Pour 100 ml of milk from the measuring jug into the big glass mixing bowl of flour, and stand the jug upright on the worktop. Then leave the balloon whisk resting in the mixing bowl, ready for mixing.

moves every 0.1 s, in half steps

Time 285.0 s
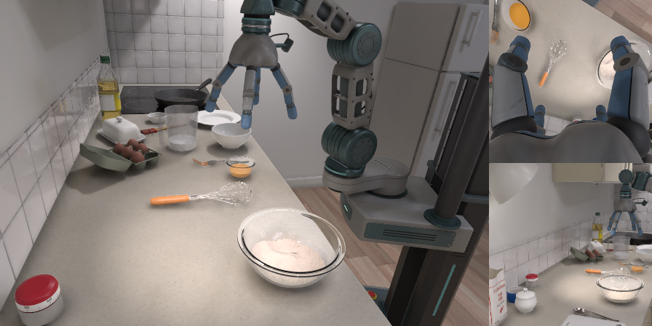C525 R508554430500600500487500401160t500407658i593500658m500593658r407500658e567519457

hold
R494500504500502500500
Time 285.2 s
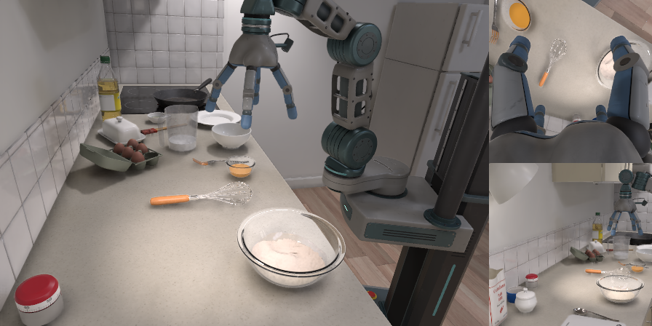C525 R508554430500600500487500401160t500407658i593500658m500593658r407500658e567519457

R474504520498512502500
R440512552498530506500
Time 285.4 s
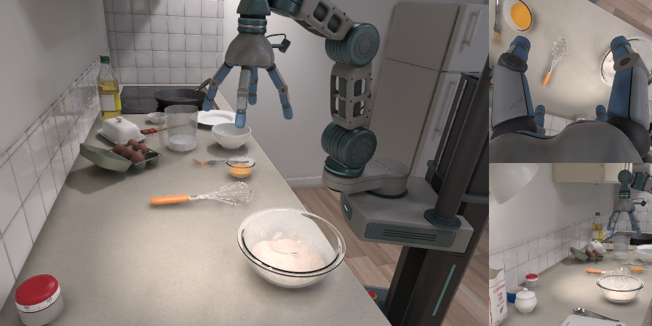C525 R504555432499600499481499402160t500407658i593500658m500593658r407500658e566519457

R405518589496550510500e456506540
R379526629494566514500e442510562
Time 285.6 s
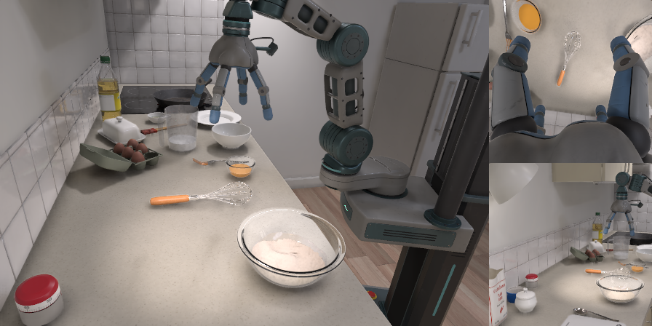C525 R492557443495600499461497408160t500407658i593500658m500593658r407500658e561520461

R367532673494578516500e436514578
R369536709494586520500e437518594
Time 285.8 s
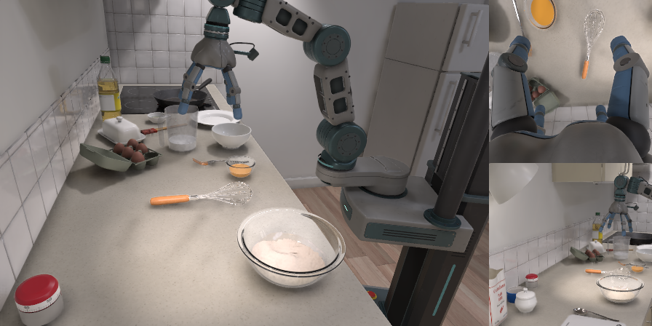C525 R478561463489599499436492424160t500407658i593500658m500593658r407500658e554521469

R385536735494588522500e445520608
R411536750494586522500
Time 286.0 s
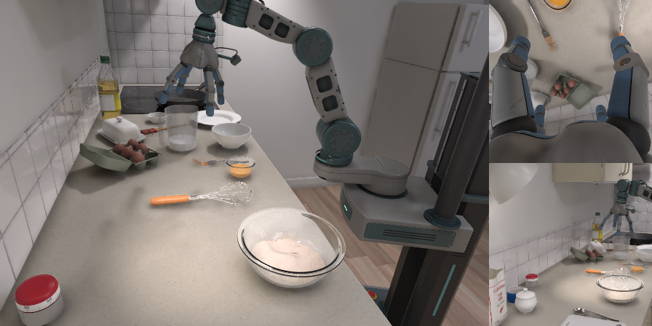C525 R466565489482598502416485448160t500407658i593500658m500593658r407500658e547524480

R441534740494578520500
R467530708496566518500
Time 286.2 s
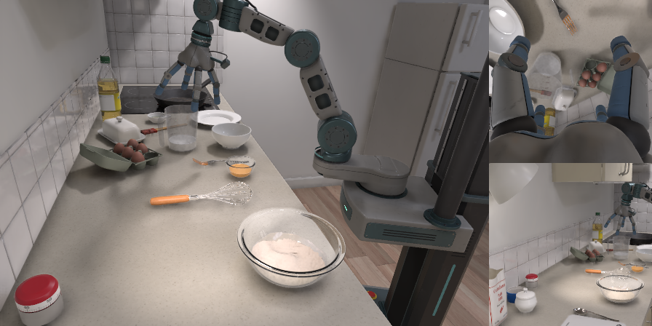C525 R461568508478597504407480468160t500407658i593500658m500593658r407500658e544526492

R485520662498548514500
R493510598500528510500
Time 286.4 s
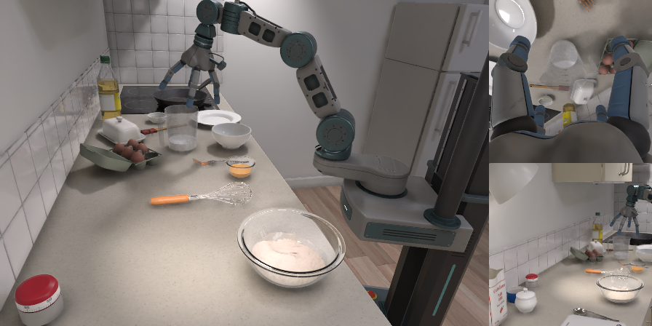C525 R460571529474596508404475489160t500407658i593500658m500593658r407500658e543528500

R498504540500512506500
hold
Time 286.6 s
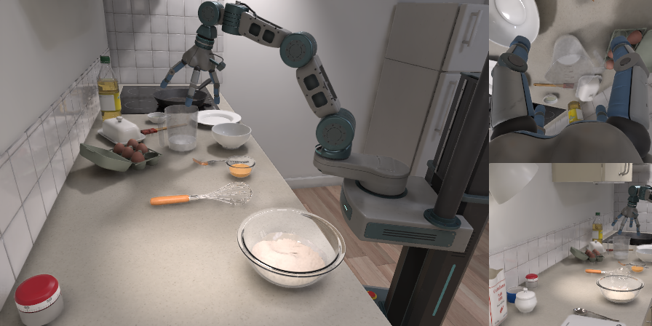C525 R459571532472596509404473492160t500407658i593500658m500593658r407500658e543529503

hold
hold
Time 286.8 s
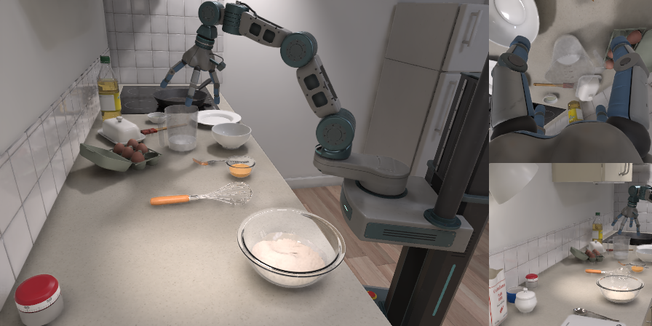C525 R459571531472596509404473492160t500407658i593500658m500593658r407500658e543528503

R494502502t500504500i496500500m500496500r504500500
R486506506t500505500i495500500m500495500r505500500
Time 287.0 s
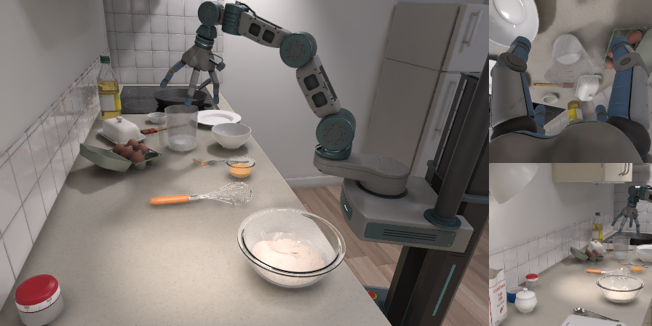C525 R459571532472596509404473492160t500409658i591500658m500591658r409500658e543529503

R474516510t500505500
R466524512t500504500i496500500m500496500r504500500
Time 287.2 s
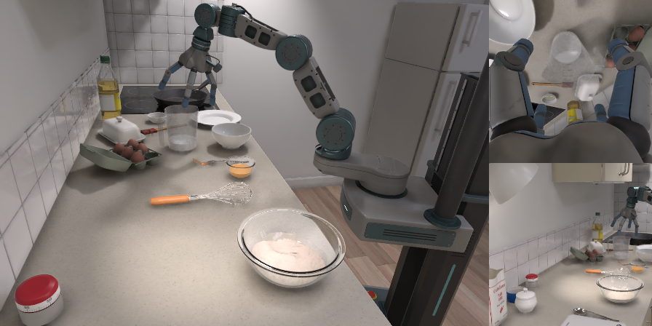C525 R456573533472596509404473492157t500412658i588500658m500588658r412500658e540531504

R468538512t500504500i496500500m500496500r504500500
R474550510t500504500i496500500m500496500r504500500
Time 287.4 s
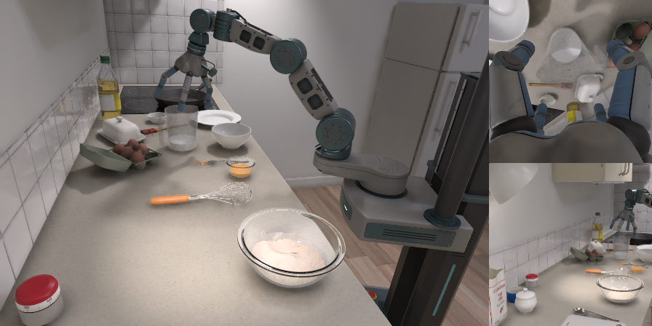C525 R452578534472596509404473492152t500415658i586500658m500586658r414500658e536534505

R486560506t500504500i496500500m500496500r504500500
R496564502t500504500i496500500m500496500r504500500
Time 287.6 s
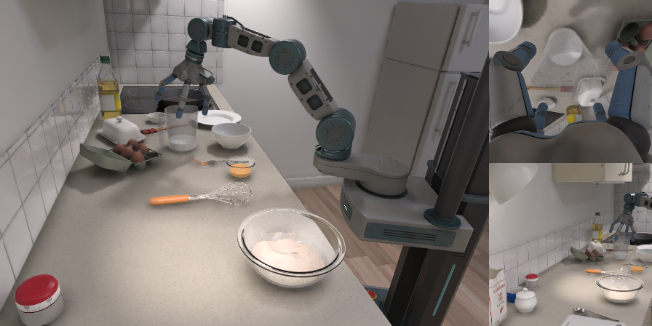C525 R451585534472596509404473492147t500418658i583500658m500583658r417500658e536534505

R500558502502500500500t500504500i496500500m500496500r504500500
R502548500t500504500i496500500m500496500r504500500
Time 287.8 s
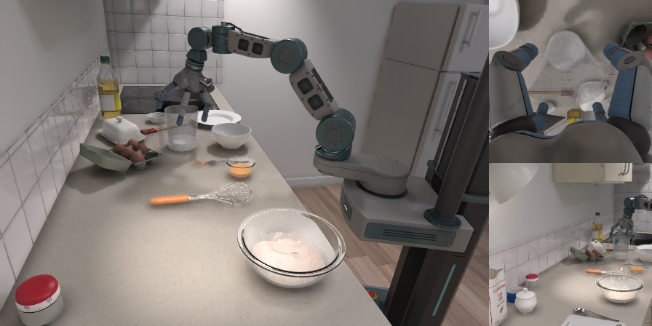C525 R451591535473596510404473491141t500420658i581500658m500581658r419500658e536533504

R500534498t500504500i496500500m500496500r504500500
R500520498t500504500
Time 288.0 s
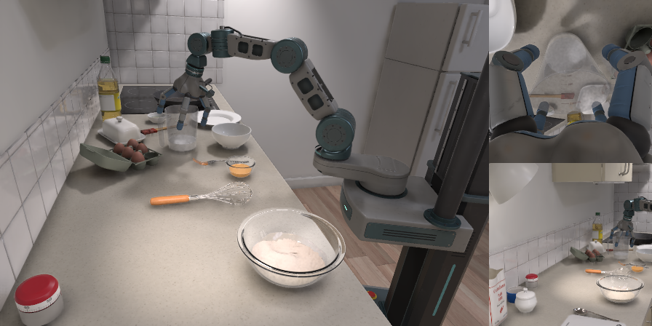C525 R451594534473596510404473491137t500423658i578500658m500578658r422500658e537533504

R500510500t500504499i497500499m500497499r503500499
Rt500504500i497500500m500497500r503500500
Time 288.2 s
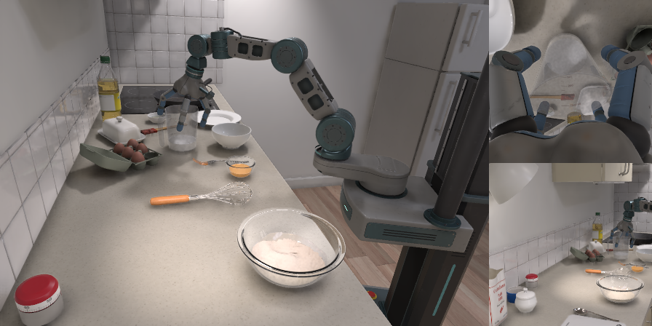C525 R451595535472596510404473491133t500425658i577500658m500577658r423500658e537533503

Rt500504500i496500500m500496500r504500500
Rt500505500i495500500m500495500r505500500
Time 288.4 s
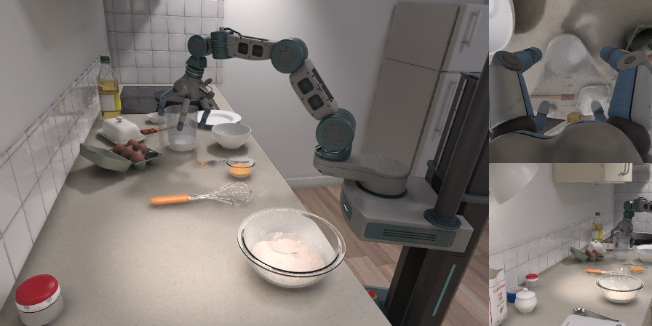C525 R451595535472596510404473491128t500428658i575500658m500575658r425500658e537533503

Rt500505500
Rt500505500i496500500m500501500r504500500
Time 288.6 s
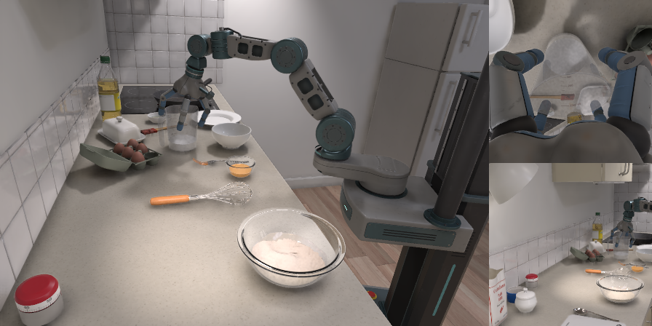C525 R451595535473596510404473491123t500431657i572500658m500573658r428500658e537533503

Rt500505500i496500500r505500500
Rt500505500i495500500
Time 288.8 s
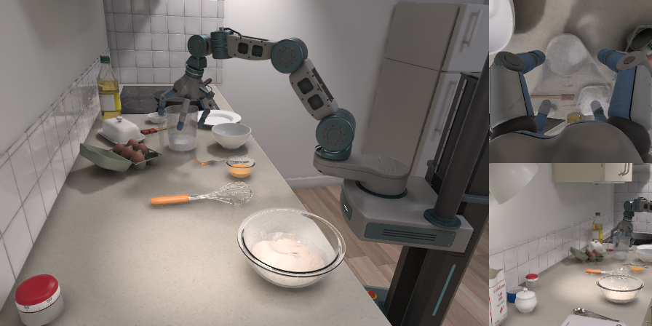C525 R451595535473596510404473491123t500433657i570500658m500575658r430500658e537533504

Rt500499500r499500500
Rt500499500i495500500
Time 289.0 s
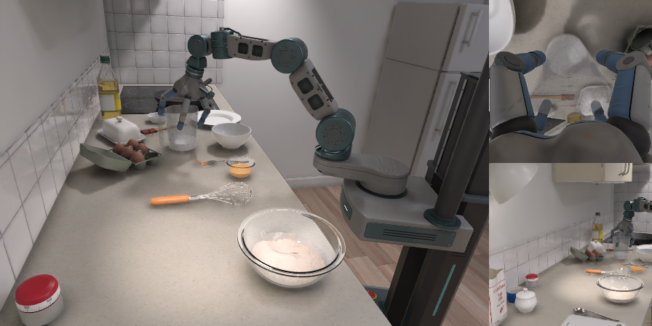C525 R451595535473596510404473491123t500433657i567500658m500575658r429500658e537533504

Ri495500500
Ri495500500
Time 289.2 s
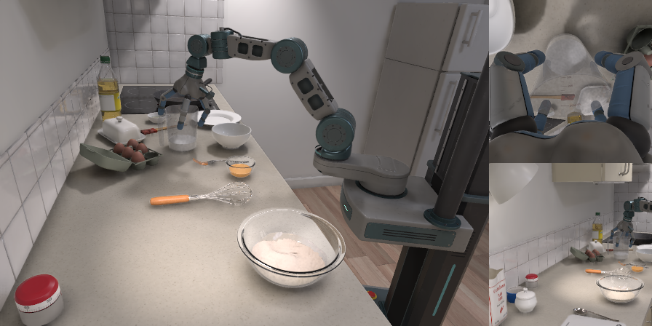C525 R451595535473596510404473491124t500433657i565500658m500575658r428500658e537533504

Ri495500500
Ri500500499
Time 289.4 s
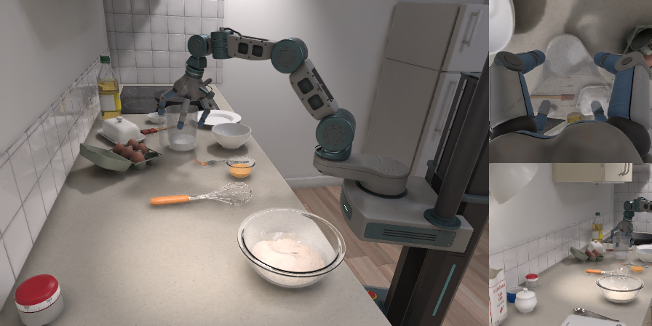C525 R451595535473596510404473491124t500433657i563500658m500575658r428500658e537533504

R502498500t500510500i486500499m500485501r515500501
R502492500t500520499i471500496m500469500r531500499
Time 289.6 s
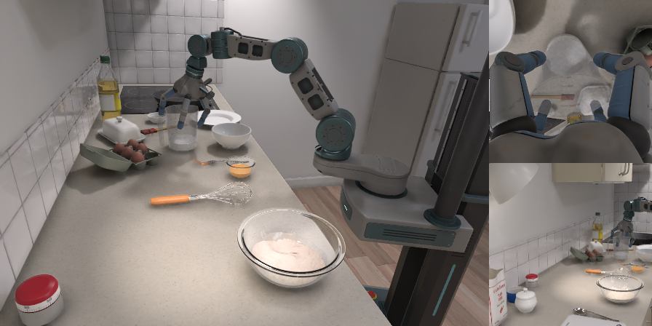C525 R451595535473596510404473491120t500434658i563500657m500574658r429500658e537533504

R502484498t500528496i459500491m500458496r543500494
R508470492498500502500
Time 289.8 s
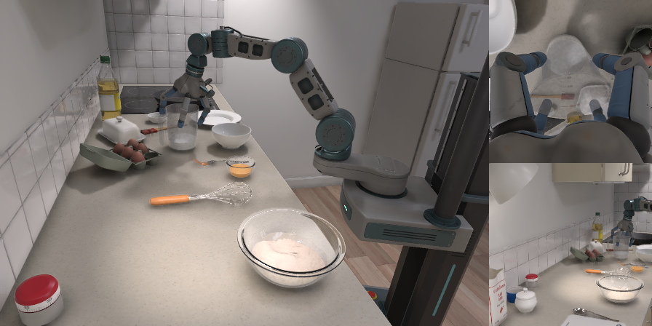C525 R451593534473596510404474491116t500436657i561500657m500570658r432500658e537533503

R516460484498502502500i460500491r540500495
R532454468498504502500m500462497e538472488
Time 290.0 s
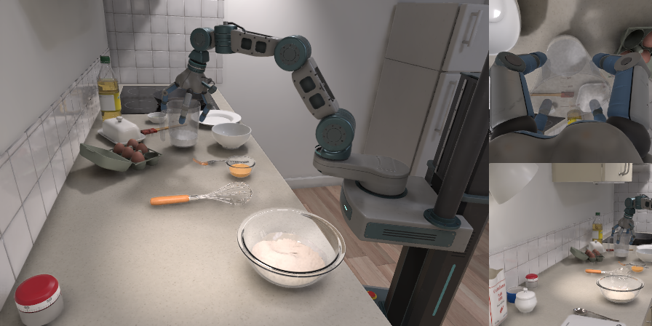C525 R453588532472596509404473493115t500436657i561500657m500570658r432500658e539531503

R540454450496506504500e552462476
R546462432494506506500e562460464
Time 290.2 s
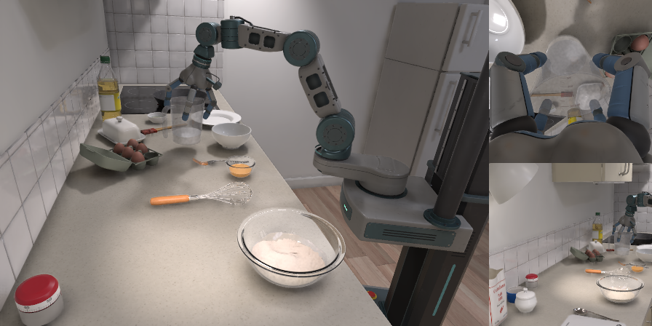C525 R458584526470595508405470495115t500436657i561500657m500570658r432500658e545527500

R546470414494508506500e566462454
R543480404494508506500
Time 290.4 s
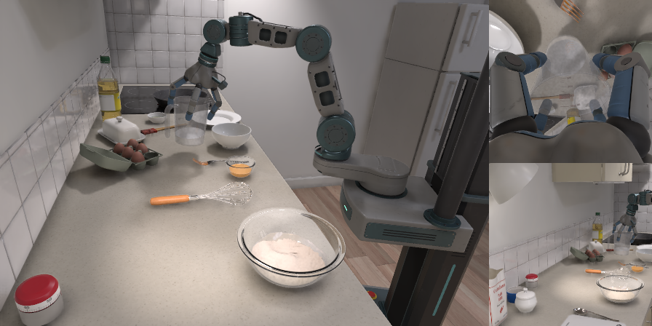C525 R462582519469595507405469498115t500436657i561500657m500570658r432500658e552523495

R537484402494506506500
R529486400494506508500
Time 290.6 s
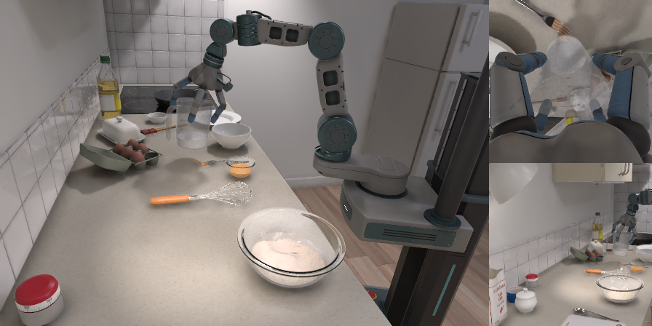C525 R466580506465594506406465502115t500436657i561500657m500570658r432500658e559520490

R523488398494506510500
R521490396496504510500
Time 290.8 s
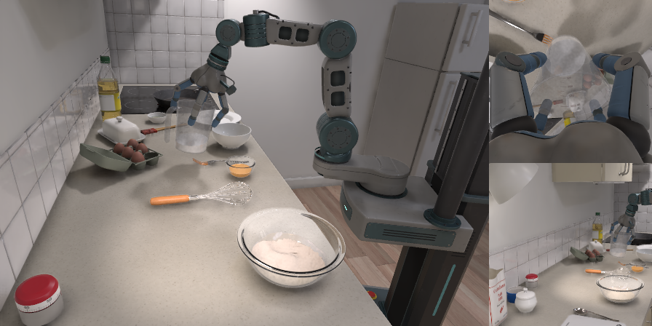C525 R468579497462593505408462504115t500436657i561500657m500570658r432500658e564519486

R519490396494504510500
R519492396494504510500
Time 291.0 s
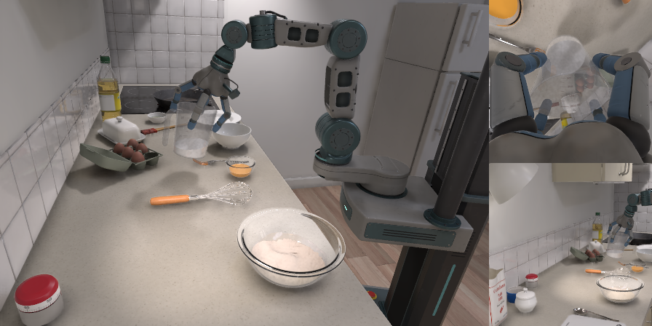C525 R470578483458591504410458507115t500436657i561500657m500570658r432500658e569518481

R519492398494504510500i460499491m501462497r539499495
R519492396492502512500i460499491m501462497r539499495
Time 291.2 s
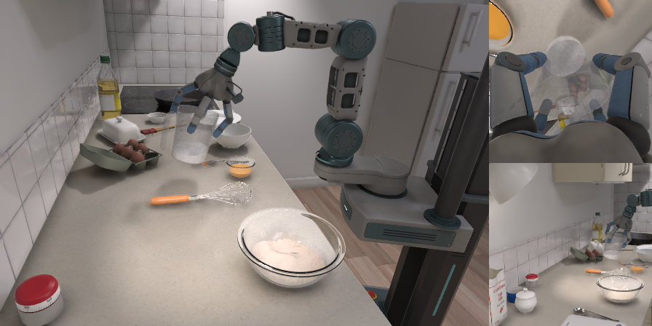C525 R471578475455589503411455509115t500436657i561500657m500570658r432500658e572518478

R519494396492502512500i460499491m501462497r539499495
R521496398490502512500i460499491m502462497r539499495
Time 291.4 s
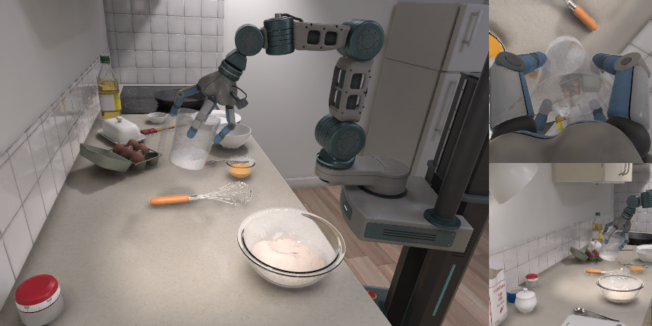C525 R473577464451587501413452511115t500436657i561500657m500570658r432500657e576518475

R523496398490502512500i460499491m502462497r539499495
R523496398490502514500i460498491m502462497r539498495
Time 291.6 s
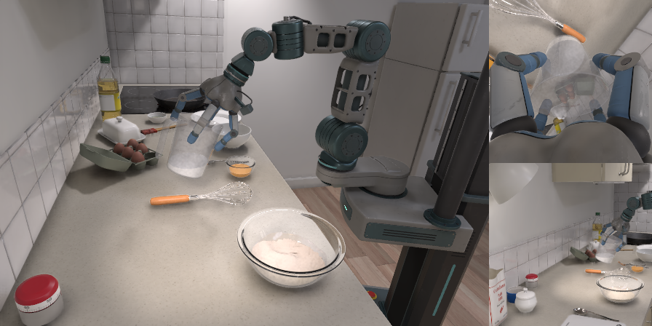C525 R476577450446584498416447515115t500436657i561500657m500570658r432500657e579518472

R525498396490502514500i460498491m502462497r539498495
R525500398488502514500i460498491m502462497r539498495
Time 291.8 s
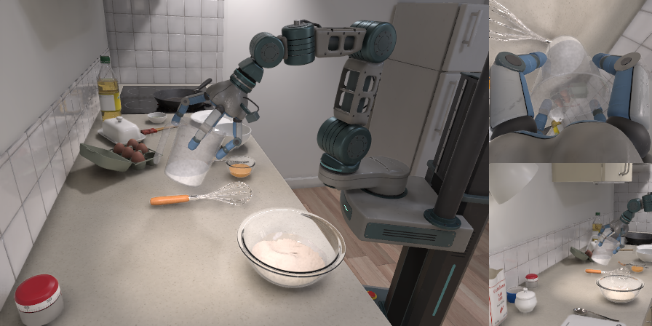C525 R478577438442581495419444517115t500436657i561500657m500570658r432500657e581518470

R525500400488500514500i460498491m502462497r539498495
R527500400488500512500i460498491m502462497r539498495
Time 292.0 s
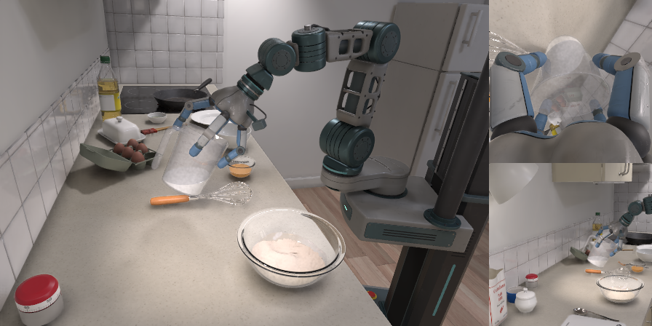C525 R480577430439579492422441520115t500436657i561500657m500570658r432500657e583518467

R529502398488500512500i461498491m502462497r539498495
R529504398486500514500i461498491m502462497r539498495
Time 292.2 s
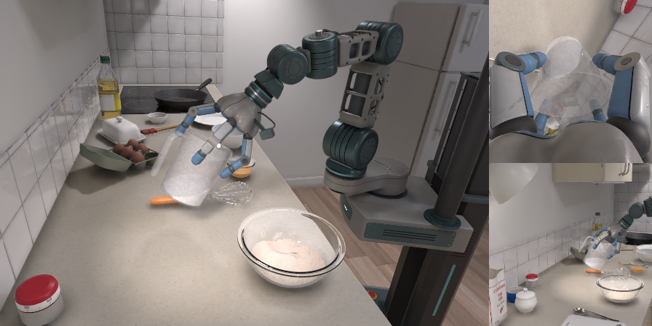C525 R483578419435576489424439523115t500436657i561500657m500570658r432500657e584518464

R531504400486500514500i461498491m502462497r539498495
R533504400486500514500i461498491m502462497r539498495
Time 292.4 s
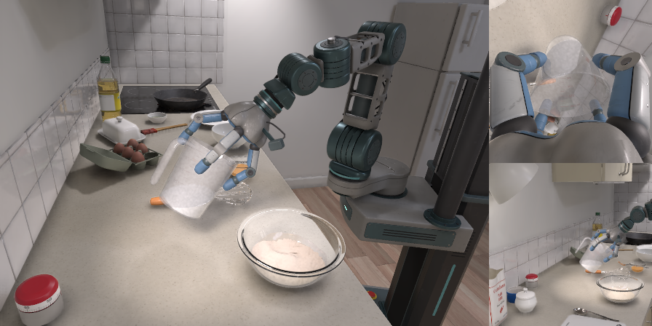C525 R486578406431571485428436527115t500436657i561500657m500570658r432500657e585518461

R533506400488500514500i461498491m503462497r539498495
R535508402488500514500i461498491m503462497r539498495
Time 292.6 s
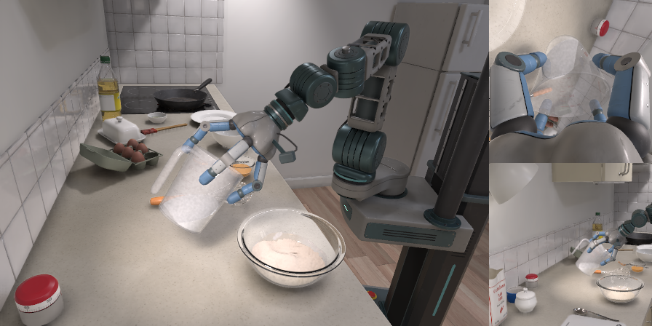C525 R490579395427566482432433530115t500436657i561500657m500570658r432500657e585518456

R537510404486498514500i461498491m503462497r539497495
R539512404486498514500i461497491m503462497r540497495
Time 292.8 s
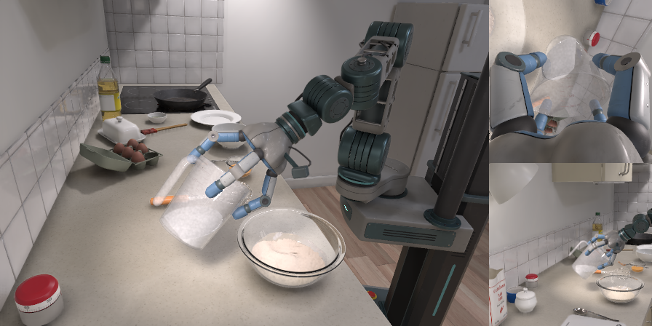C525 R493580384424561478435432533115t500436657i561500657m500570658r432500657e585518451

R541512408486498514500i461497491m503462497r539497495
R540514414488498512500i461497491m503462497r539497495
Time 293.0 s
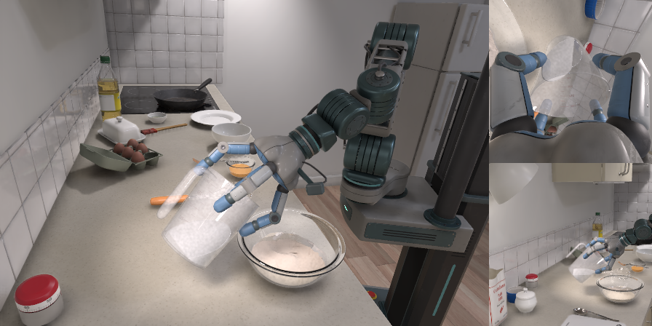C525 R498582374422557475438430536115t500436657i561500657m500570658r432500657e586518444

R536514426488498512500i460497491m503462497r539497495
R530512442490498510500t500526497i460497491m503462497r539497495
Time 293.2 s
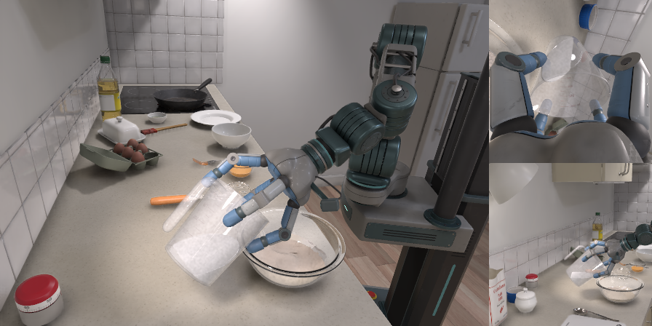C525 R501584366420553473441429539115t500436657i561500657m500570658r432500657e586518438

R524510456492498508500i460497491m503462497r539497495
R516506472i460497491m503462497r539497495
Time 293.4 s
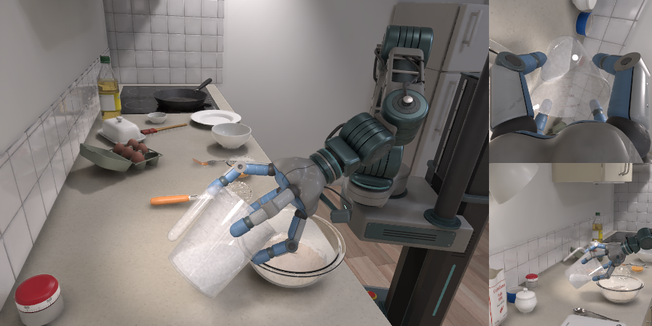C525 R503585362419550471442429540115t500436657i561500657m500570658r432500657e587519433

R512504482498498504500i460497491m503463497r539497495
Ri460497491m503463497r539497495
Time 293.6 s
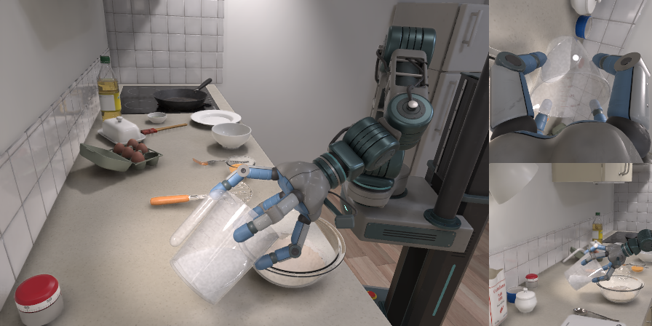C525 R504585360418549470442429540115t500436657i561500657m500570658r432500657e588519431

R502498498498500502500i460497491m503463497r539497495
Ri460497491m503463497r539497495
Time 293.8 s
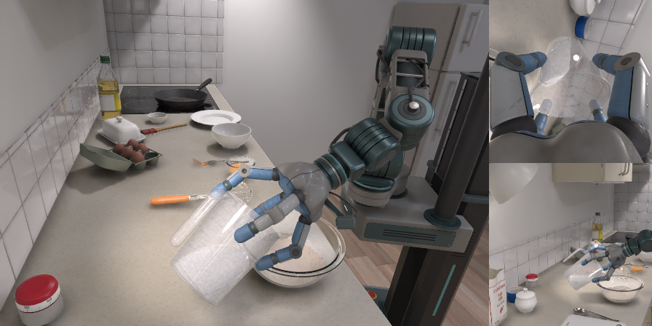C525 R504585360418549470443429540115t500436657i561500657m500570658r432500657e588519431

R500498502i460497491m503463497r539497495
Ri460497491m503463497r539497495
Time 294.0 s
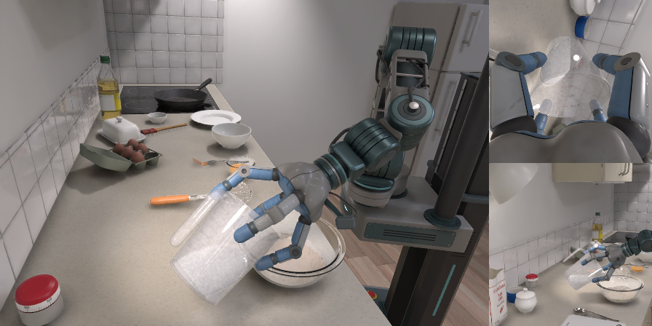C525 R504585360418549470443429540115t500436657i561500657m500570658r432500657e588519431

Ri460497491m503463497r539497495
Ri460497491m503463497r539497496
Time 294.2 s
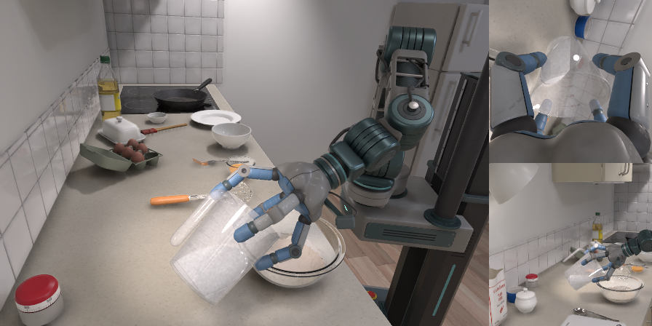C525 R504585360418549470443429540115t500436657i561500657m500570658r432500657e588519431

Ri460497491m503463497r539497496
Ri460497491m503463497r539497496
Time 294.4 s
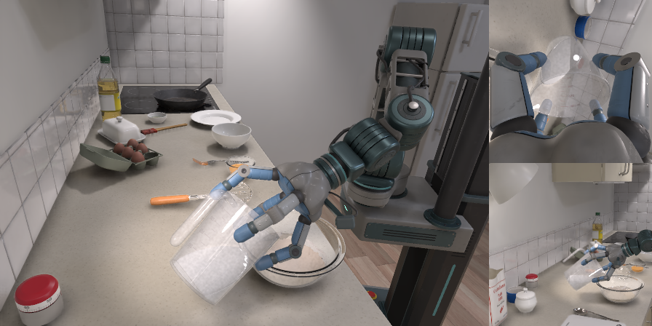C525 R504585360418549470443429540115t500436657i561500657m500570658r432500658e588519431

Ri460497491m504463497r539496496
Ri460497491m504463497r539496496
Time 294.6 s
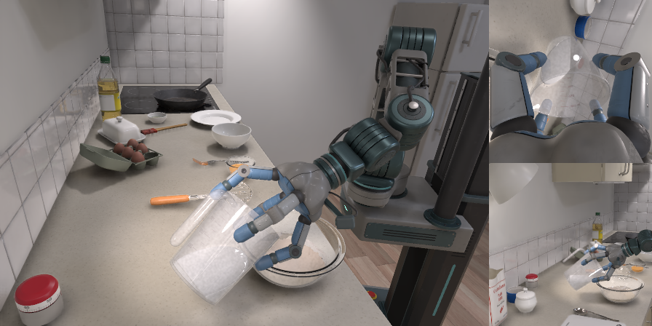C525 R504585360418549470443429540115t500436657i561500657m500570658r432500658e588519431

Ri460497490m504463497r539496495
Ri460497490m504463497r539496495
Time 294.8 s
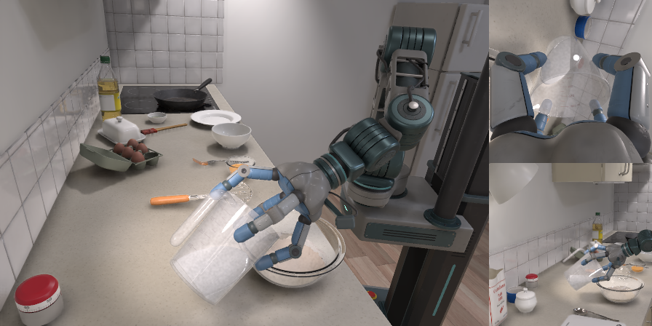C525 R504585360418549470443429540115t500436657i561500657m500570658r432500657e588519431

Ri460496490m504463497r538496495
Ri460496490m504464497r538496495
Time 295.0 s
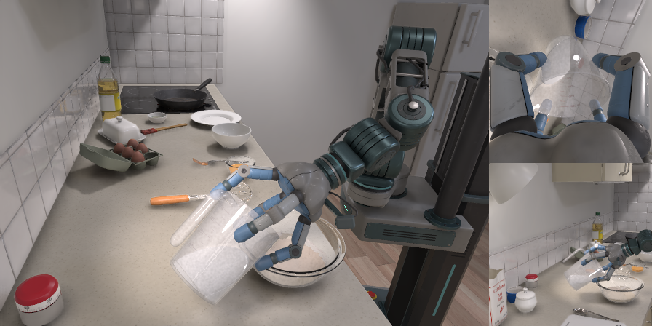C525 R504585360418549470443429540115t500436657i561500657m500570658r432500657e588519431

R502498502498498502500i460496490m504464497r538496495
R504498502494496506500i459496490m504464497r538496495
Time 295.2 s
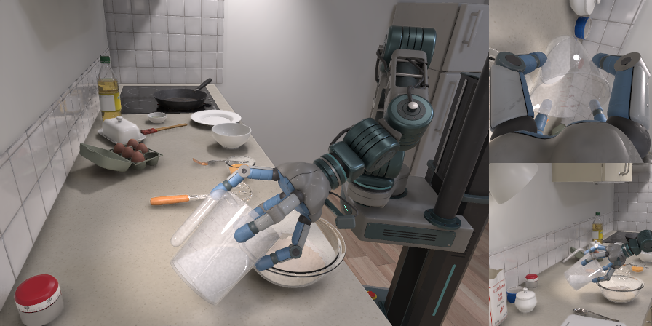C525 R504585360418549470443429540115t500436657i561500657m500570658r432500657e588519431

R504500504492496508500i459496490m504464497r538496495
R504502504492498510500i459496490m504464497r538496495
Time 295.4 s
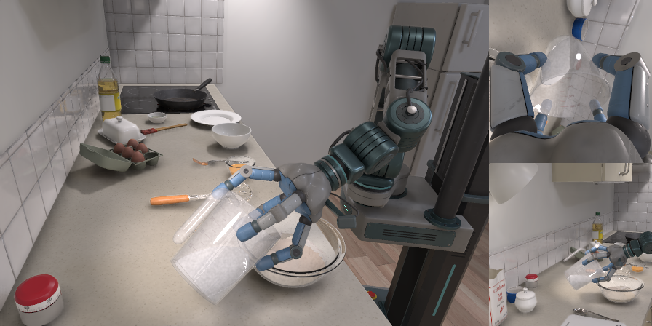C525 R505585361417545467444428542115t500436657i561500657m500570658r432500657e588519432

R504502504492500510500i459496490m504464497r538496495
R506502504492500510500t500527497i459496490m504464497r538496496
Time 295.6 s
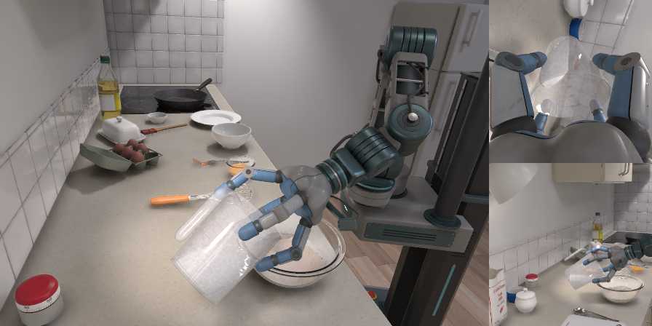C525 R505586361416541465447428544115t500436657i561500657m500570658r432500657e588519431

R504502506492500512500i459496490m504464497r538496496
R504500504492500510500i459496490m504464497r538496496
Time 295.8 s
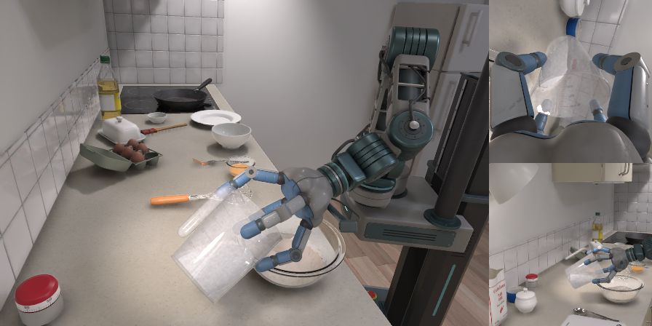C525 R506586362414537464450427546115t500436657i561500657m500570658r432500657e589519430

R504500502494502508500i459496490m504464497r538496496
R504498504496500508500i459496490m504464497r538496496
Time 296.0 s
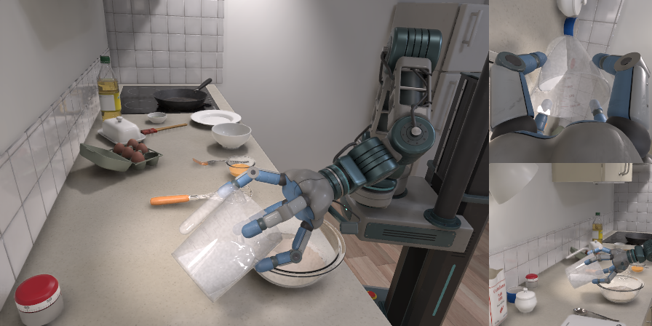C525 R506586362413534464452426547115t500436657i561500657m500570658r432500657e589519428

R504498502496500508500i459496490m504464497r538496496
R502498504496500506500i459496490m504464497r538496496
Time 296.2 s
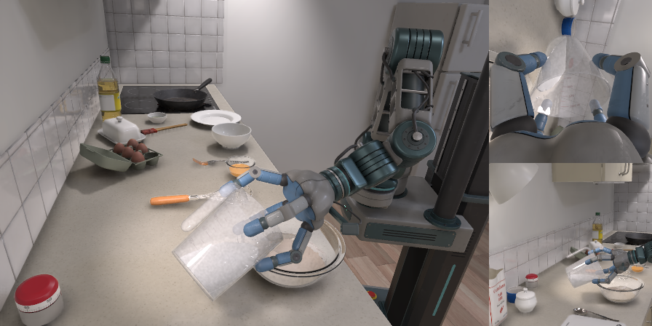C525 R506586362413532463453426548115t500436657i561500657m500570658r432500657e589520427

R502498502496500504500i459496490m504464497r538496496
R502498502496500504500t500527496i459496490m504464497r538496496
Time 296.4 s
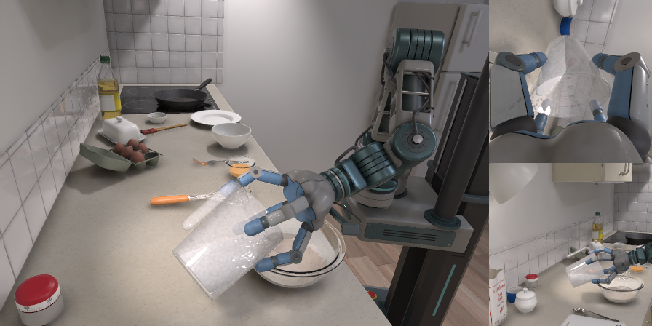C525 R506586362412530463454426549115t500436657i561500657m500570658r432500657e589520427

R504498502496500506500i459496490m504465497r538496496
R504498502496500506500i459496490m504465497r538495496
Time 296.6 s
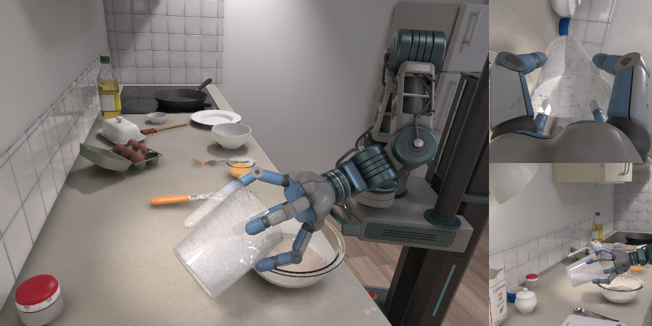C525 R507586362412528462455426550115t500436657i561500657m500570658r432500657e590520426

R504500502496500504500i459496490m504465497r538495496
R502498504496500504500i459496490m504465498r538495496
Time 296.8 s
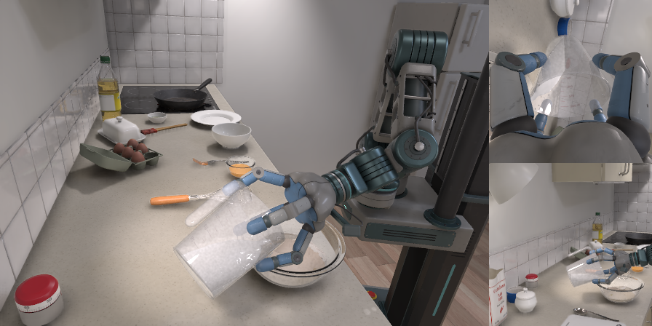C525 R507586362411527462456426551115t500436657i561500657m500570658r432500657e590520425

R502498504496500506500i459496490m504465498r538495496
R502498502496502506500i459496490m504465498r537495496
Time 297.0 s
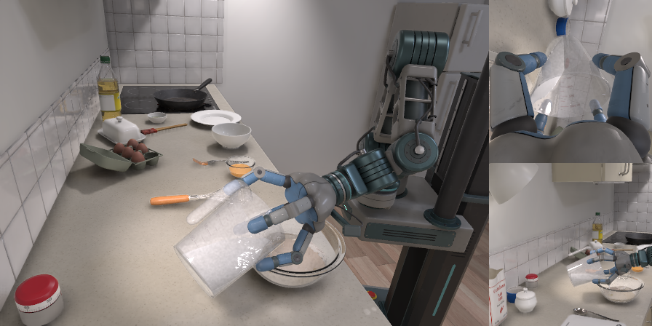C525 R507586363411524462457426552115t500436657i561500657m500570658r432500657e590521424

R502496502496502506500i459496490m504465498r537495496
Ri459496490m504465498r537495496
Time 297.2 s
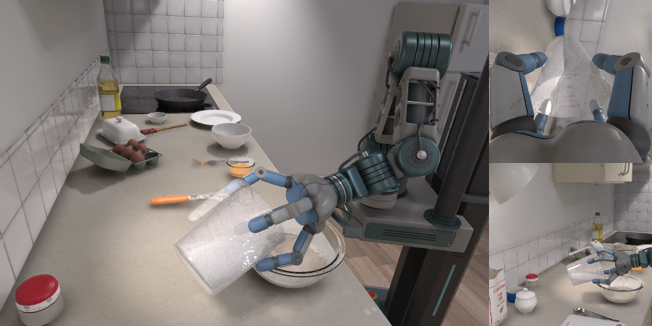C525 R507586363410522462459426553115t500436657i561500657m500570658r432500657e590521422

R502496504496500504500i459496489m505465497r537495496
R502498504496500506500i458495489m505465497r537495496
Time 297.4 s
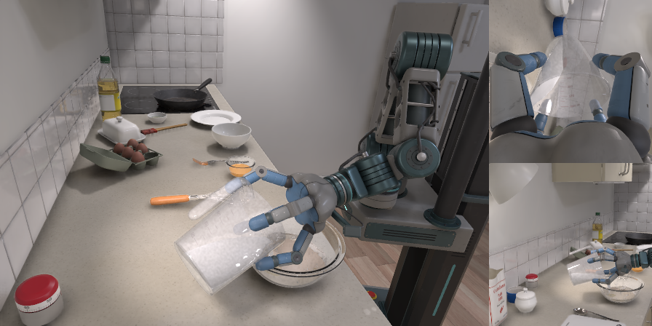C525 R507585363410521462459426554115t500436657i561500657m500570658r432500657e591521421

R504498502496500506500i458495489m505465497r537495496
R504496502496500506500i459495489m505465497r537495496
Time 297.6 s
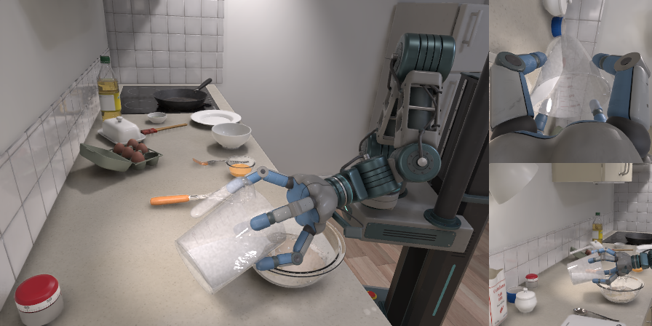C525 R508585363410519461461426555115t500436657i561500657m500570658r432500657e591522420

Ri459495490m505465498r537495496
R502498502498500504500i459495489m505465497r537495496
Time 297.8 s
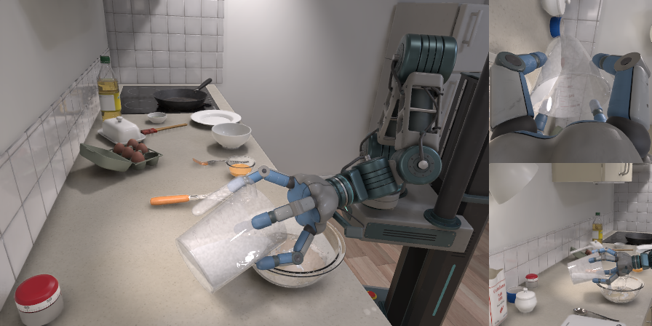C525 R508585363410517461462426555115t500436657i561500657m500570658r432500657e591522419

R500498502i458495489m505465497r537495496
Ri458495489m505465497r537495496
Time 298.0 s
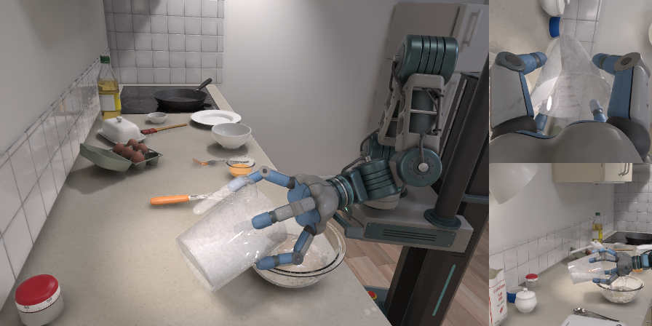C525 R508585363409517461462426555115t500436657i561500657m500570658r432500657e591522418

Ri459495490m505466498r537495497
Ri459495490m505466498r537495496
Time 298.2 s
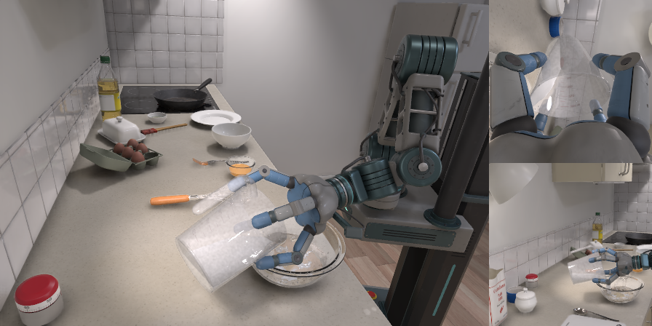C525 R508585363409517461462426555115t500436657i561500657m500570658r432500657e591522418

Ri459495489m505466497r537495496
Ri458495489m505466497r537495496
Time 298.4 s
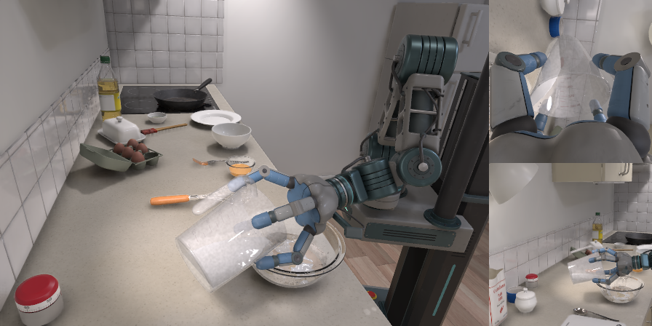C525 R508585363409517461462426555115t500436657i561500657m500570658r432500657e591522418

Ri458495489m505466497r537495496
Ri459495490m505466498r537495497
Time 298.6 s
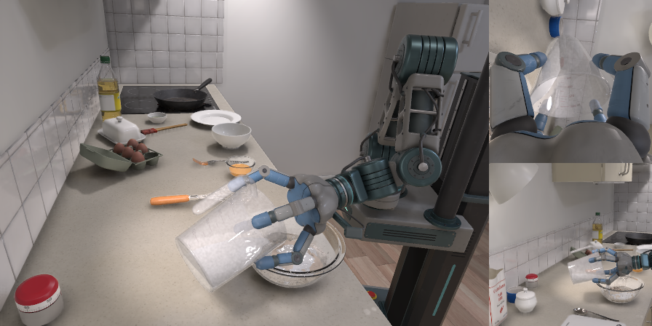C525 R508585363409517461462426555115t500436657i561500657m500570658r432500657e591522418

Ri459495490m505466498r537495496
Ri459495490m505466498r537495497
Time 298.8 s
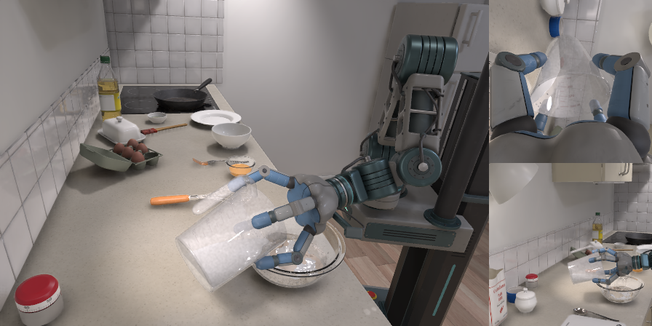C525 R508585363409517461462426555115t500436657i561500657m500570658r432500657e591522418

Ri458495489m505466498r537495496
Ri458495489m505466498r537494496
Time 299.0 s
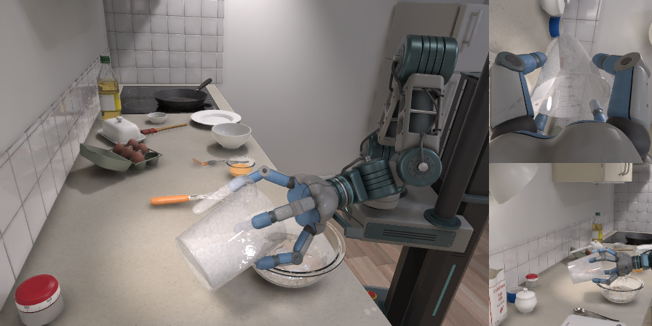C525 R508585363409517461462426555115t500436657i561500657m500570658r432500657e591522418

Ri459495490m505466498r537494497
Ri459495490m505466498r537494496
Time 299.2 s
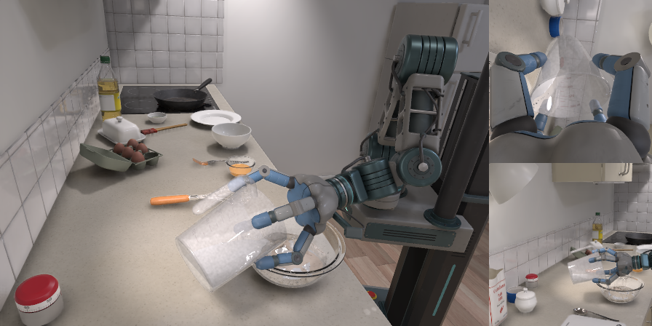C525 R508585363409517461462426555115t500436657i561500657m500570658r432500657e591522418

Ri459495489m505466498r537494496
Ri458495489m505466498r537494496
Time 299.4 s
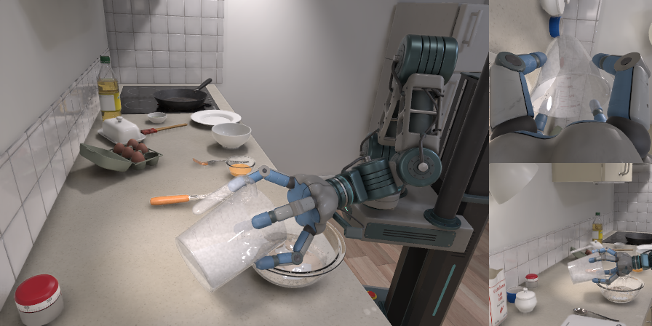C525 R508585363409517461462426555115t500436657i561500657m500570658r432500657e591522418

Ri459495489m505466498r536494496
R500498500500500500500i459495490m505467498r536494497
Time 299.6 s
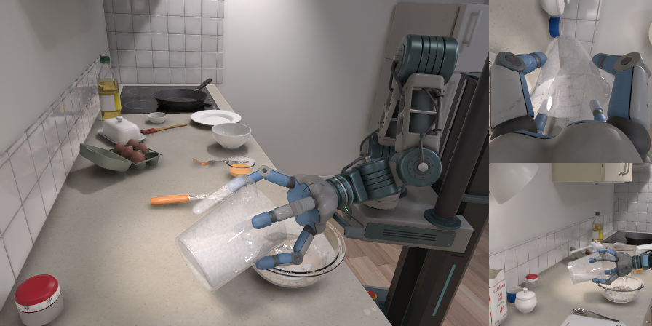C525 R508585363409517461462426555115t500436657i561500657m500570658r432500657e591522418

R498498500502500498500i459495490m505467498r536494497
R496498500504500496500i459495489m505467498r536494496
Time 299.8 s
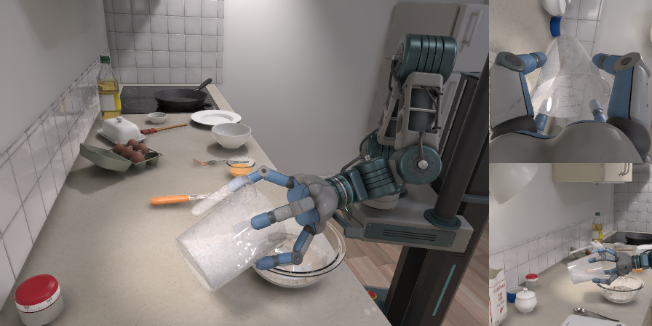C525 R508585363410519462462425554115t500436657i561500657m500570658r432500657e591522419

R490498498508500492500i459495489m505467498r536494496
R486500496514498488500i459494489m505467498r536494496
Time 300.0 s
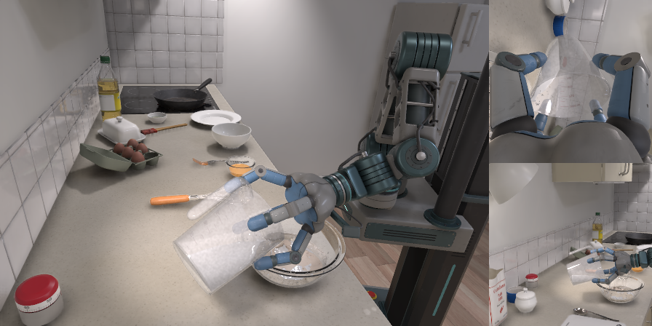C525 R506586363410523462459425552115t500436657i561500657m500570658r432500657e590521421

R484500498518496482500i459494489m505467498r536494496
R482498500522494478500i459494490m505467498r536494497
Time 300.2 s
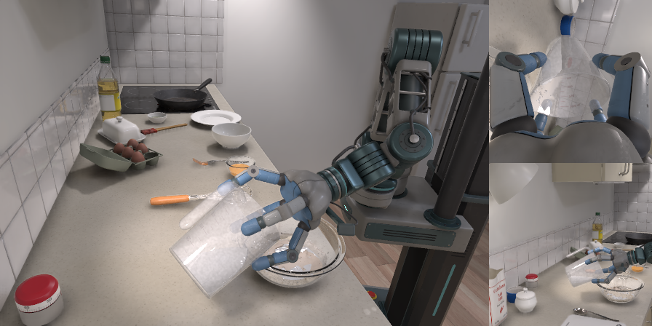C525 R505586363413533463452424545115t500436657i561500657m500570658r432500657e589520427

R482494502524492476500i459494489m505467498r536494496
R480492506524490478500i459494489m505467498r536494496
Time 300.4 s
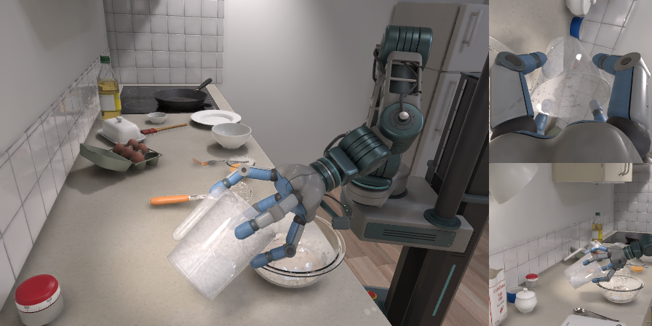C525 R503586363418544465444425536115t500436657i561500657m500570658r432500657e587519433

R478488510526488480500i459494489m506467498r536494496
R476488516526486480500i459494489m506467498r536494496
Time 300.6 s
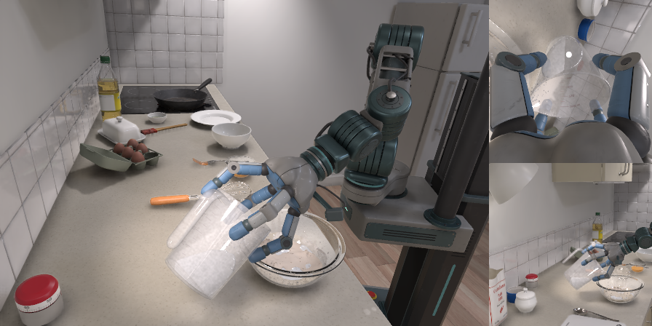C525 R500585364423554466437427526115t500436657i561500657m500570658r432500657e585518438

R474490520526484482500i459494489m506467498r536494496
R472492526526484484500i459494490m506467498r536494497
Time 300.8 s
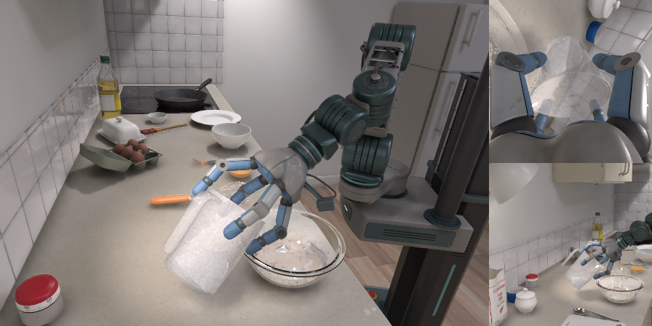C525 R498585366428561467432429517115t500436657i561500657m500570658r432500657e583518441

R472492530526484484500i459494490m506467499r536494497
R470494532526482484500i459494489m506467498r536494496
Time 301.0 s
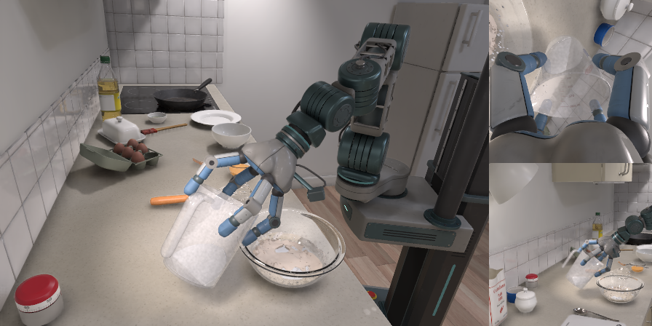C525 R495584370435570470426433503115t500436657i561500657m500570658r432500657e580518442

R470496534526480484500i459494489m506467498r536494496
R472500536526480486500i460494490m506467498r536494497
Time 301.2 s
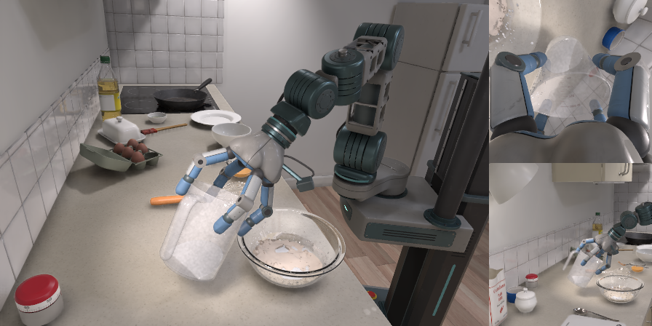C525 R492584374442577473422438490115t500436657i561500657m500570658r432500657e577519443

R474500538524480486500i460494490m506467498r536494497
R474502540524480486500i459494490m506467499r536493497
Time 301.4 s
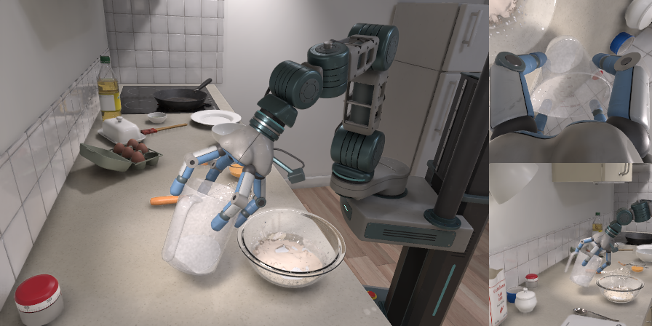C525 R489585378448582476420444479115t500436657i561500657m500570658r432500657e573519444

R472504542524478486500i459494489m506467498r536493496
R474506542524478486500i459494490m506467499r536493497
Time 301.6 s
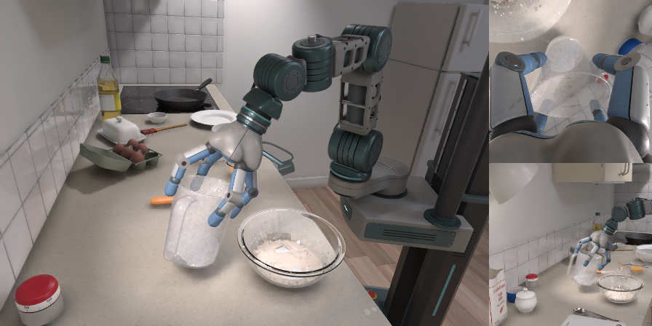C525 R487585381453586479420449470115t500436657i561500657m500570658r432500657e569520443

R476504542522478486500i460494490m506467498r536493496
R476506542522478484500i460494490m506467498r536493496
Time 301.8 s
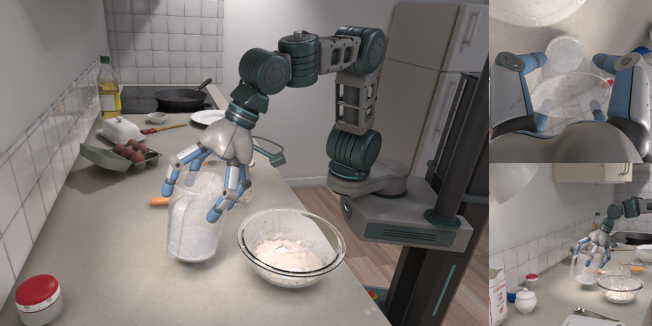C525 R484586387462591484420459456115t500436657i561500657m500570658r432500657e566521443

R478508542520478484500i460494490m506468498r535493497
R482516538518480486500i459494490m506468499r535493497
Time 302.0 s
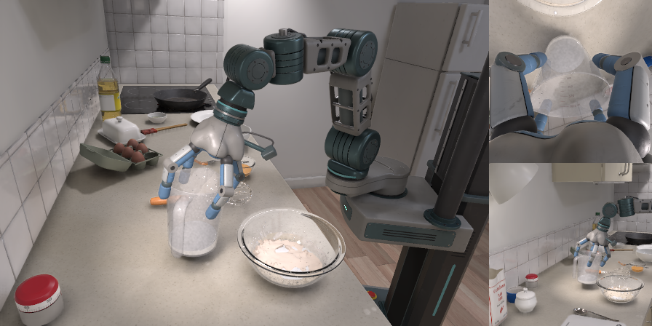C525 R482588392469594488422467447115t500437657i561500657m500570658r432500657e561522442

R486526530514484490500i459494490m506468499r535493497
R492532520508488494500t500528496i460494490m506468498r535493497
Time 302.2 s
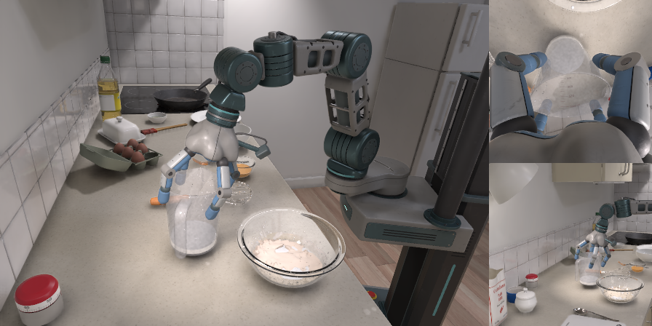C525 R481591394472596491424473441115t500437657i561500657m500570658r432500657e558524442

R496526510504494496500i460494490m506468498r535493497
R500516506i460494490m506468498r535493497
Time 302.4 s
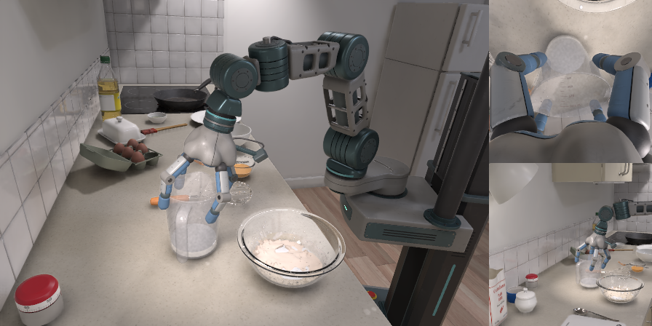C525 R480594395474596492425474439115t500437657i561500657m500570658r432500657e556524442

Rt501527497i460494490m506468499r535493497
Ri460494490m506468499r535493497
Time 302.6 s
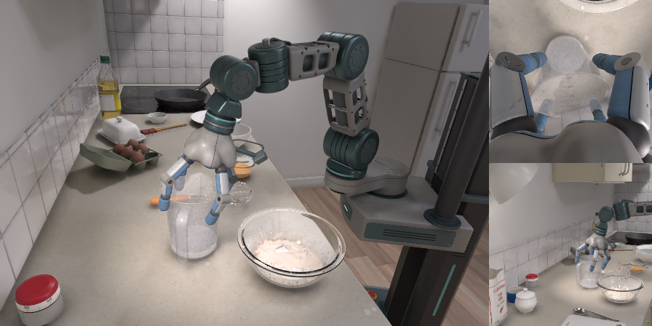C525 R480595395474596492425474439115t500437657i561500657m500570658r432500657e556524442

R500500500i459494490m506468499r535493497
Rt501528496i459494490m506468498r535493497
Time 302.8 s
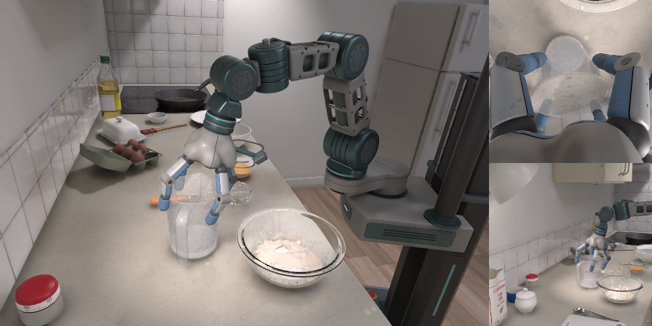C525 R480595395474596492425474439115t500437657i561500657m500570658r432500657e556524442

Rt500518498i473497495m504479500r523496499
Rt500504500i494499500m501495501r505499501
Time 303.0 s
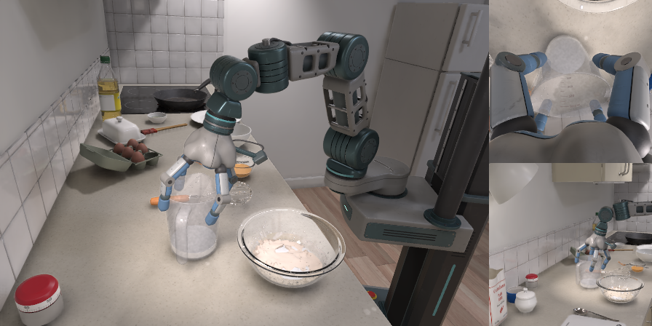C525 R480595395474596492425474439116t500436657i561500657m500571658r431500657e556524442

Rt500498500i502500500m500501500r498500500
Rt500497500i503500500m500503500r497500500
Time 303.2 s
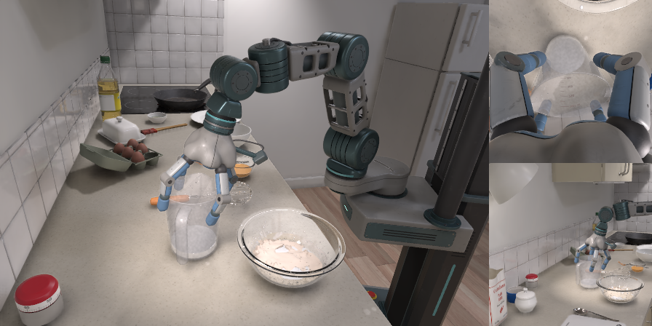C525 R480595395474596492425474439120t500434657i563500657m500573658r429500657e556524442

Rt500492500i508500500m500506500r494500500
Rt500483500i521500500m500515500r485500500
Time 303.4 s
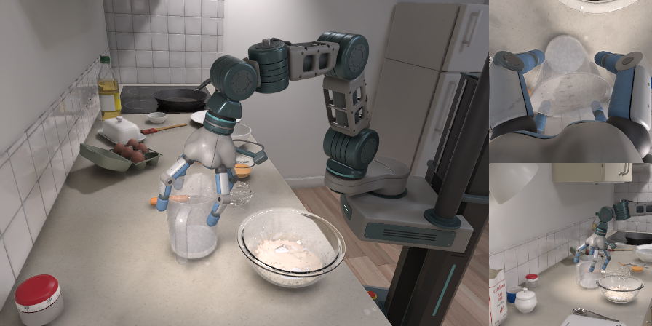C525 R480595395474596492425474439127t500430657i567500658m500576658r426500657e556524442

Rt500486500i517500500m500516499
Rt500493500i511500500m500506500r495500500
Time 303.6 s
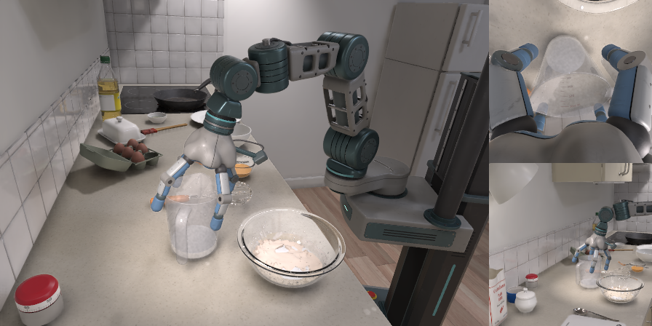C525 R480595395474596492425474439146t500420657i578500658m500585658r418500658e556524442

Ri502500500m500496500
Rm500493500r503500500
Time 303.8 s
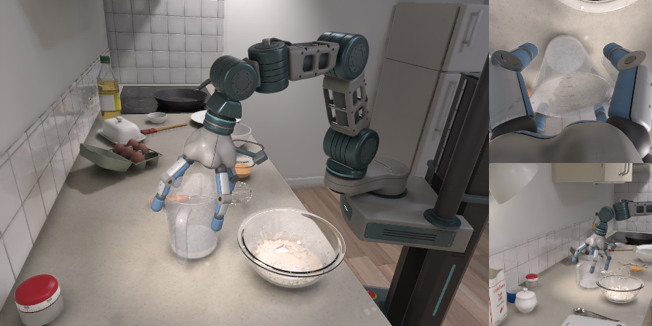C525 R480595395474596492425474440146t500419657i581500658m500584658r418500658e556524442

Rr502500500
hold
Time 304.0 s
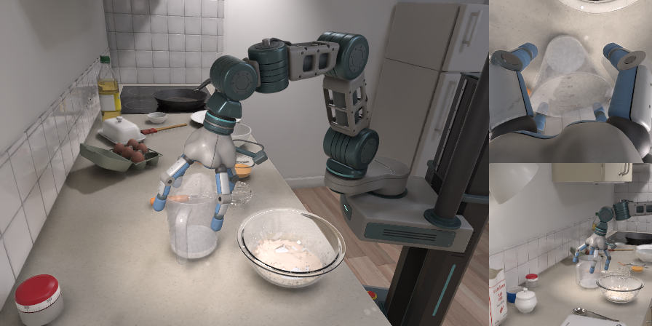C525 R480595395474596492425474440143t500419657i581500658m500581657r419500658e556524442

hold
hold
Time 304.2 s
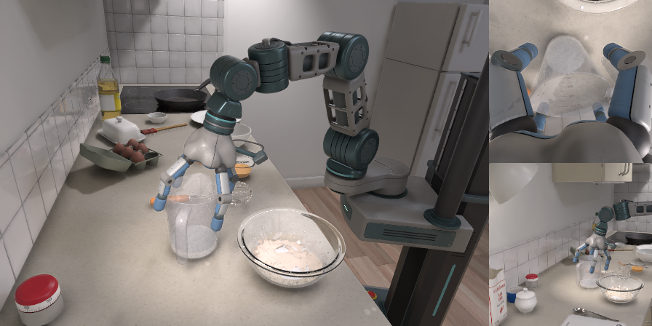C525 R480595395474596492425474440142t500419657i581500658m500581657r420500658e556524442

hold
R500494500
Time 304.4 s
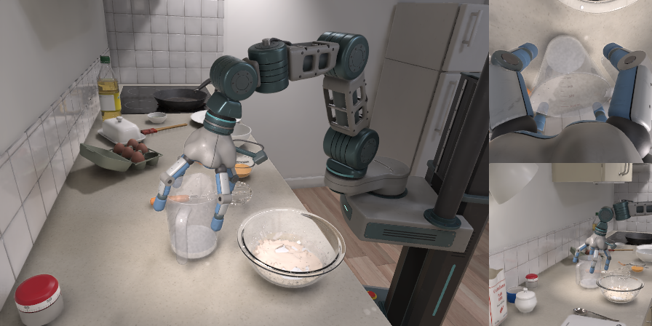C525 R480595395474596492425474440142t500419657i581500658m500581657r420500658e556524442

R500484500
R500472500
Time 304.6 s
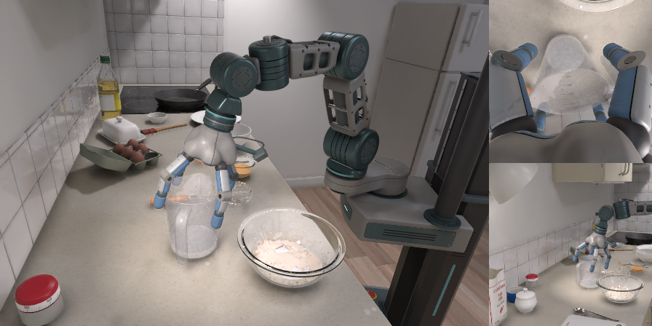C525 R480592395474596492425474439142t500419657i581500658m500581657r420500658e556524442

R500460500
R500448500
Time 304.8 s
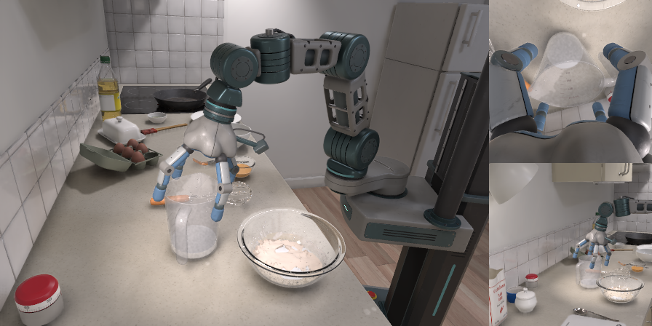C525 R480588395474596492425474439142t500419657i581500658m500581657r420500658e557524442

R500444500
R500450500
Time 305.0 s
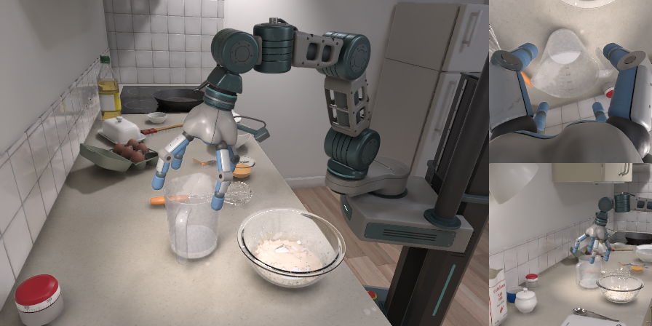C525 R480583395474596491425474440142t500419657i581500658m500581657r420500658e557524441

R502460500
R502474500
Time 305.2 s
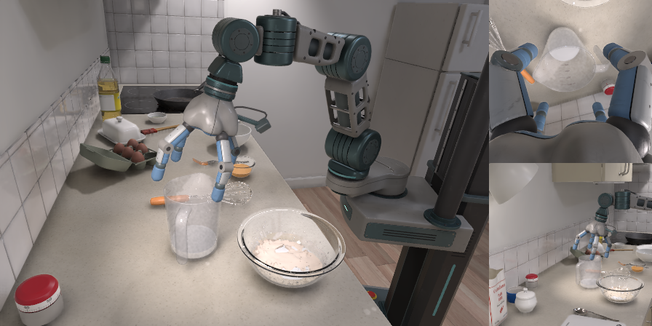C525 R481577395474596491425474439142t500419657i581500658m500581657r420500658e557524440

R500484500
hold
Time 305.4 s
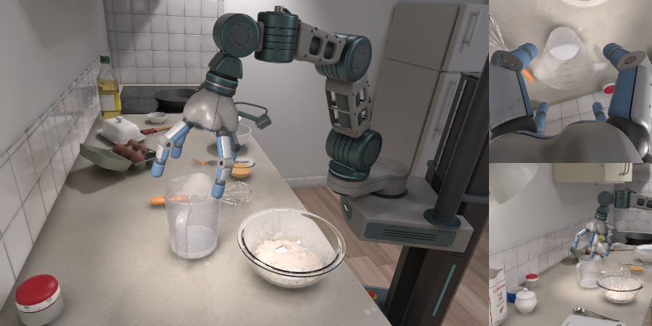C525 R481576395474596491425474439142t500419657i581500658m500581657r420500658e557525439

hold
hold
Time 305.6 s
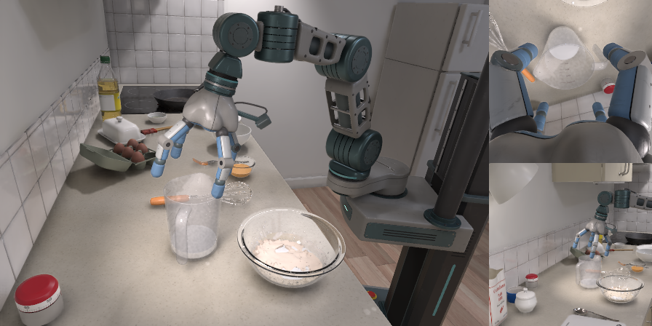C525 R480576395474596492425474440142t500419657i581500658m500581657r420500658e557525438

R498498506500502500500t500503500i499500500m500497500r502500500
R498496510498506498500t500512500i489500500m500488500r512500500
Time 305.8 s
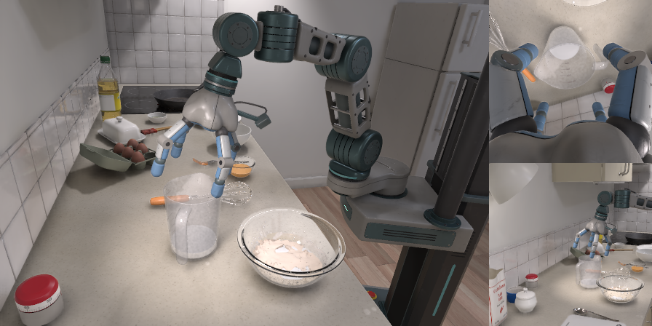C525 R480576396474596492424474440141t500420657i580500658m500580657r420500658e557525438

R494494518496512496500t500512500m500488500
R492494526494520494500t500512500i489500500m500488500r511500500
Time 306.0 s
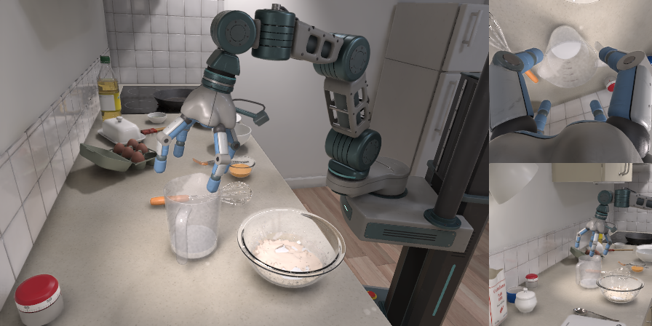C525 R480575397475596491422474443124t500429657i573500658m500572657r428500658e556525440

R488494534492526494500t500512500i489500500m500488500r511500500
R484494542490530494500t500512500i489500500m500488500r512500500
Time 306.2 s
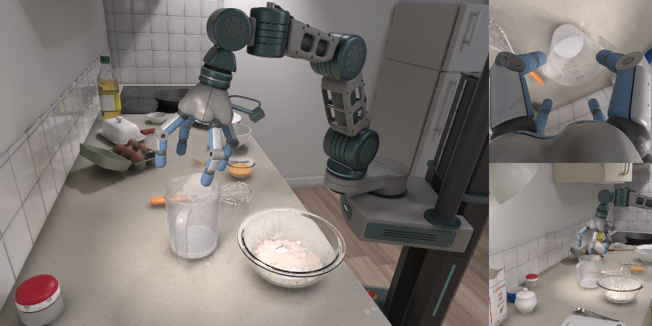C525 R478575402476597491415475455107t500438657i566500658m500564657r435500658e555525442

R482496548490532492500t500512500i489500500m500488500r512500500
R480500548490534492500t500512500i489500500m500488500r512500500
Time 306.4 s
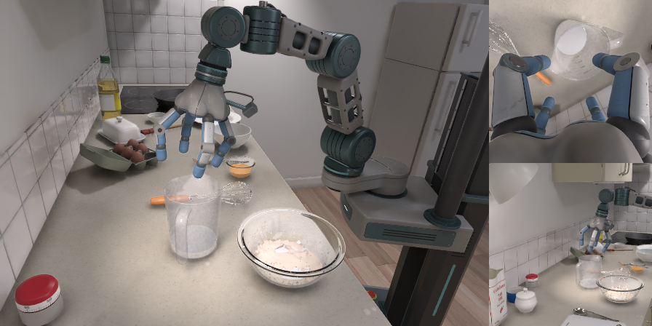C525 R476575407478597490409476467093t500445657i560500658m500557657r442500658e553525447

R480502546490534492500t500505500i489500500m500489500r512500500
R480504544490534492500t500505500i489500500m500495500r505500500
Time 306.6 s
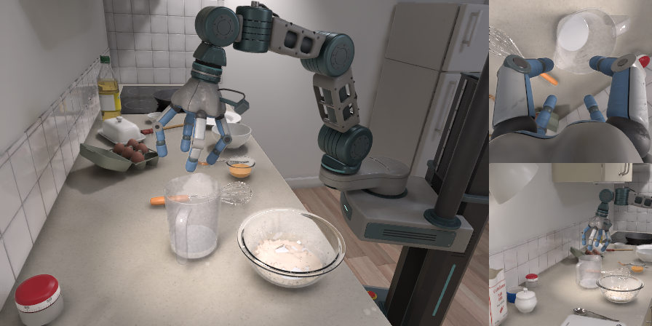C525 R474575412479597490405478479082t500449658i553500658m500551657r449500658e551525451

R478508544490534492500t500503500i495500500m500496500r505500500
R478514542492534492500t500501500
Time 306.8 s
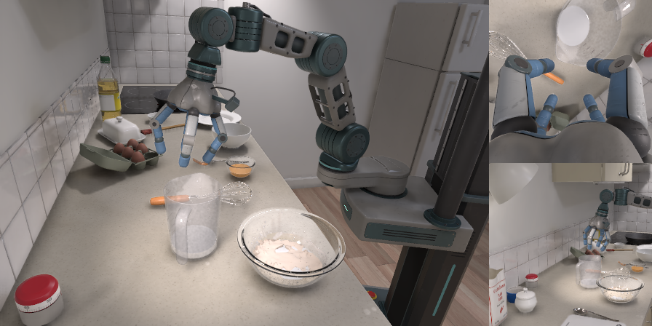C525 R472576417481598489402480493079t500451658i550500658m500549658r450500658e548525455

R478520542492534492500t500505499i494500499m500492499r509500499
R478526540490534492500t500501500i499500500m500499500r501500500
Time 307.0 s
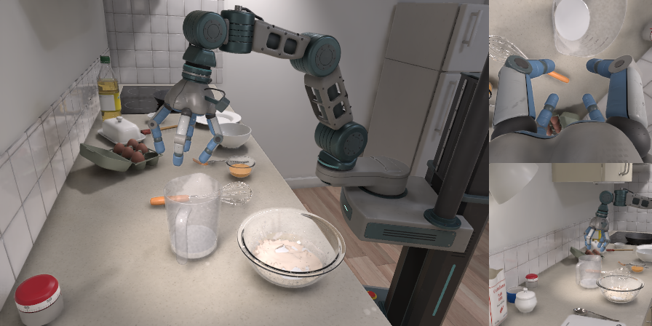C525 R469578421482598489402483506074t500453657i547500658m500546657r454500657e545526459

R478532538488534492500i499500500
R480536536488534490500m500502500
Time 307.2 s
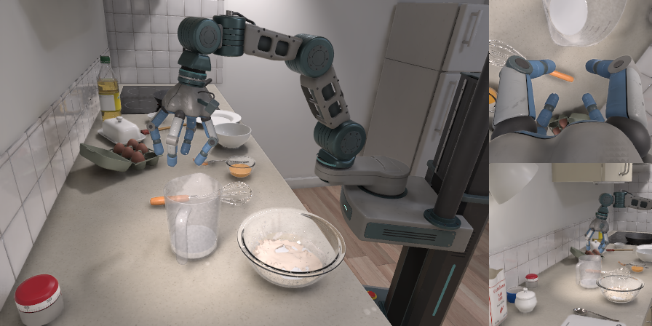C525 R467582425484598487403486519075t500453657i547500658m500547657r453500658e542528462

R484542532488532488500m500501500r499500500
R486546528490532486500
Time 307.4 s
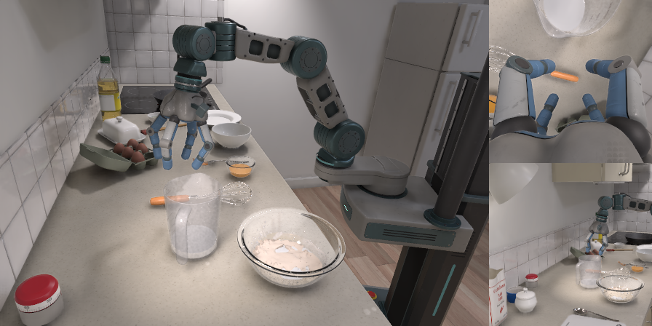C525 R465586428487598485405492531076t500453658i548500658m500547657r453500658e539529465

R488548528494532484500
R490548526498532482500
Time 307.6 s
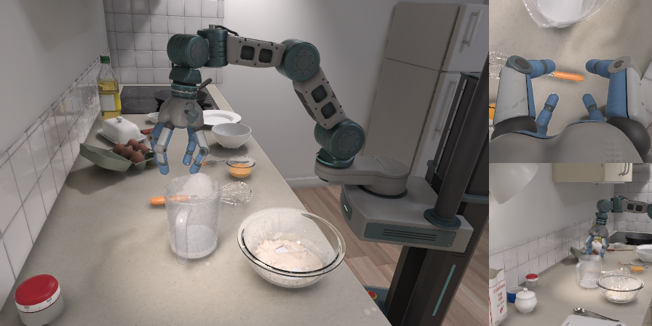C525 R464590430490598485408497539076t500453658i547500658m500547657r453500658e536531466

R494548528504530482500
R494548530508528482500
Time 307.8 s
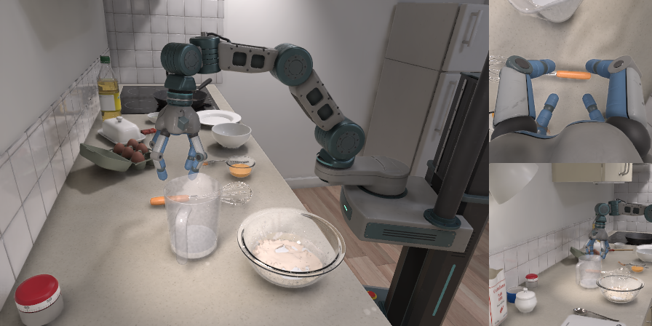C525 R464597434496599487414503552076t500453658i548500658m500547657r453500658e532534466

R494546522510522484500
R492544514508516488500
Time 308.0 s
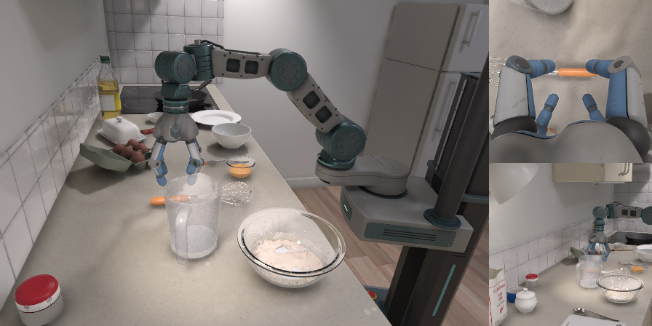C525 R463601436500600490418506557076t500453658i548500658m500547657r453500658e529537465

R496534506506510492500e484518502
R498522506e494510512
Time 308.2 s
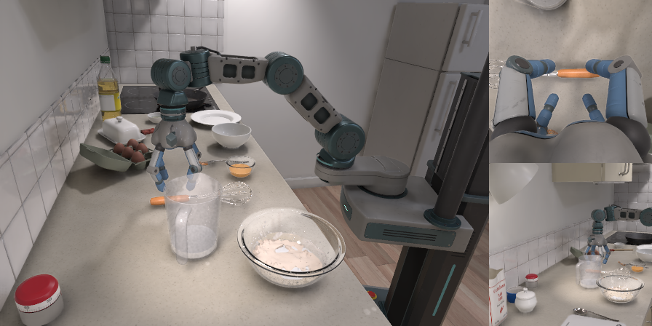C525 R463605437503600493421507561076t500453658i548500658m500547657r453500658e527539465

R500510504502500500500
hold
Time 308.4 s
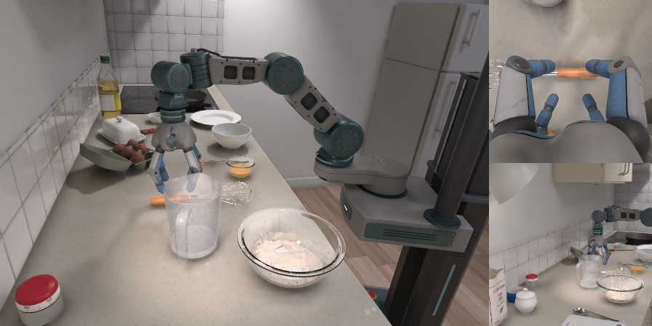C525 R463606437503600493421507561076t500453658i548500658m500547657r453500658e527540467

hold
hold
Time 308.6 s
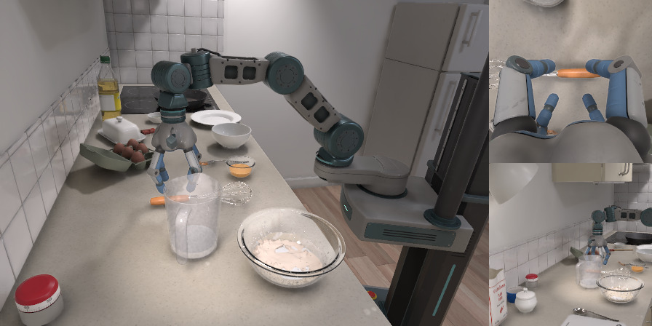C525 R463606437503600493421507561076t500453658i548500658m500547657r453500658e527540467

R500504500500502500500t500505500i494500500m500495500r505500500
R502512500
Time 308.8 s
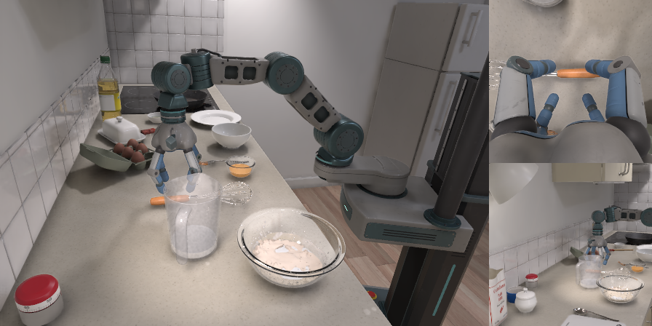C525 R463607437503600493421507561071t500455658i545500658m500545657r455500658e527540467

R504526500t500505500r505500500
R504536500t500505500i494500500m500495500r505500500
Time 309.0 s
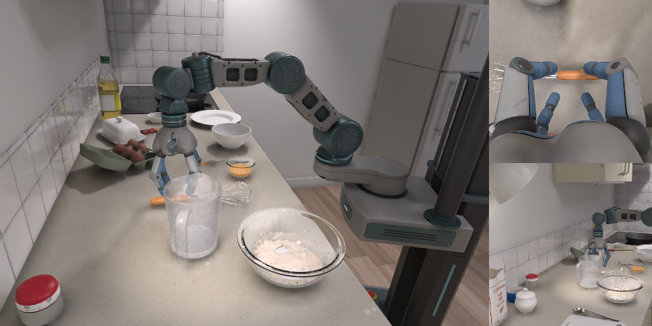C525 R463610437503600493421507561066t500458658i542500658m500543657r458500658e527540467

R502540498t500505500i494500500m500495500r505500500
R500538498t500505500i494500500r505500500
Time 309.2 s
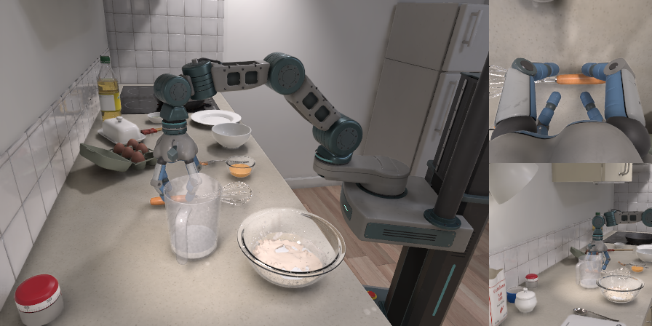C525 R464615437503600493421507561059t500461658i538500658m500540657r461500658e528540467

R500528498t500505500i494500500m500495500r505500500
R500516498t500505500i494500500m500495500r505500500
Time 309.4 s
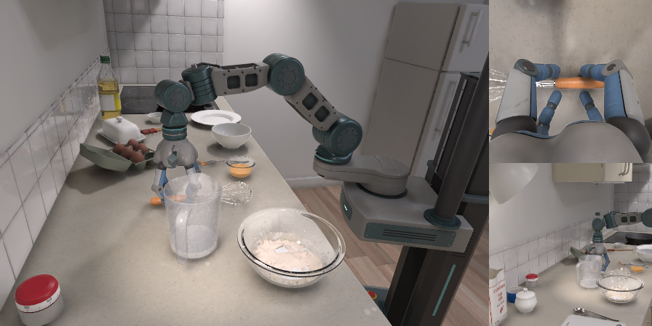C525 R464617437503600493421507561056t500463658i536500658m500538657r463500658e527541467

R500508500t500505500i494500500r505500500
Rt500505500i494500500m500496500r505500500
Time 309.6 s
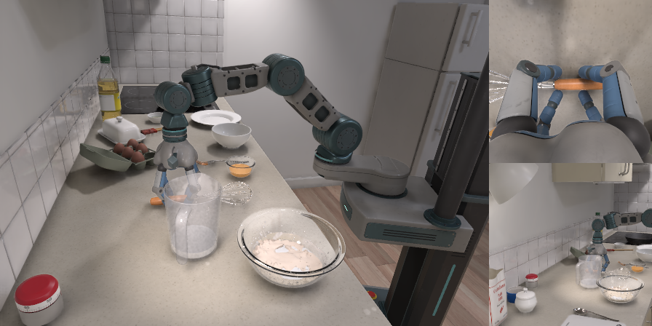C525 R464618437503600493421507561049t500467658i532500658m500535657r466500658e527541467

Rt500505500i494500500m500496500r505500500
Rt500505500i494500500m500496500r505500500
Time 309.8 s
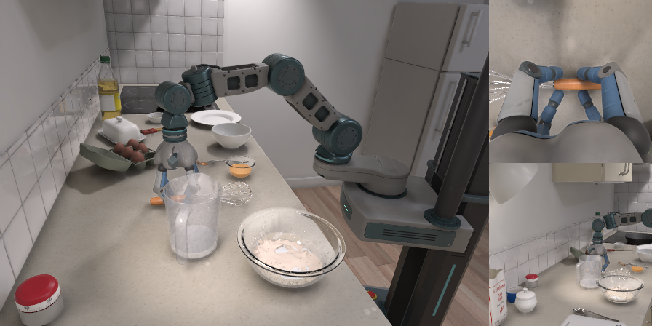C525 R464618437503600493421507561044t500470658i529500658m500533657r468500658e527541467

Rt500505500i494500500m500496500r505500500
Rt500505500i494500500m500496500r505500500
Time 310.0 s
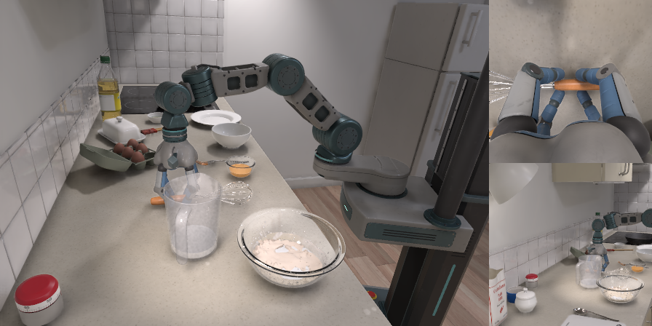C525 R464618437503600493421507561038t500474658i525500658m500530657r472500658e527541467

Rt500505500i494500500m500496500r505500500
Rt500505500i499500499m500501500r501500500
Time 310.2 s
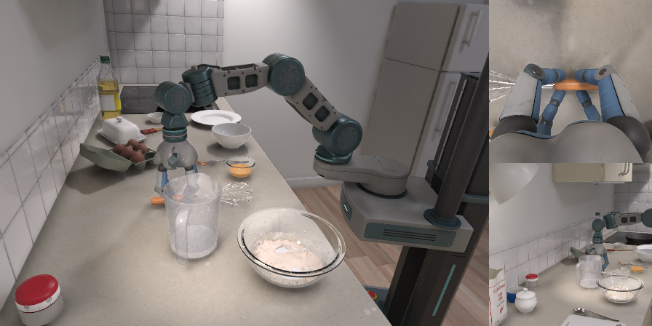C525 R464618437503600493421507561035t500476658i524500659m500529658r473500658e527541467

Rt500502499i495500498m500497499r504500498
Rt500504498i490500496m500491497r509500496
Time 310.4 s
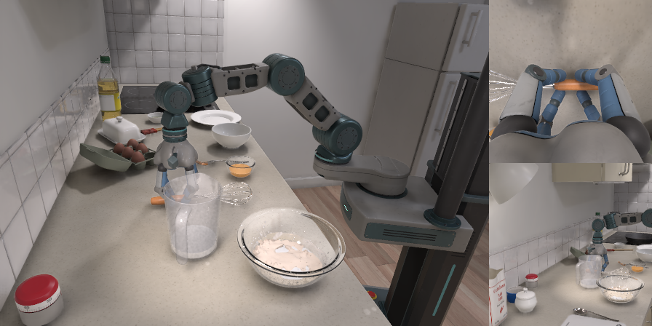C525 R464618437503600493421507561034t500477658i524500658m500530658r473500658e527541467

Rt500507496i485500494m500485495r515500494
Rt500508496i485500493m500485494r515500494
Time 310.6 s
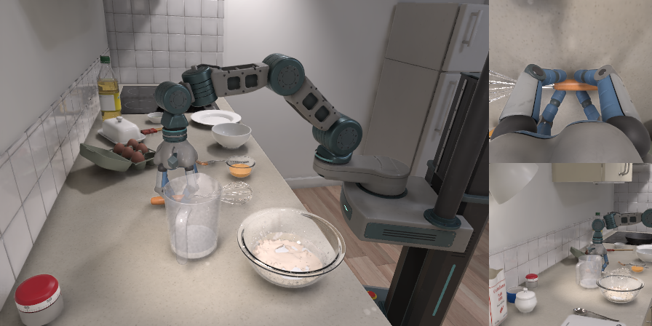C525 R464618437503600493421507561032t500477657i522500658m500528657r475500657e527541467

hold
hold
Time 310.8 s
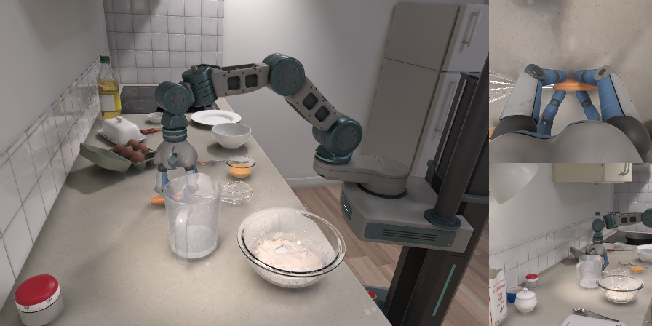C525 R464618437503600493421507561031t500478657i522500658m500528657r475500657e527541467

R502490498
R504478498500502500500
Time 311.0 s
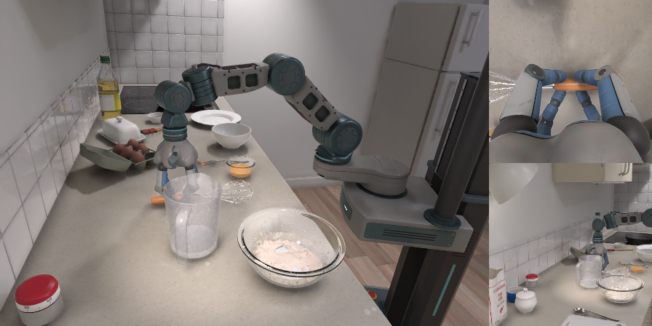C525 R464617436503600493421507562031t500478657i522500658m500528657r475500657e527541467

R508460496500504502500
R514442494500506504500
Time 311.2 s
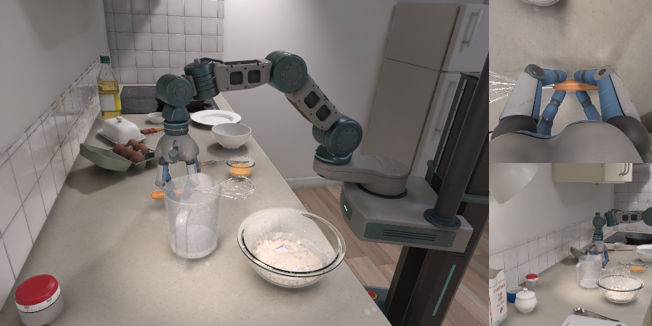C525 R465612436502600493423506563031t500478657i522500658m500528657r475500657e529539467

R526426488500508506500
R536414482498512510500
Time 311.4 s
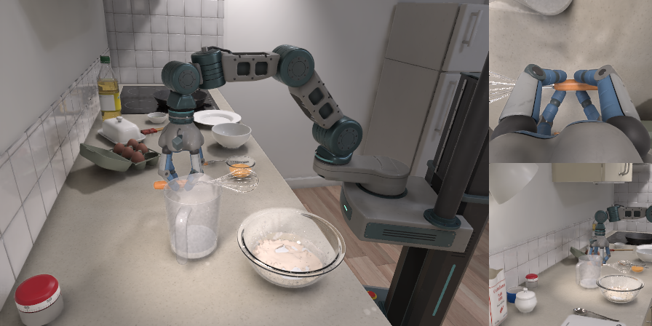C525 R467606435500600493424504565031t500478657i522500658m500528657r475500657e533535467

R542408478500514512500e562456508
R546408474500514514500e566460502
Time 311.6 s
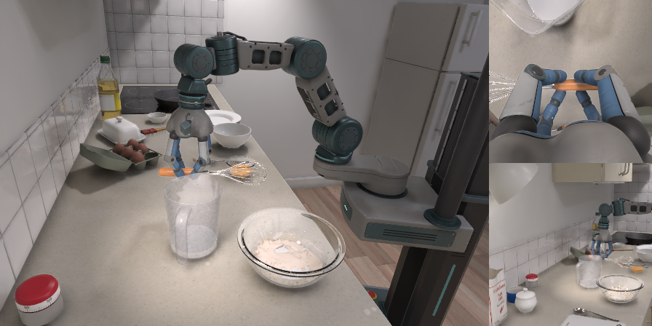C525 R471596433494600493427501569031t500478657i522500658m500528657r475500657e540530468

R544418470500514514500e566464492
R542428460502514516500e562470480
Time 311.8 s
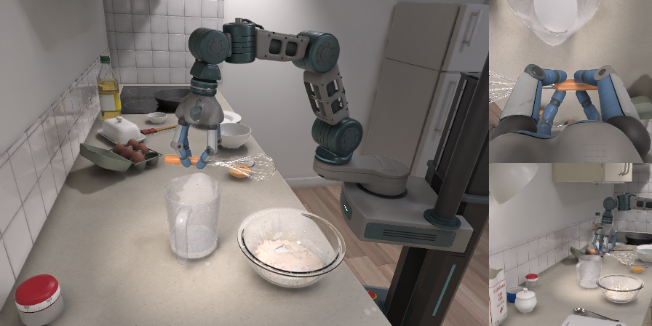C525 R476587430489599493431497572031t500478657i522500658m500528657r475500657e547526468

R542440448500514516500e558476468
R546454440500514518500e558480460
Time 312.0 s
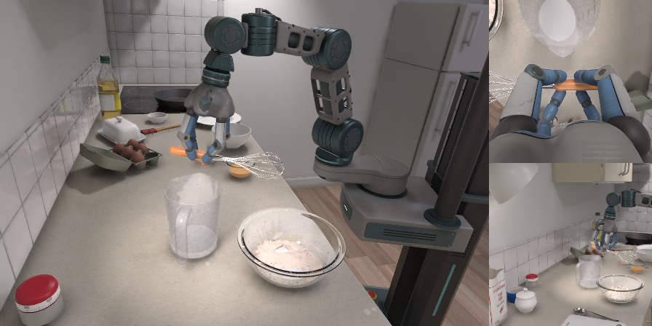C525 R480580424482598493435493576031t500478657i522500658m500528657r475500657e553523465

R550472428502514522500
R554484418502514526500
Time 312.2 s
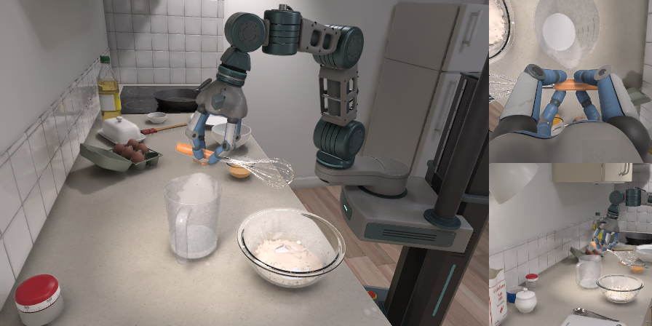C525 R486576415472596495441487580031t500478657i522500658m500528657r475500657e559521461

R558498412504514528500
R560508412508514530500
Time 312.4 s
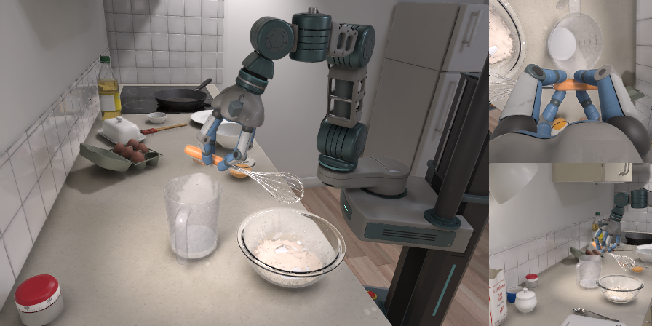C525 R492576406462592497448481583031t500478657i522500658m500528657r475500657e565520456

R562518414512512530500
R560524418512512530500
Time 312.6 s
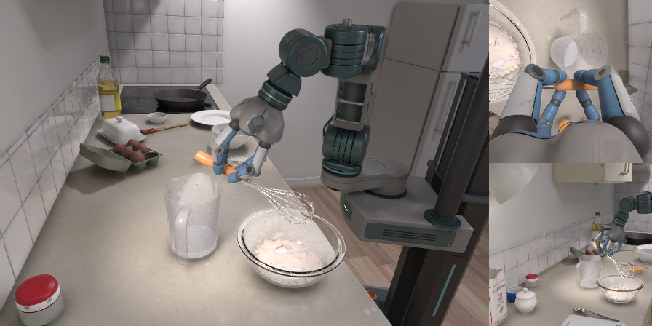C525 R499578397452588503454472584031t500478657i522500658m500528657r475500657e569520449

R550530432512510526500
R538532448510506520500t500506497i486501493r514501494
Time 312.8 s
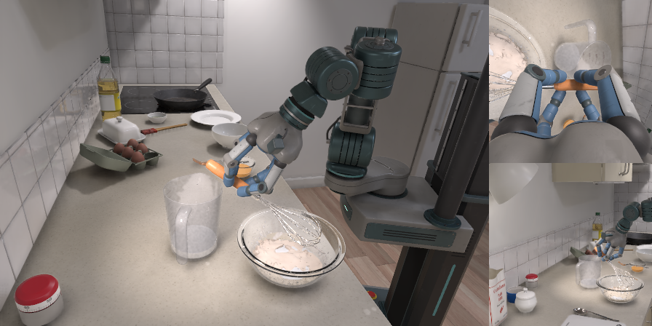C525 R502580392446584507459466584031t500478657i522500658m500528657r475500657e573521441

R524530470506504512500i486501493r514501494
R512522486504502506500i486501493r514501494
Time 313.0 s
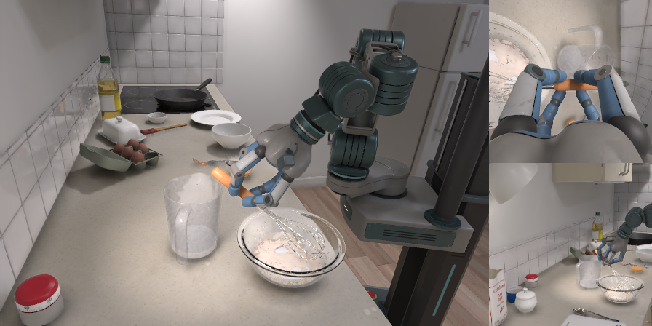C525 R505583388442581510462462584031t500478656i522500657m500528657r475500657e574522437

R504512496i486501494r514501494
Rt500506498i486501494r514501494
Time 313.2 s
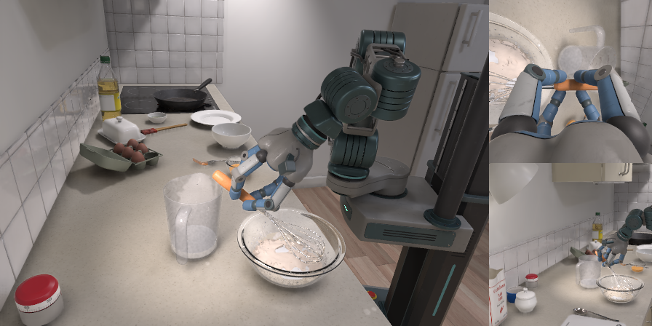C525 R506585387441580511463461584031t500478656i522500657m500528657r475500657e575522435

Ri486501494r514501494
Ri486501494r514501494
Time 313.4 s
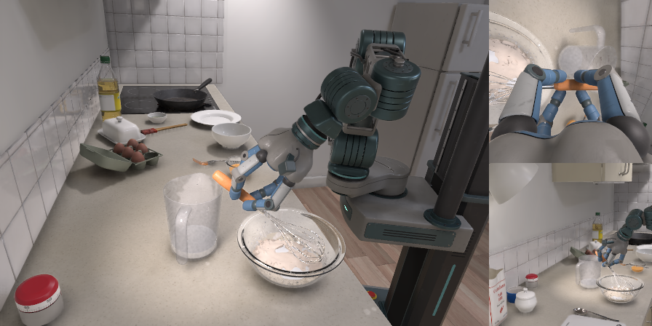C525 R506585387441580511462461584031t500478657i522500658m500528657r475500657e575522435

Ri486502493r514502494
R500504500i486502493r514502494
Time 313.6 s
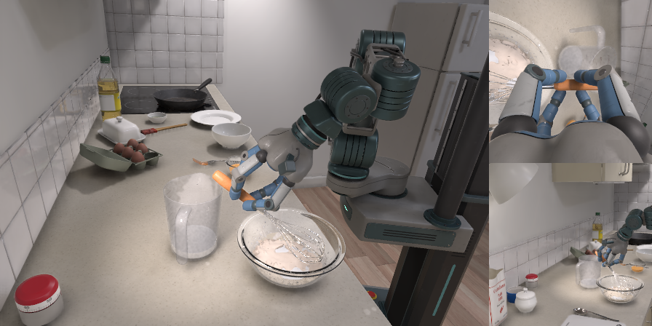C525 R506585387441580511462461584031t500478657i522500658m500528657r475500657e575522435

R500508500i486502493r514502494
R500514500i486502494r514502494
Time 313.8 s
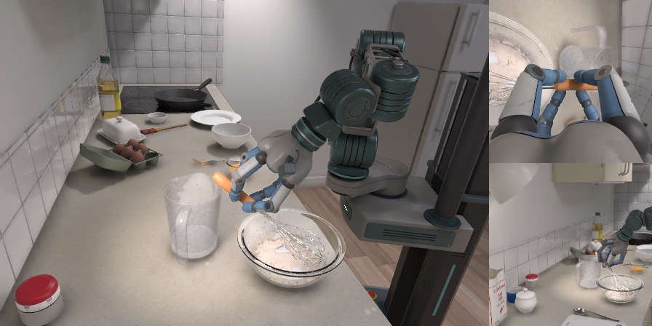C525 R506586387441580511462461584031t500478657i522500657m500528657r475500657e574522435

R500518500i486502494r514502494
R500518502i486502494r514502494
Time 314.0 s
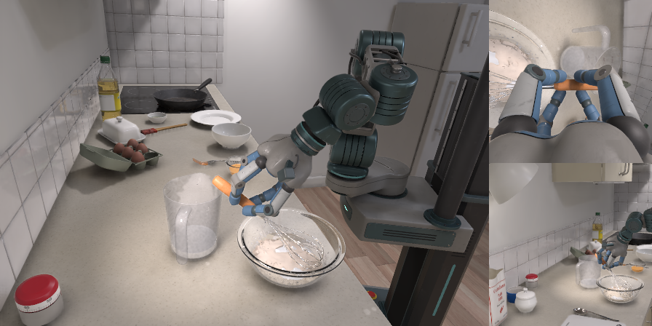C525 R506588387441580511462461584031t500478657i522500658m500528657r475500657e574522436

R500512502i486502493r514502494
Ri486502493r514502494
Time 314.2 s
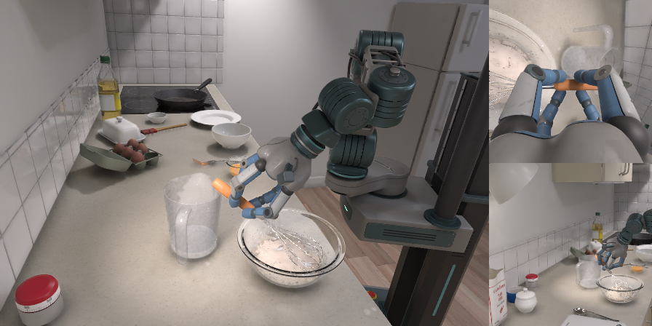C525 R506589387441580511462461584031t500478657i522500658m500528657r475500657e574522436

Ri486502493r514502494
Ri486502494r514502494
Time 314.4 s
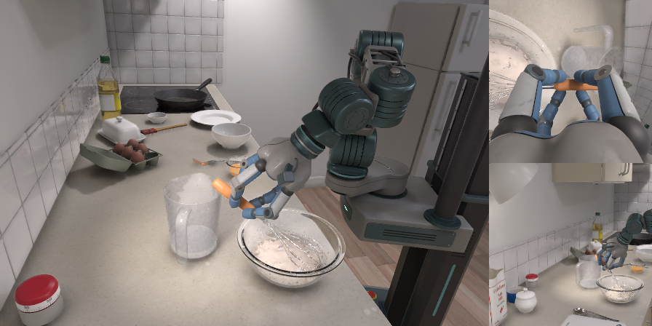C525 R506589387441580511462461584031t500478657i522500657m500528657r475500657e574522436

Ri486502494r514502494
R500500500i486502494m499486494r514502494
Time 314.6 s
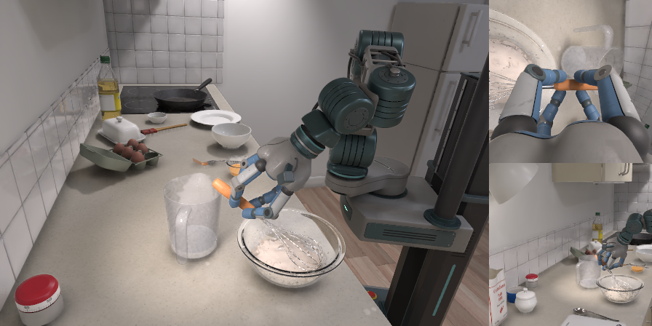C525 R506589387441580511462461584031t500478657i522500658m500528657r475500657e574522436

Ri486502494m499486494r514502494
Rt500504499i492501497m500492497r508501497
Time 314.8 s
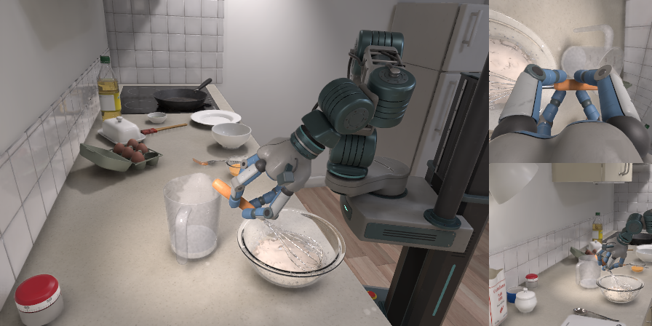C525 R506589387441580511462461584031t500478657i522500658m500528657r475500657e574522436

Rt500501500i499500500m500499500r501500500
Rt500498500i502500500m500502500r498500500
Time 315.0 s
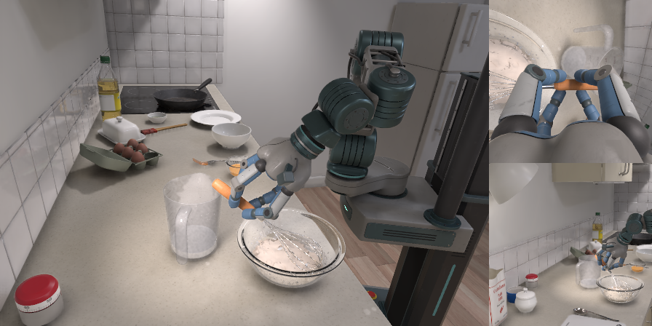C525 R506589387441580511462461584033t500477657i523500658m500529657r474500658e574522436

Rt500496500i504500500m500504500r496500500
Rt500491499i511500499m500508499r492500499
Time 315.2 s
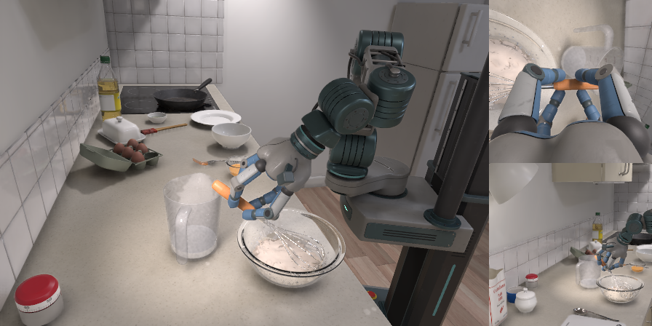C525 R506589387441580511462461584036t500475657i524500658m500530657r472500658e574522436

Rt500487500i515500499m500512500r488500500
Rt500490500i511500499m500507500r493500500
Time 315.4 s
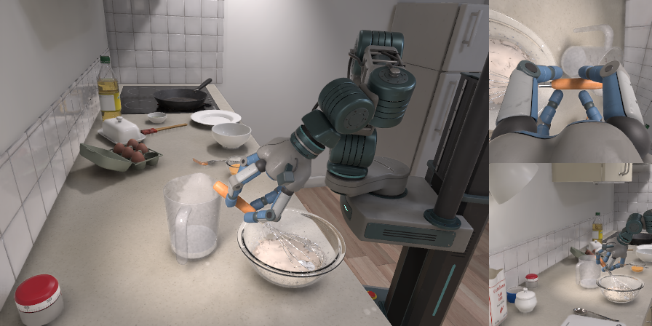C525 R506589387441580511462461584048t500468657i532500658m500536657r467500657e574522436

Rt500495501i505500500m500501501
hold
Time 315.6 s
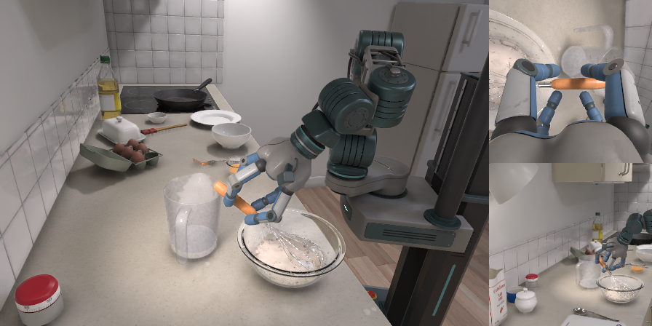C525 R506589387441580511462461584056t500463657i537500657m500538657r463500658e574522436

Rm500498500
hold
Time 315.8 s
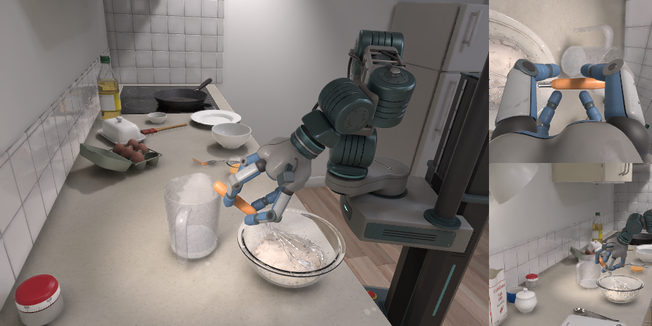C525 R506589387441580511462461584055t500463658i537500658m500537658r463500658e574522436

hold
R502498500
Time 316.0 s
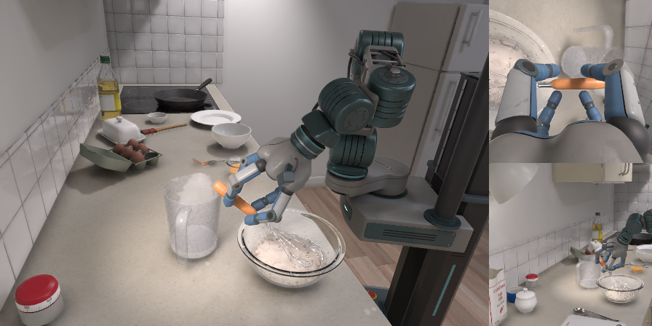C525 R506589387441580511462461584054t500463658i537500658m500537657r463500658e574522436

R506494500
R510486498
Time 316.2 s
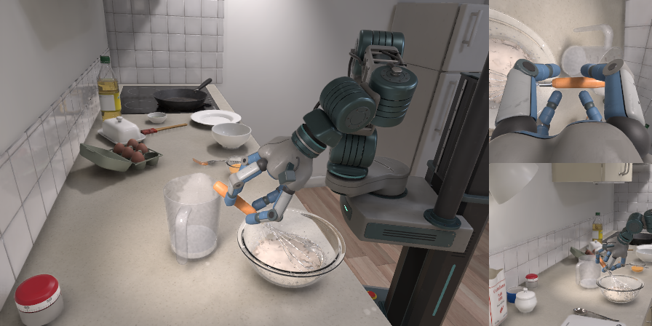C525 R506588387441580511462461584054t500463658i537500658m500537657r463500658e574522436

R518474496
R528462492
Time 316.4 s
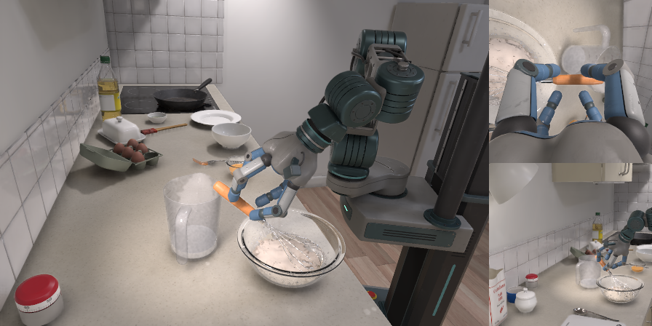C525 R509585387441580511462461584054t500463658i537500658m500537657r463500658e575522436

R538450486
R542444480500500500500
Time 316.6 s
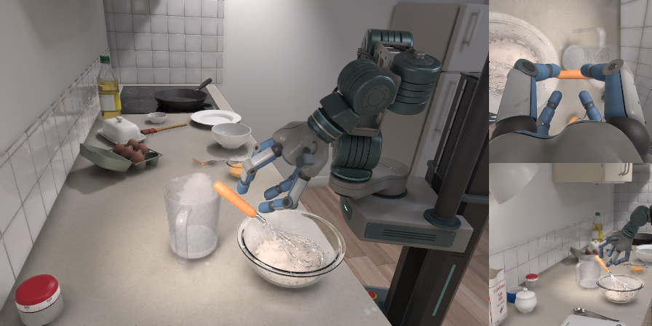C525 R513579385441580510462461584054t500463658i537500658m500537657r463500658e578521434

R542442476
R540446476e540498454
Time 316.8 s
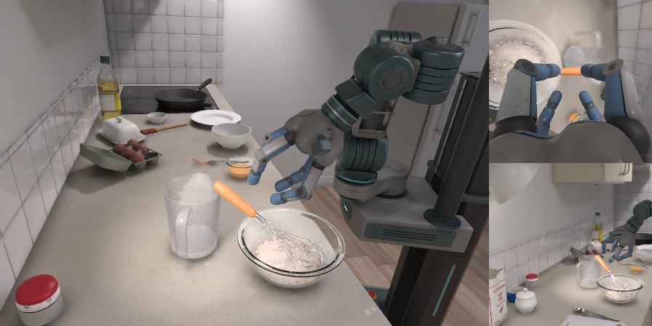C525 R517573383442581510462462584054t500463658i537500658m500537657r463500658e580521431

R534456478e550496454
R528466482e552498460
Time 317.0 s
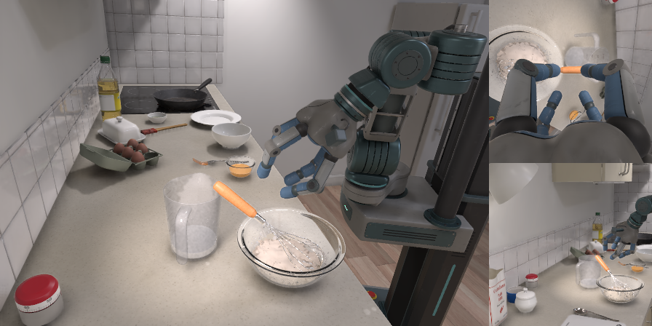C525 R521569380442581510462462584054t500463658i537500658m500537657r463500658e586521426

R518478490e540500470
R508488496e526500482
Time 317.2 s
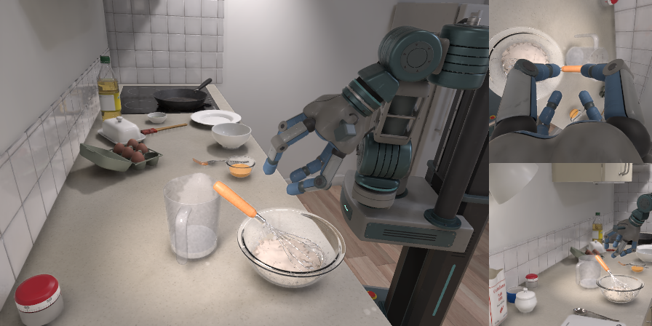C525 R523567379442580510462462584054t500463658i537500658m500537657r463500658e590521423

hold
R500500500
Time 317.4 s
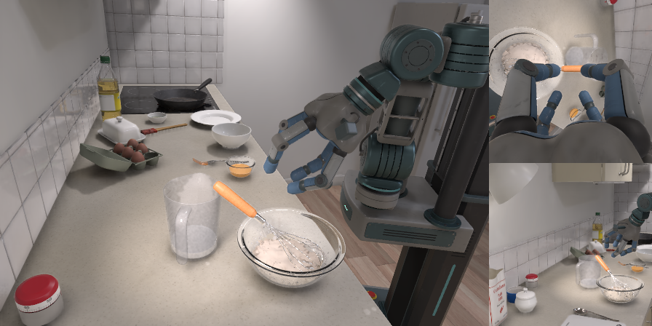C525 R523566379441580510462461584054t500463658i537500658m500537657r463500658e592521422

R500500500
hold
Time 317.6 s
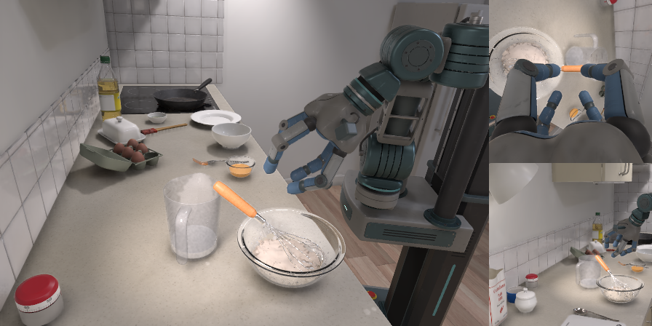C525 R523566379441580511462461584054t500463658i537500658m500537657r463500658e592521422

hold
hold
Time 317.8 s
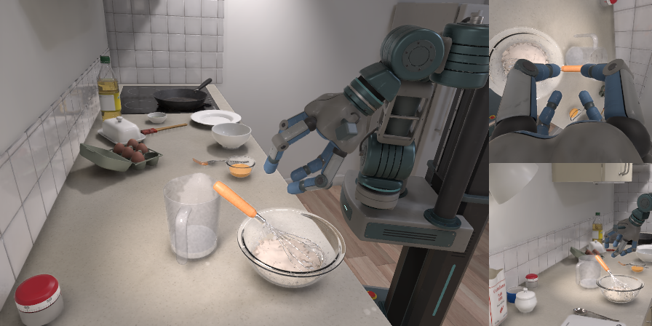C525 R523566379441580511462461584054t500463658i537500658m500537657r463500658e592521422

hold
hold
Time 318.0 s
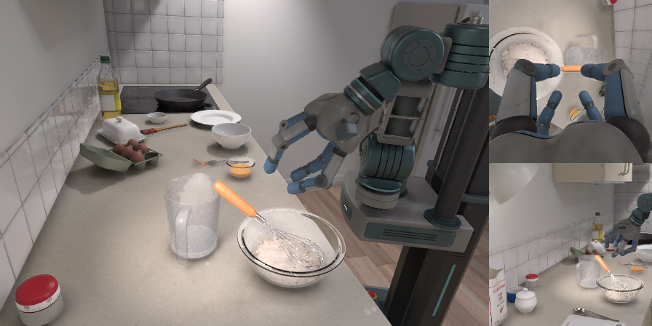C525 R523566379441580511462461584054t500463658i537500658m500537657r463500658e592521422

hold
hold
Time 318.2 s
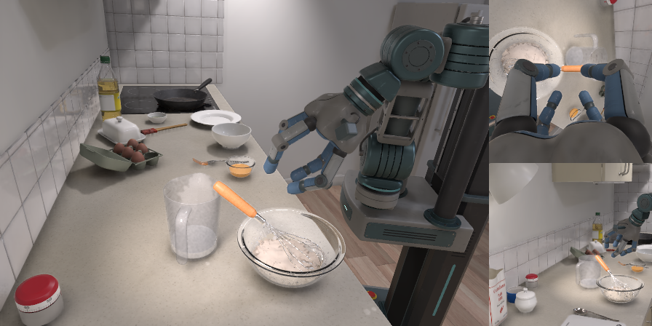C525 R523566379441580511462461584054t500463658i537500658m500537657r463500658e592521422

hold
hold
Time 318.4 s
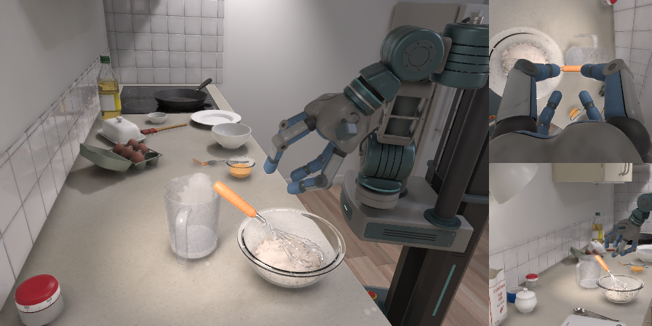C525 R523566379441580511462461584054t500463658i537500658m500537657r463500658e592521422

hold
hold
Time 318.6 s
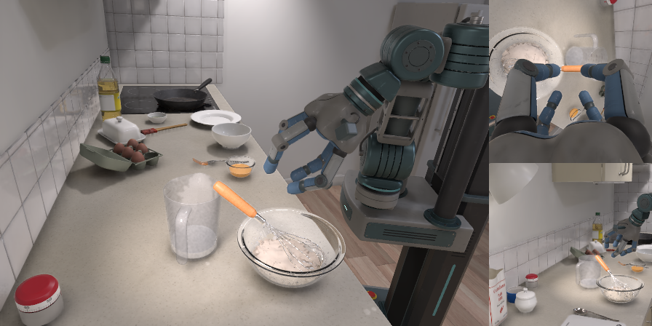C525 R523566379441580511462461584054t500463658i537500658m500537657r463500658e592521422

hold
hold
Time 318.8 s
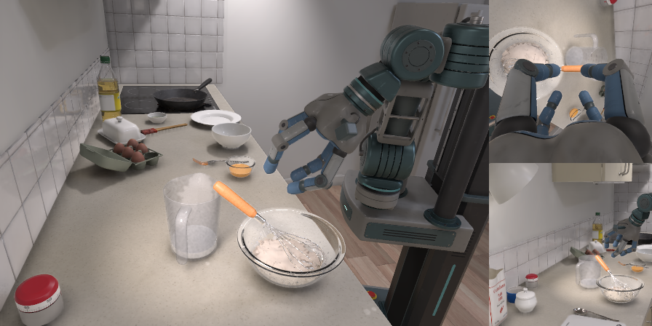C525 R523566379441580511462461584054t500463658i537500658m500537657r463500658e592521422

done
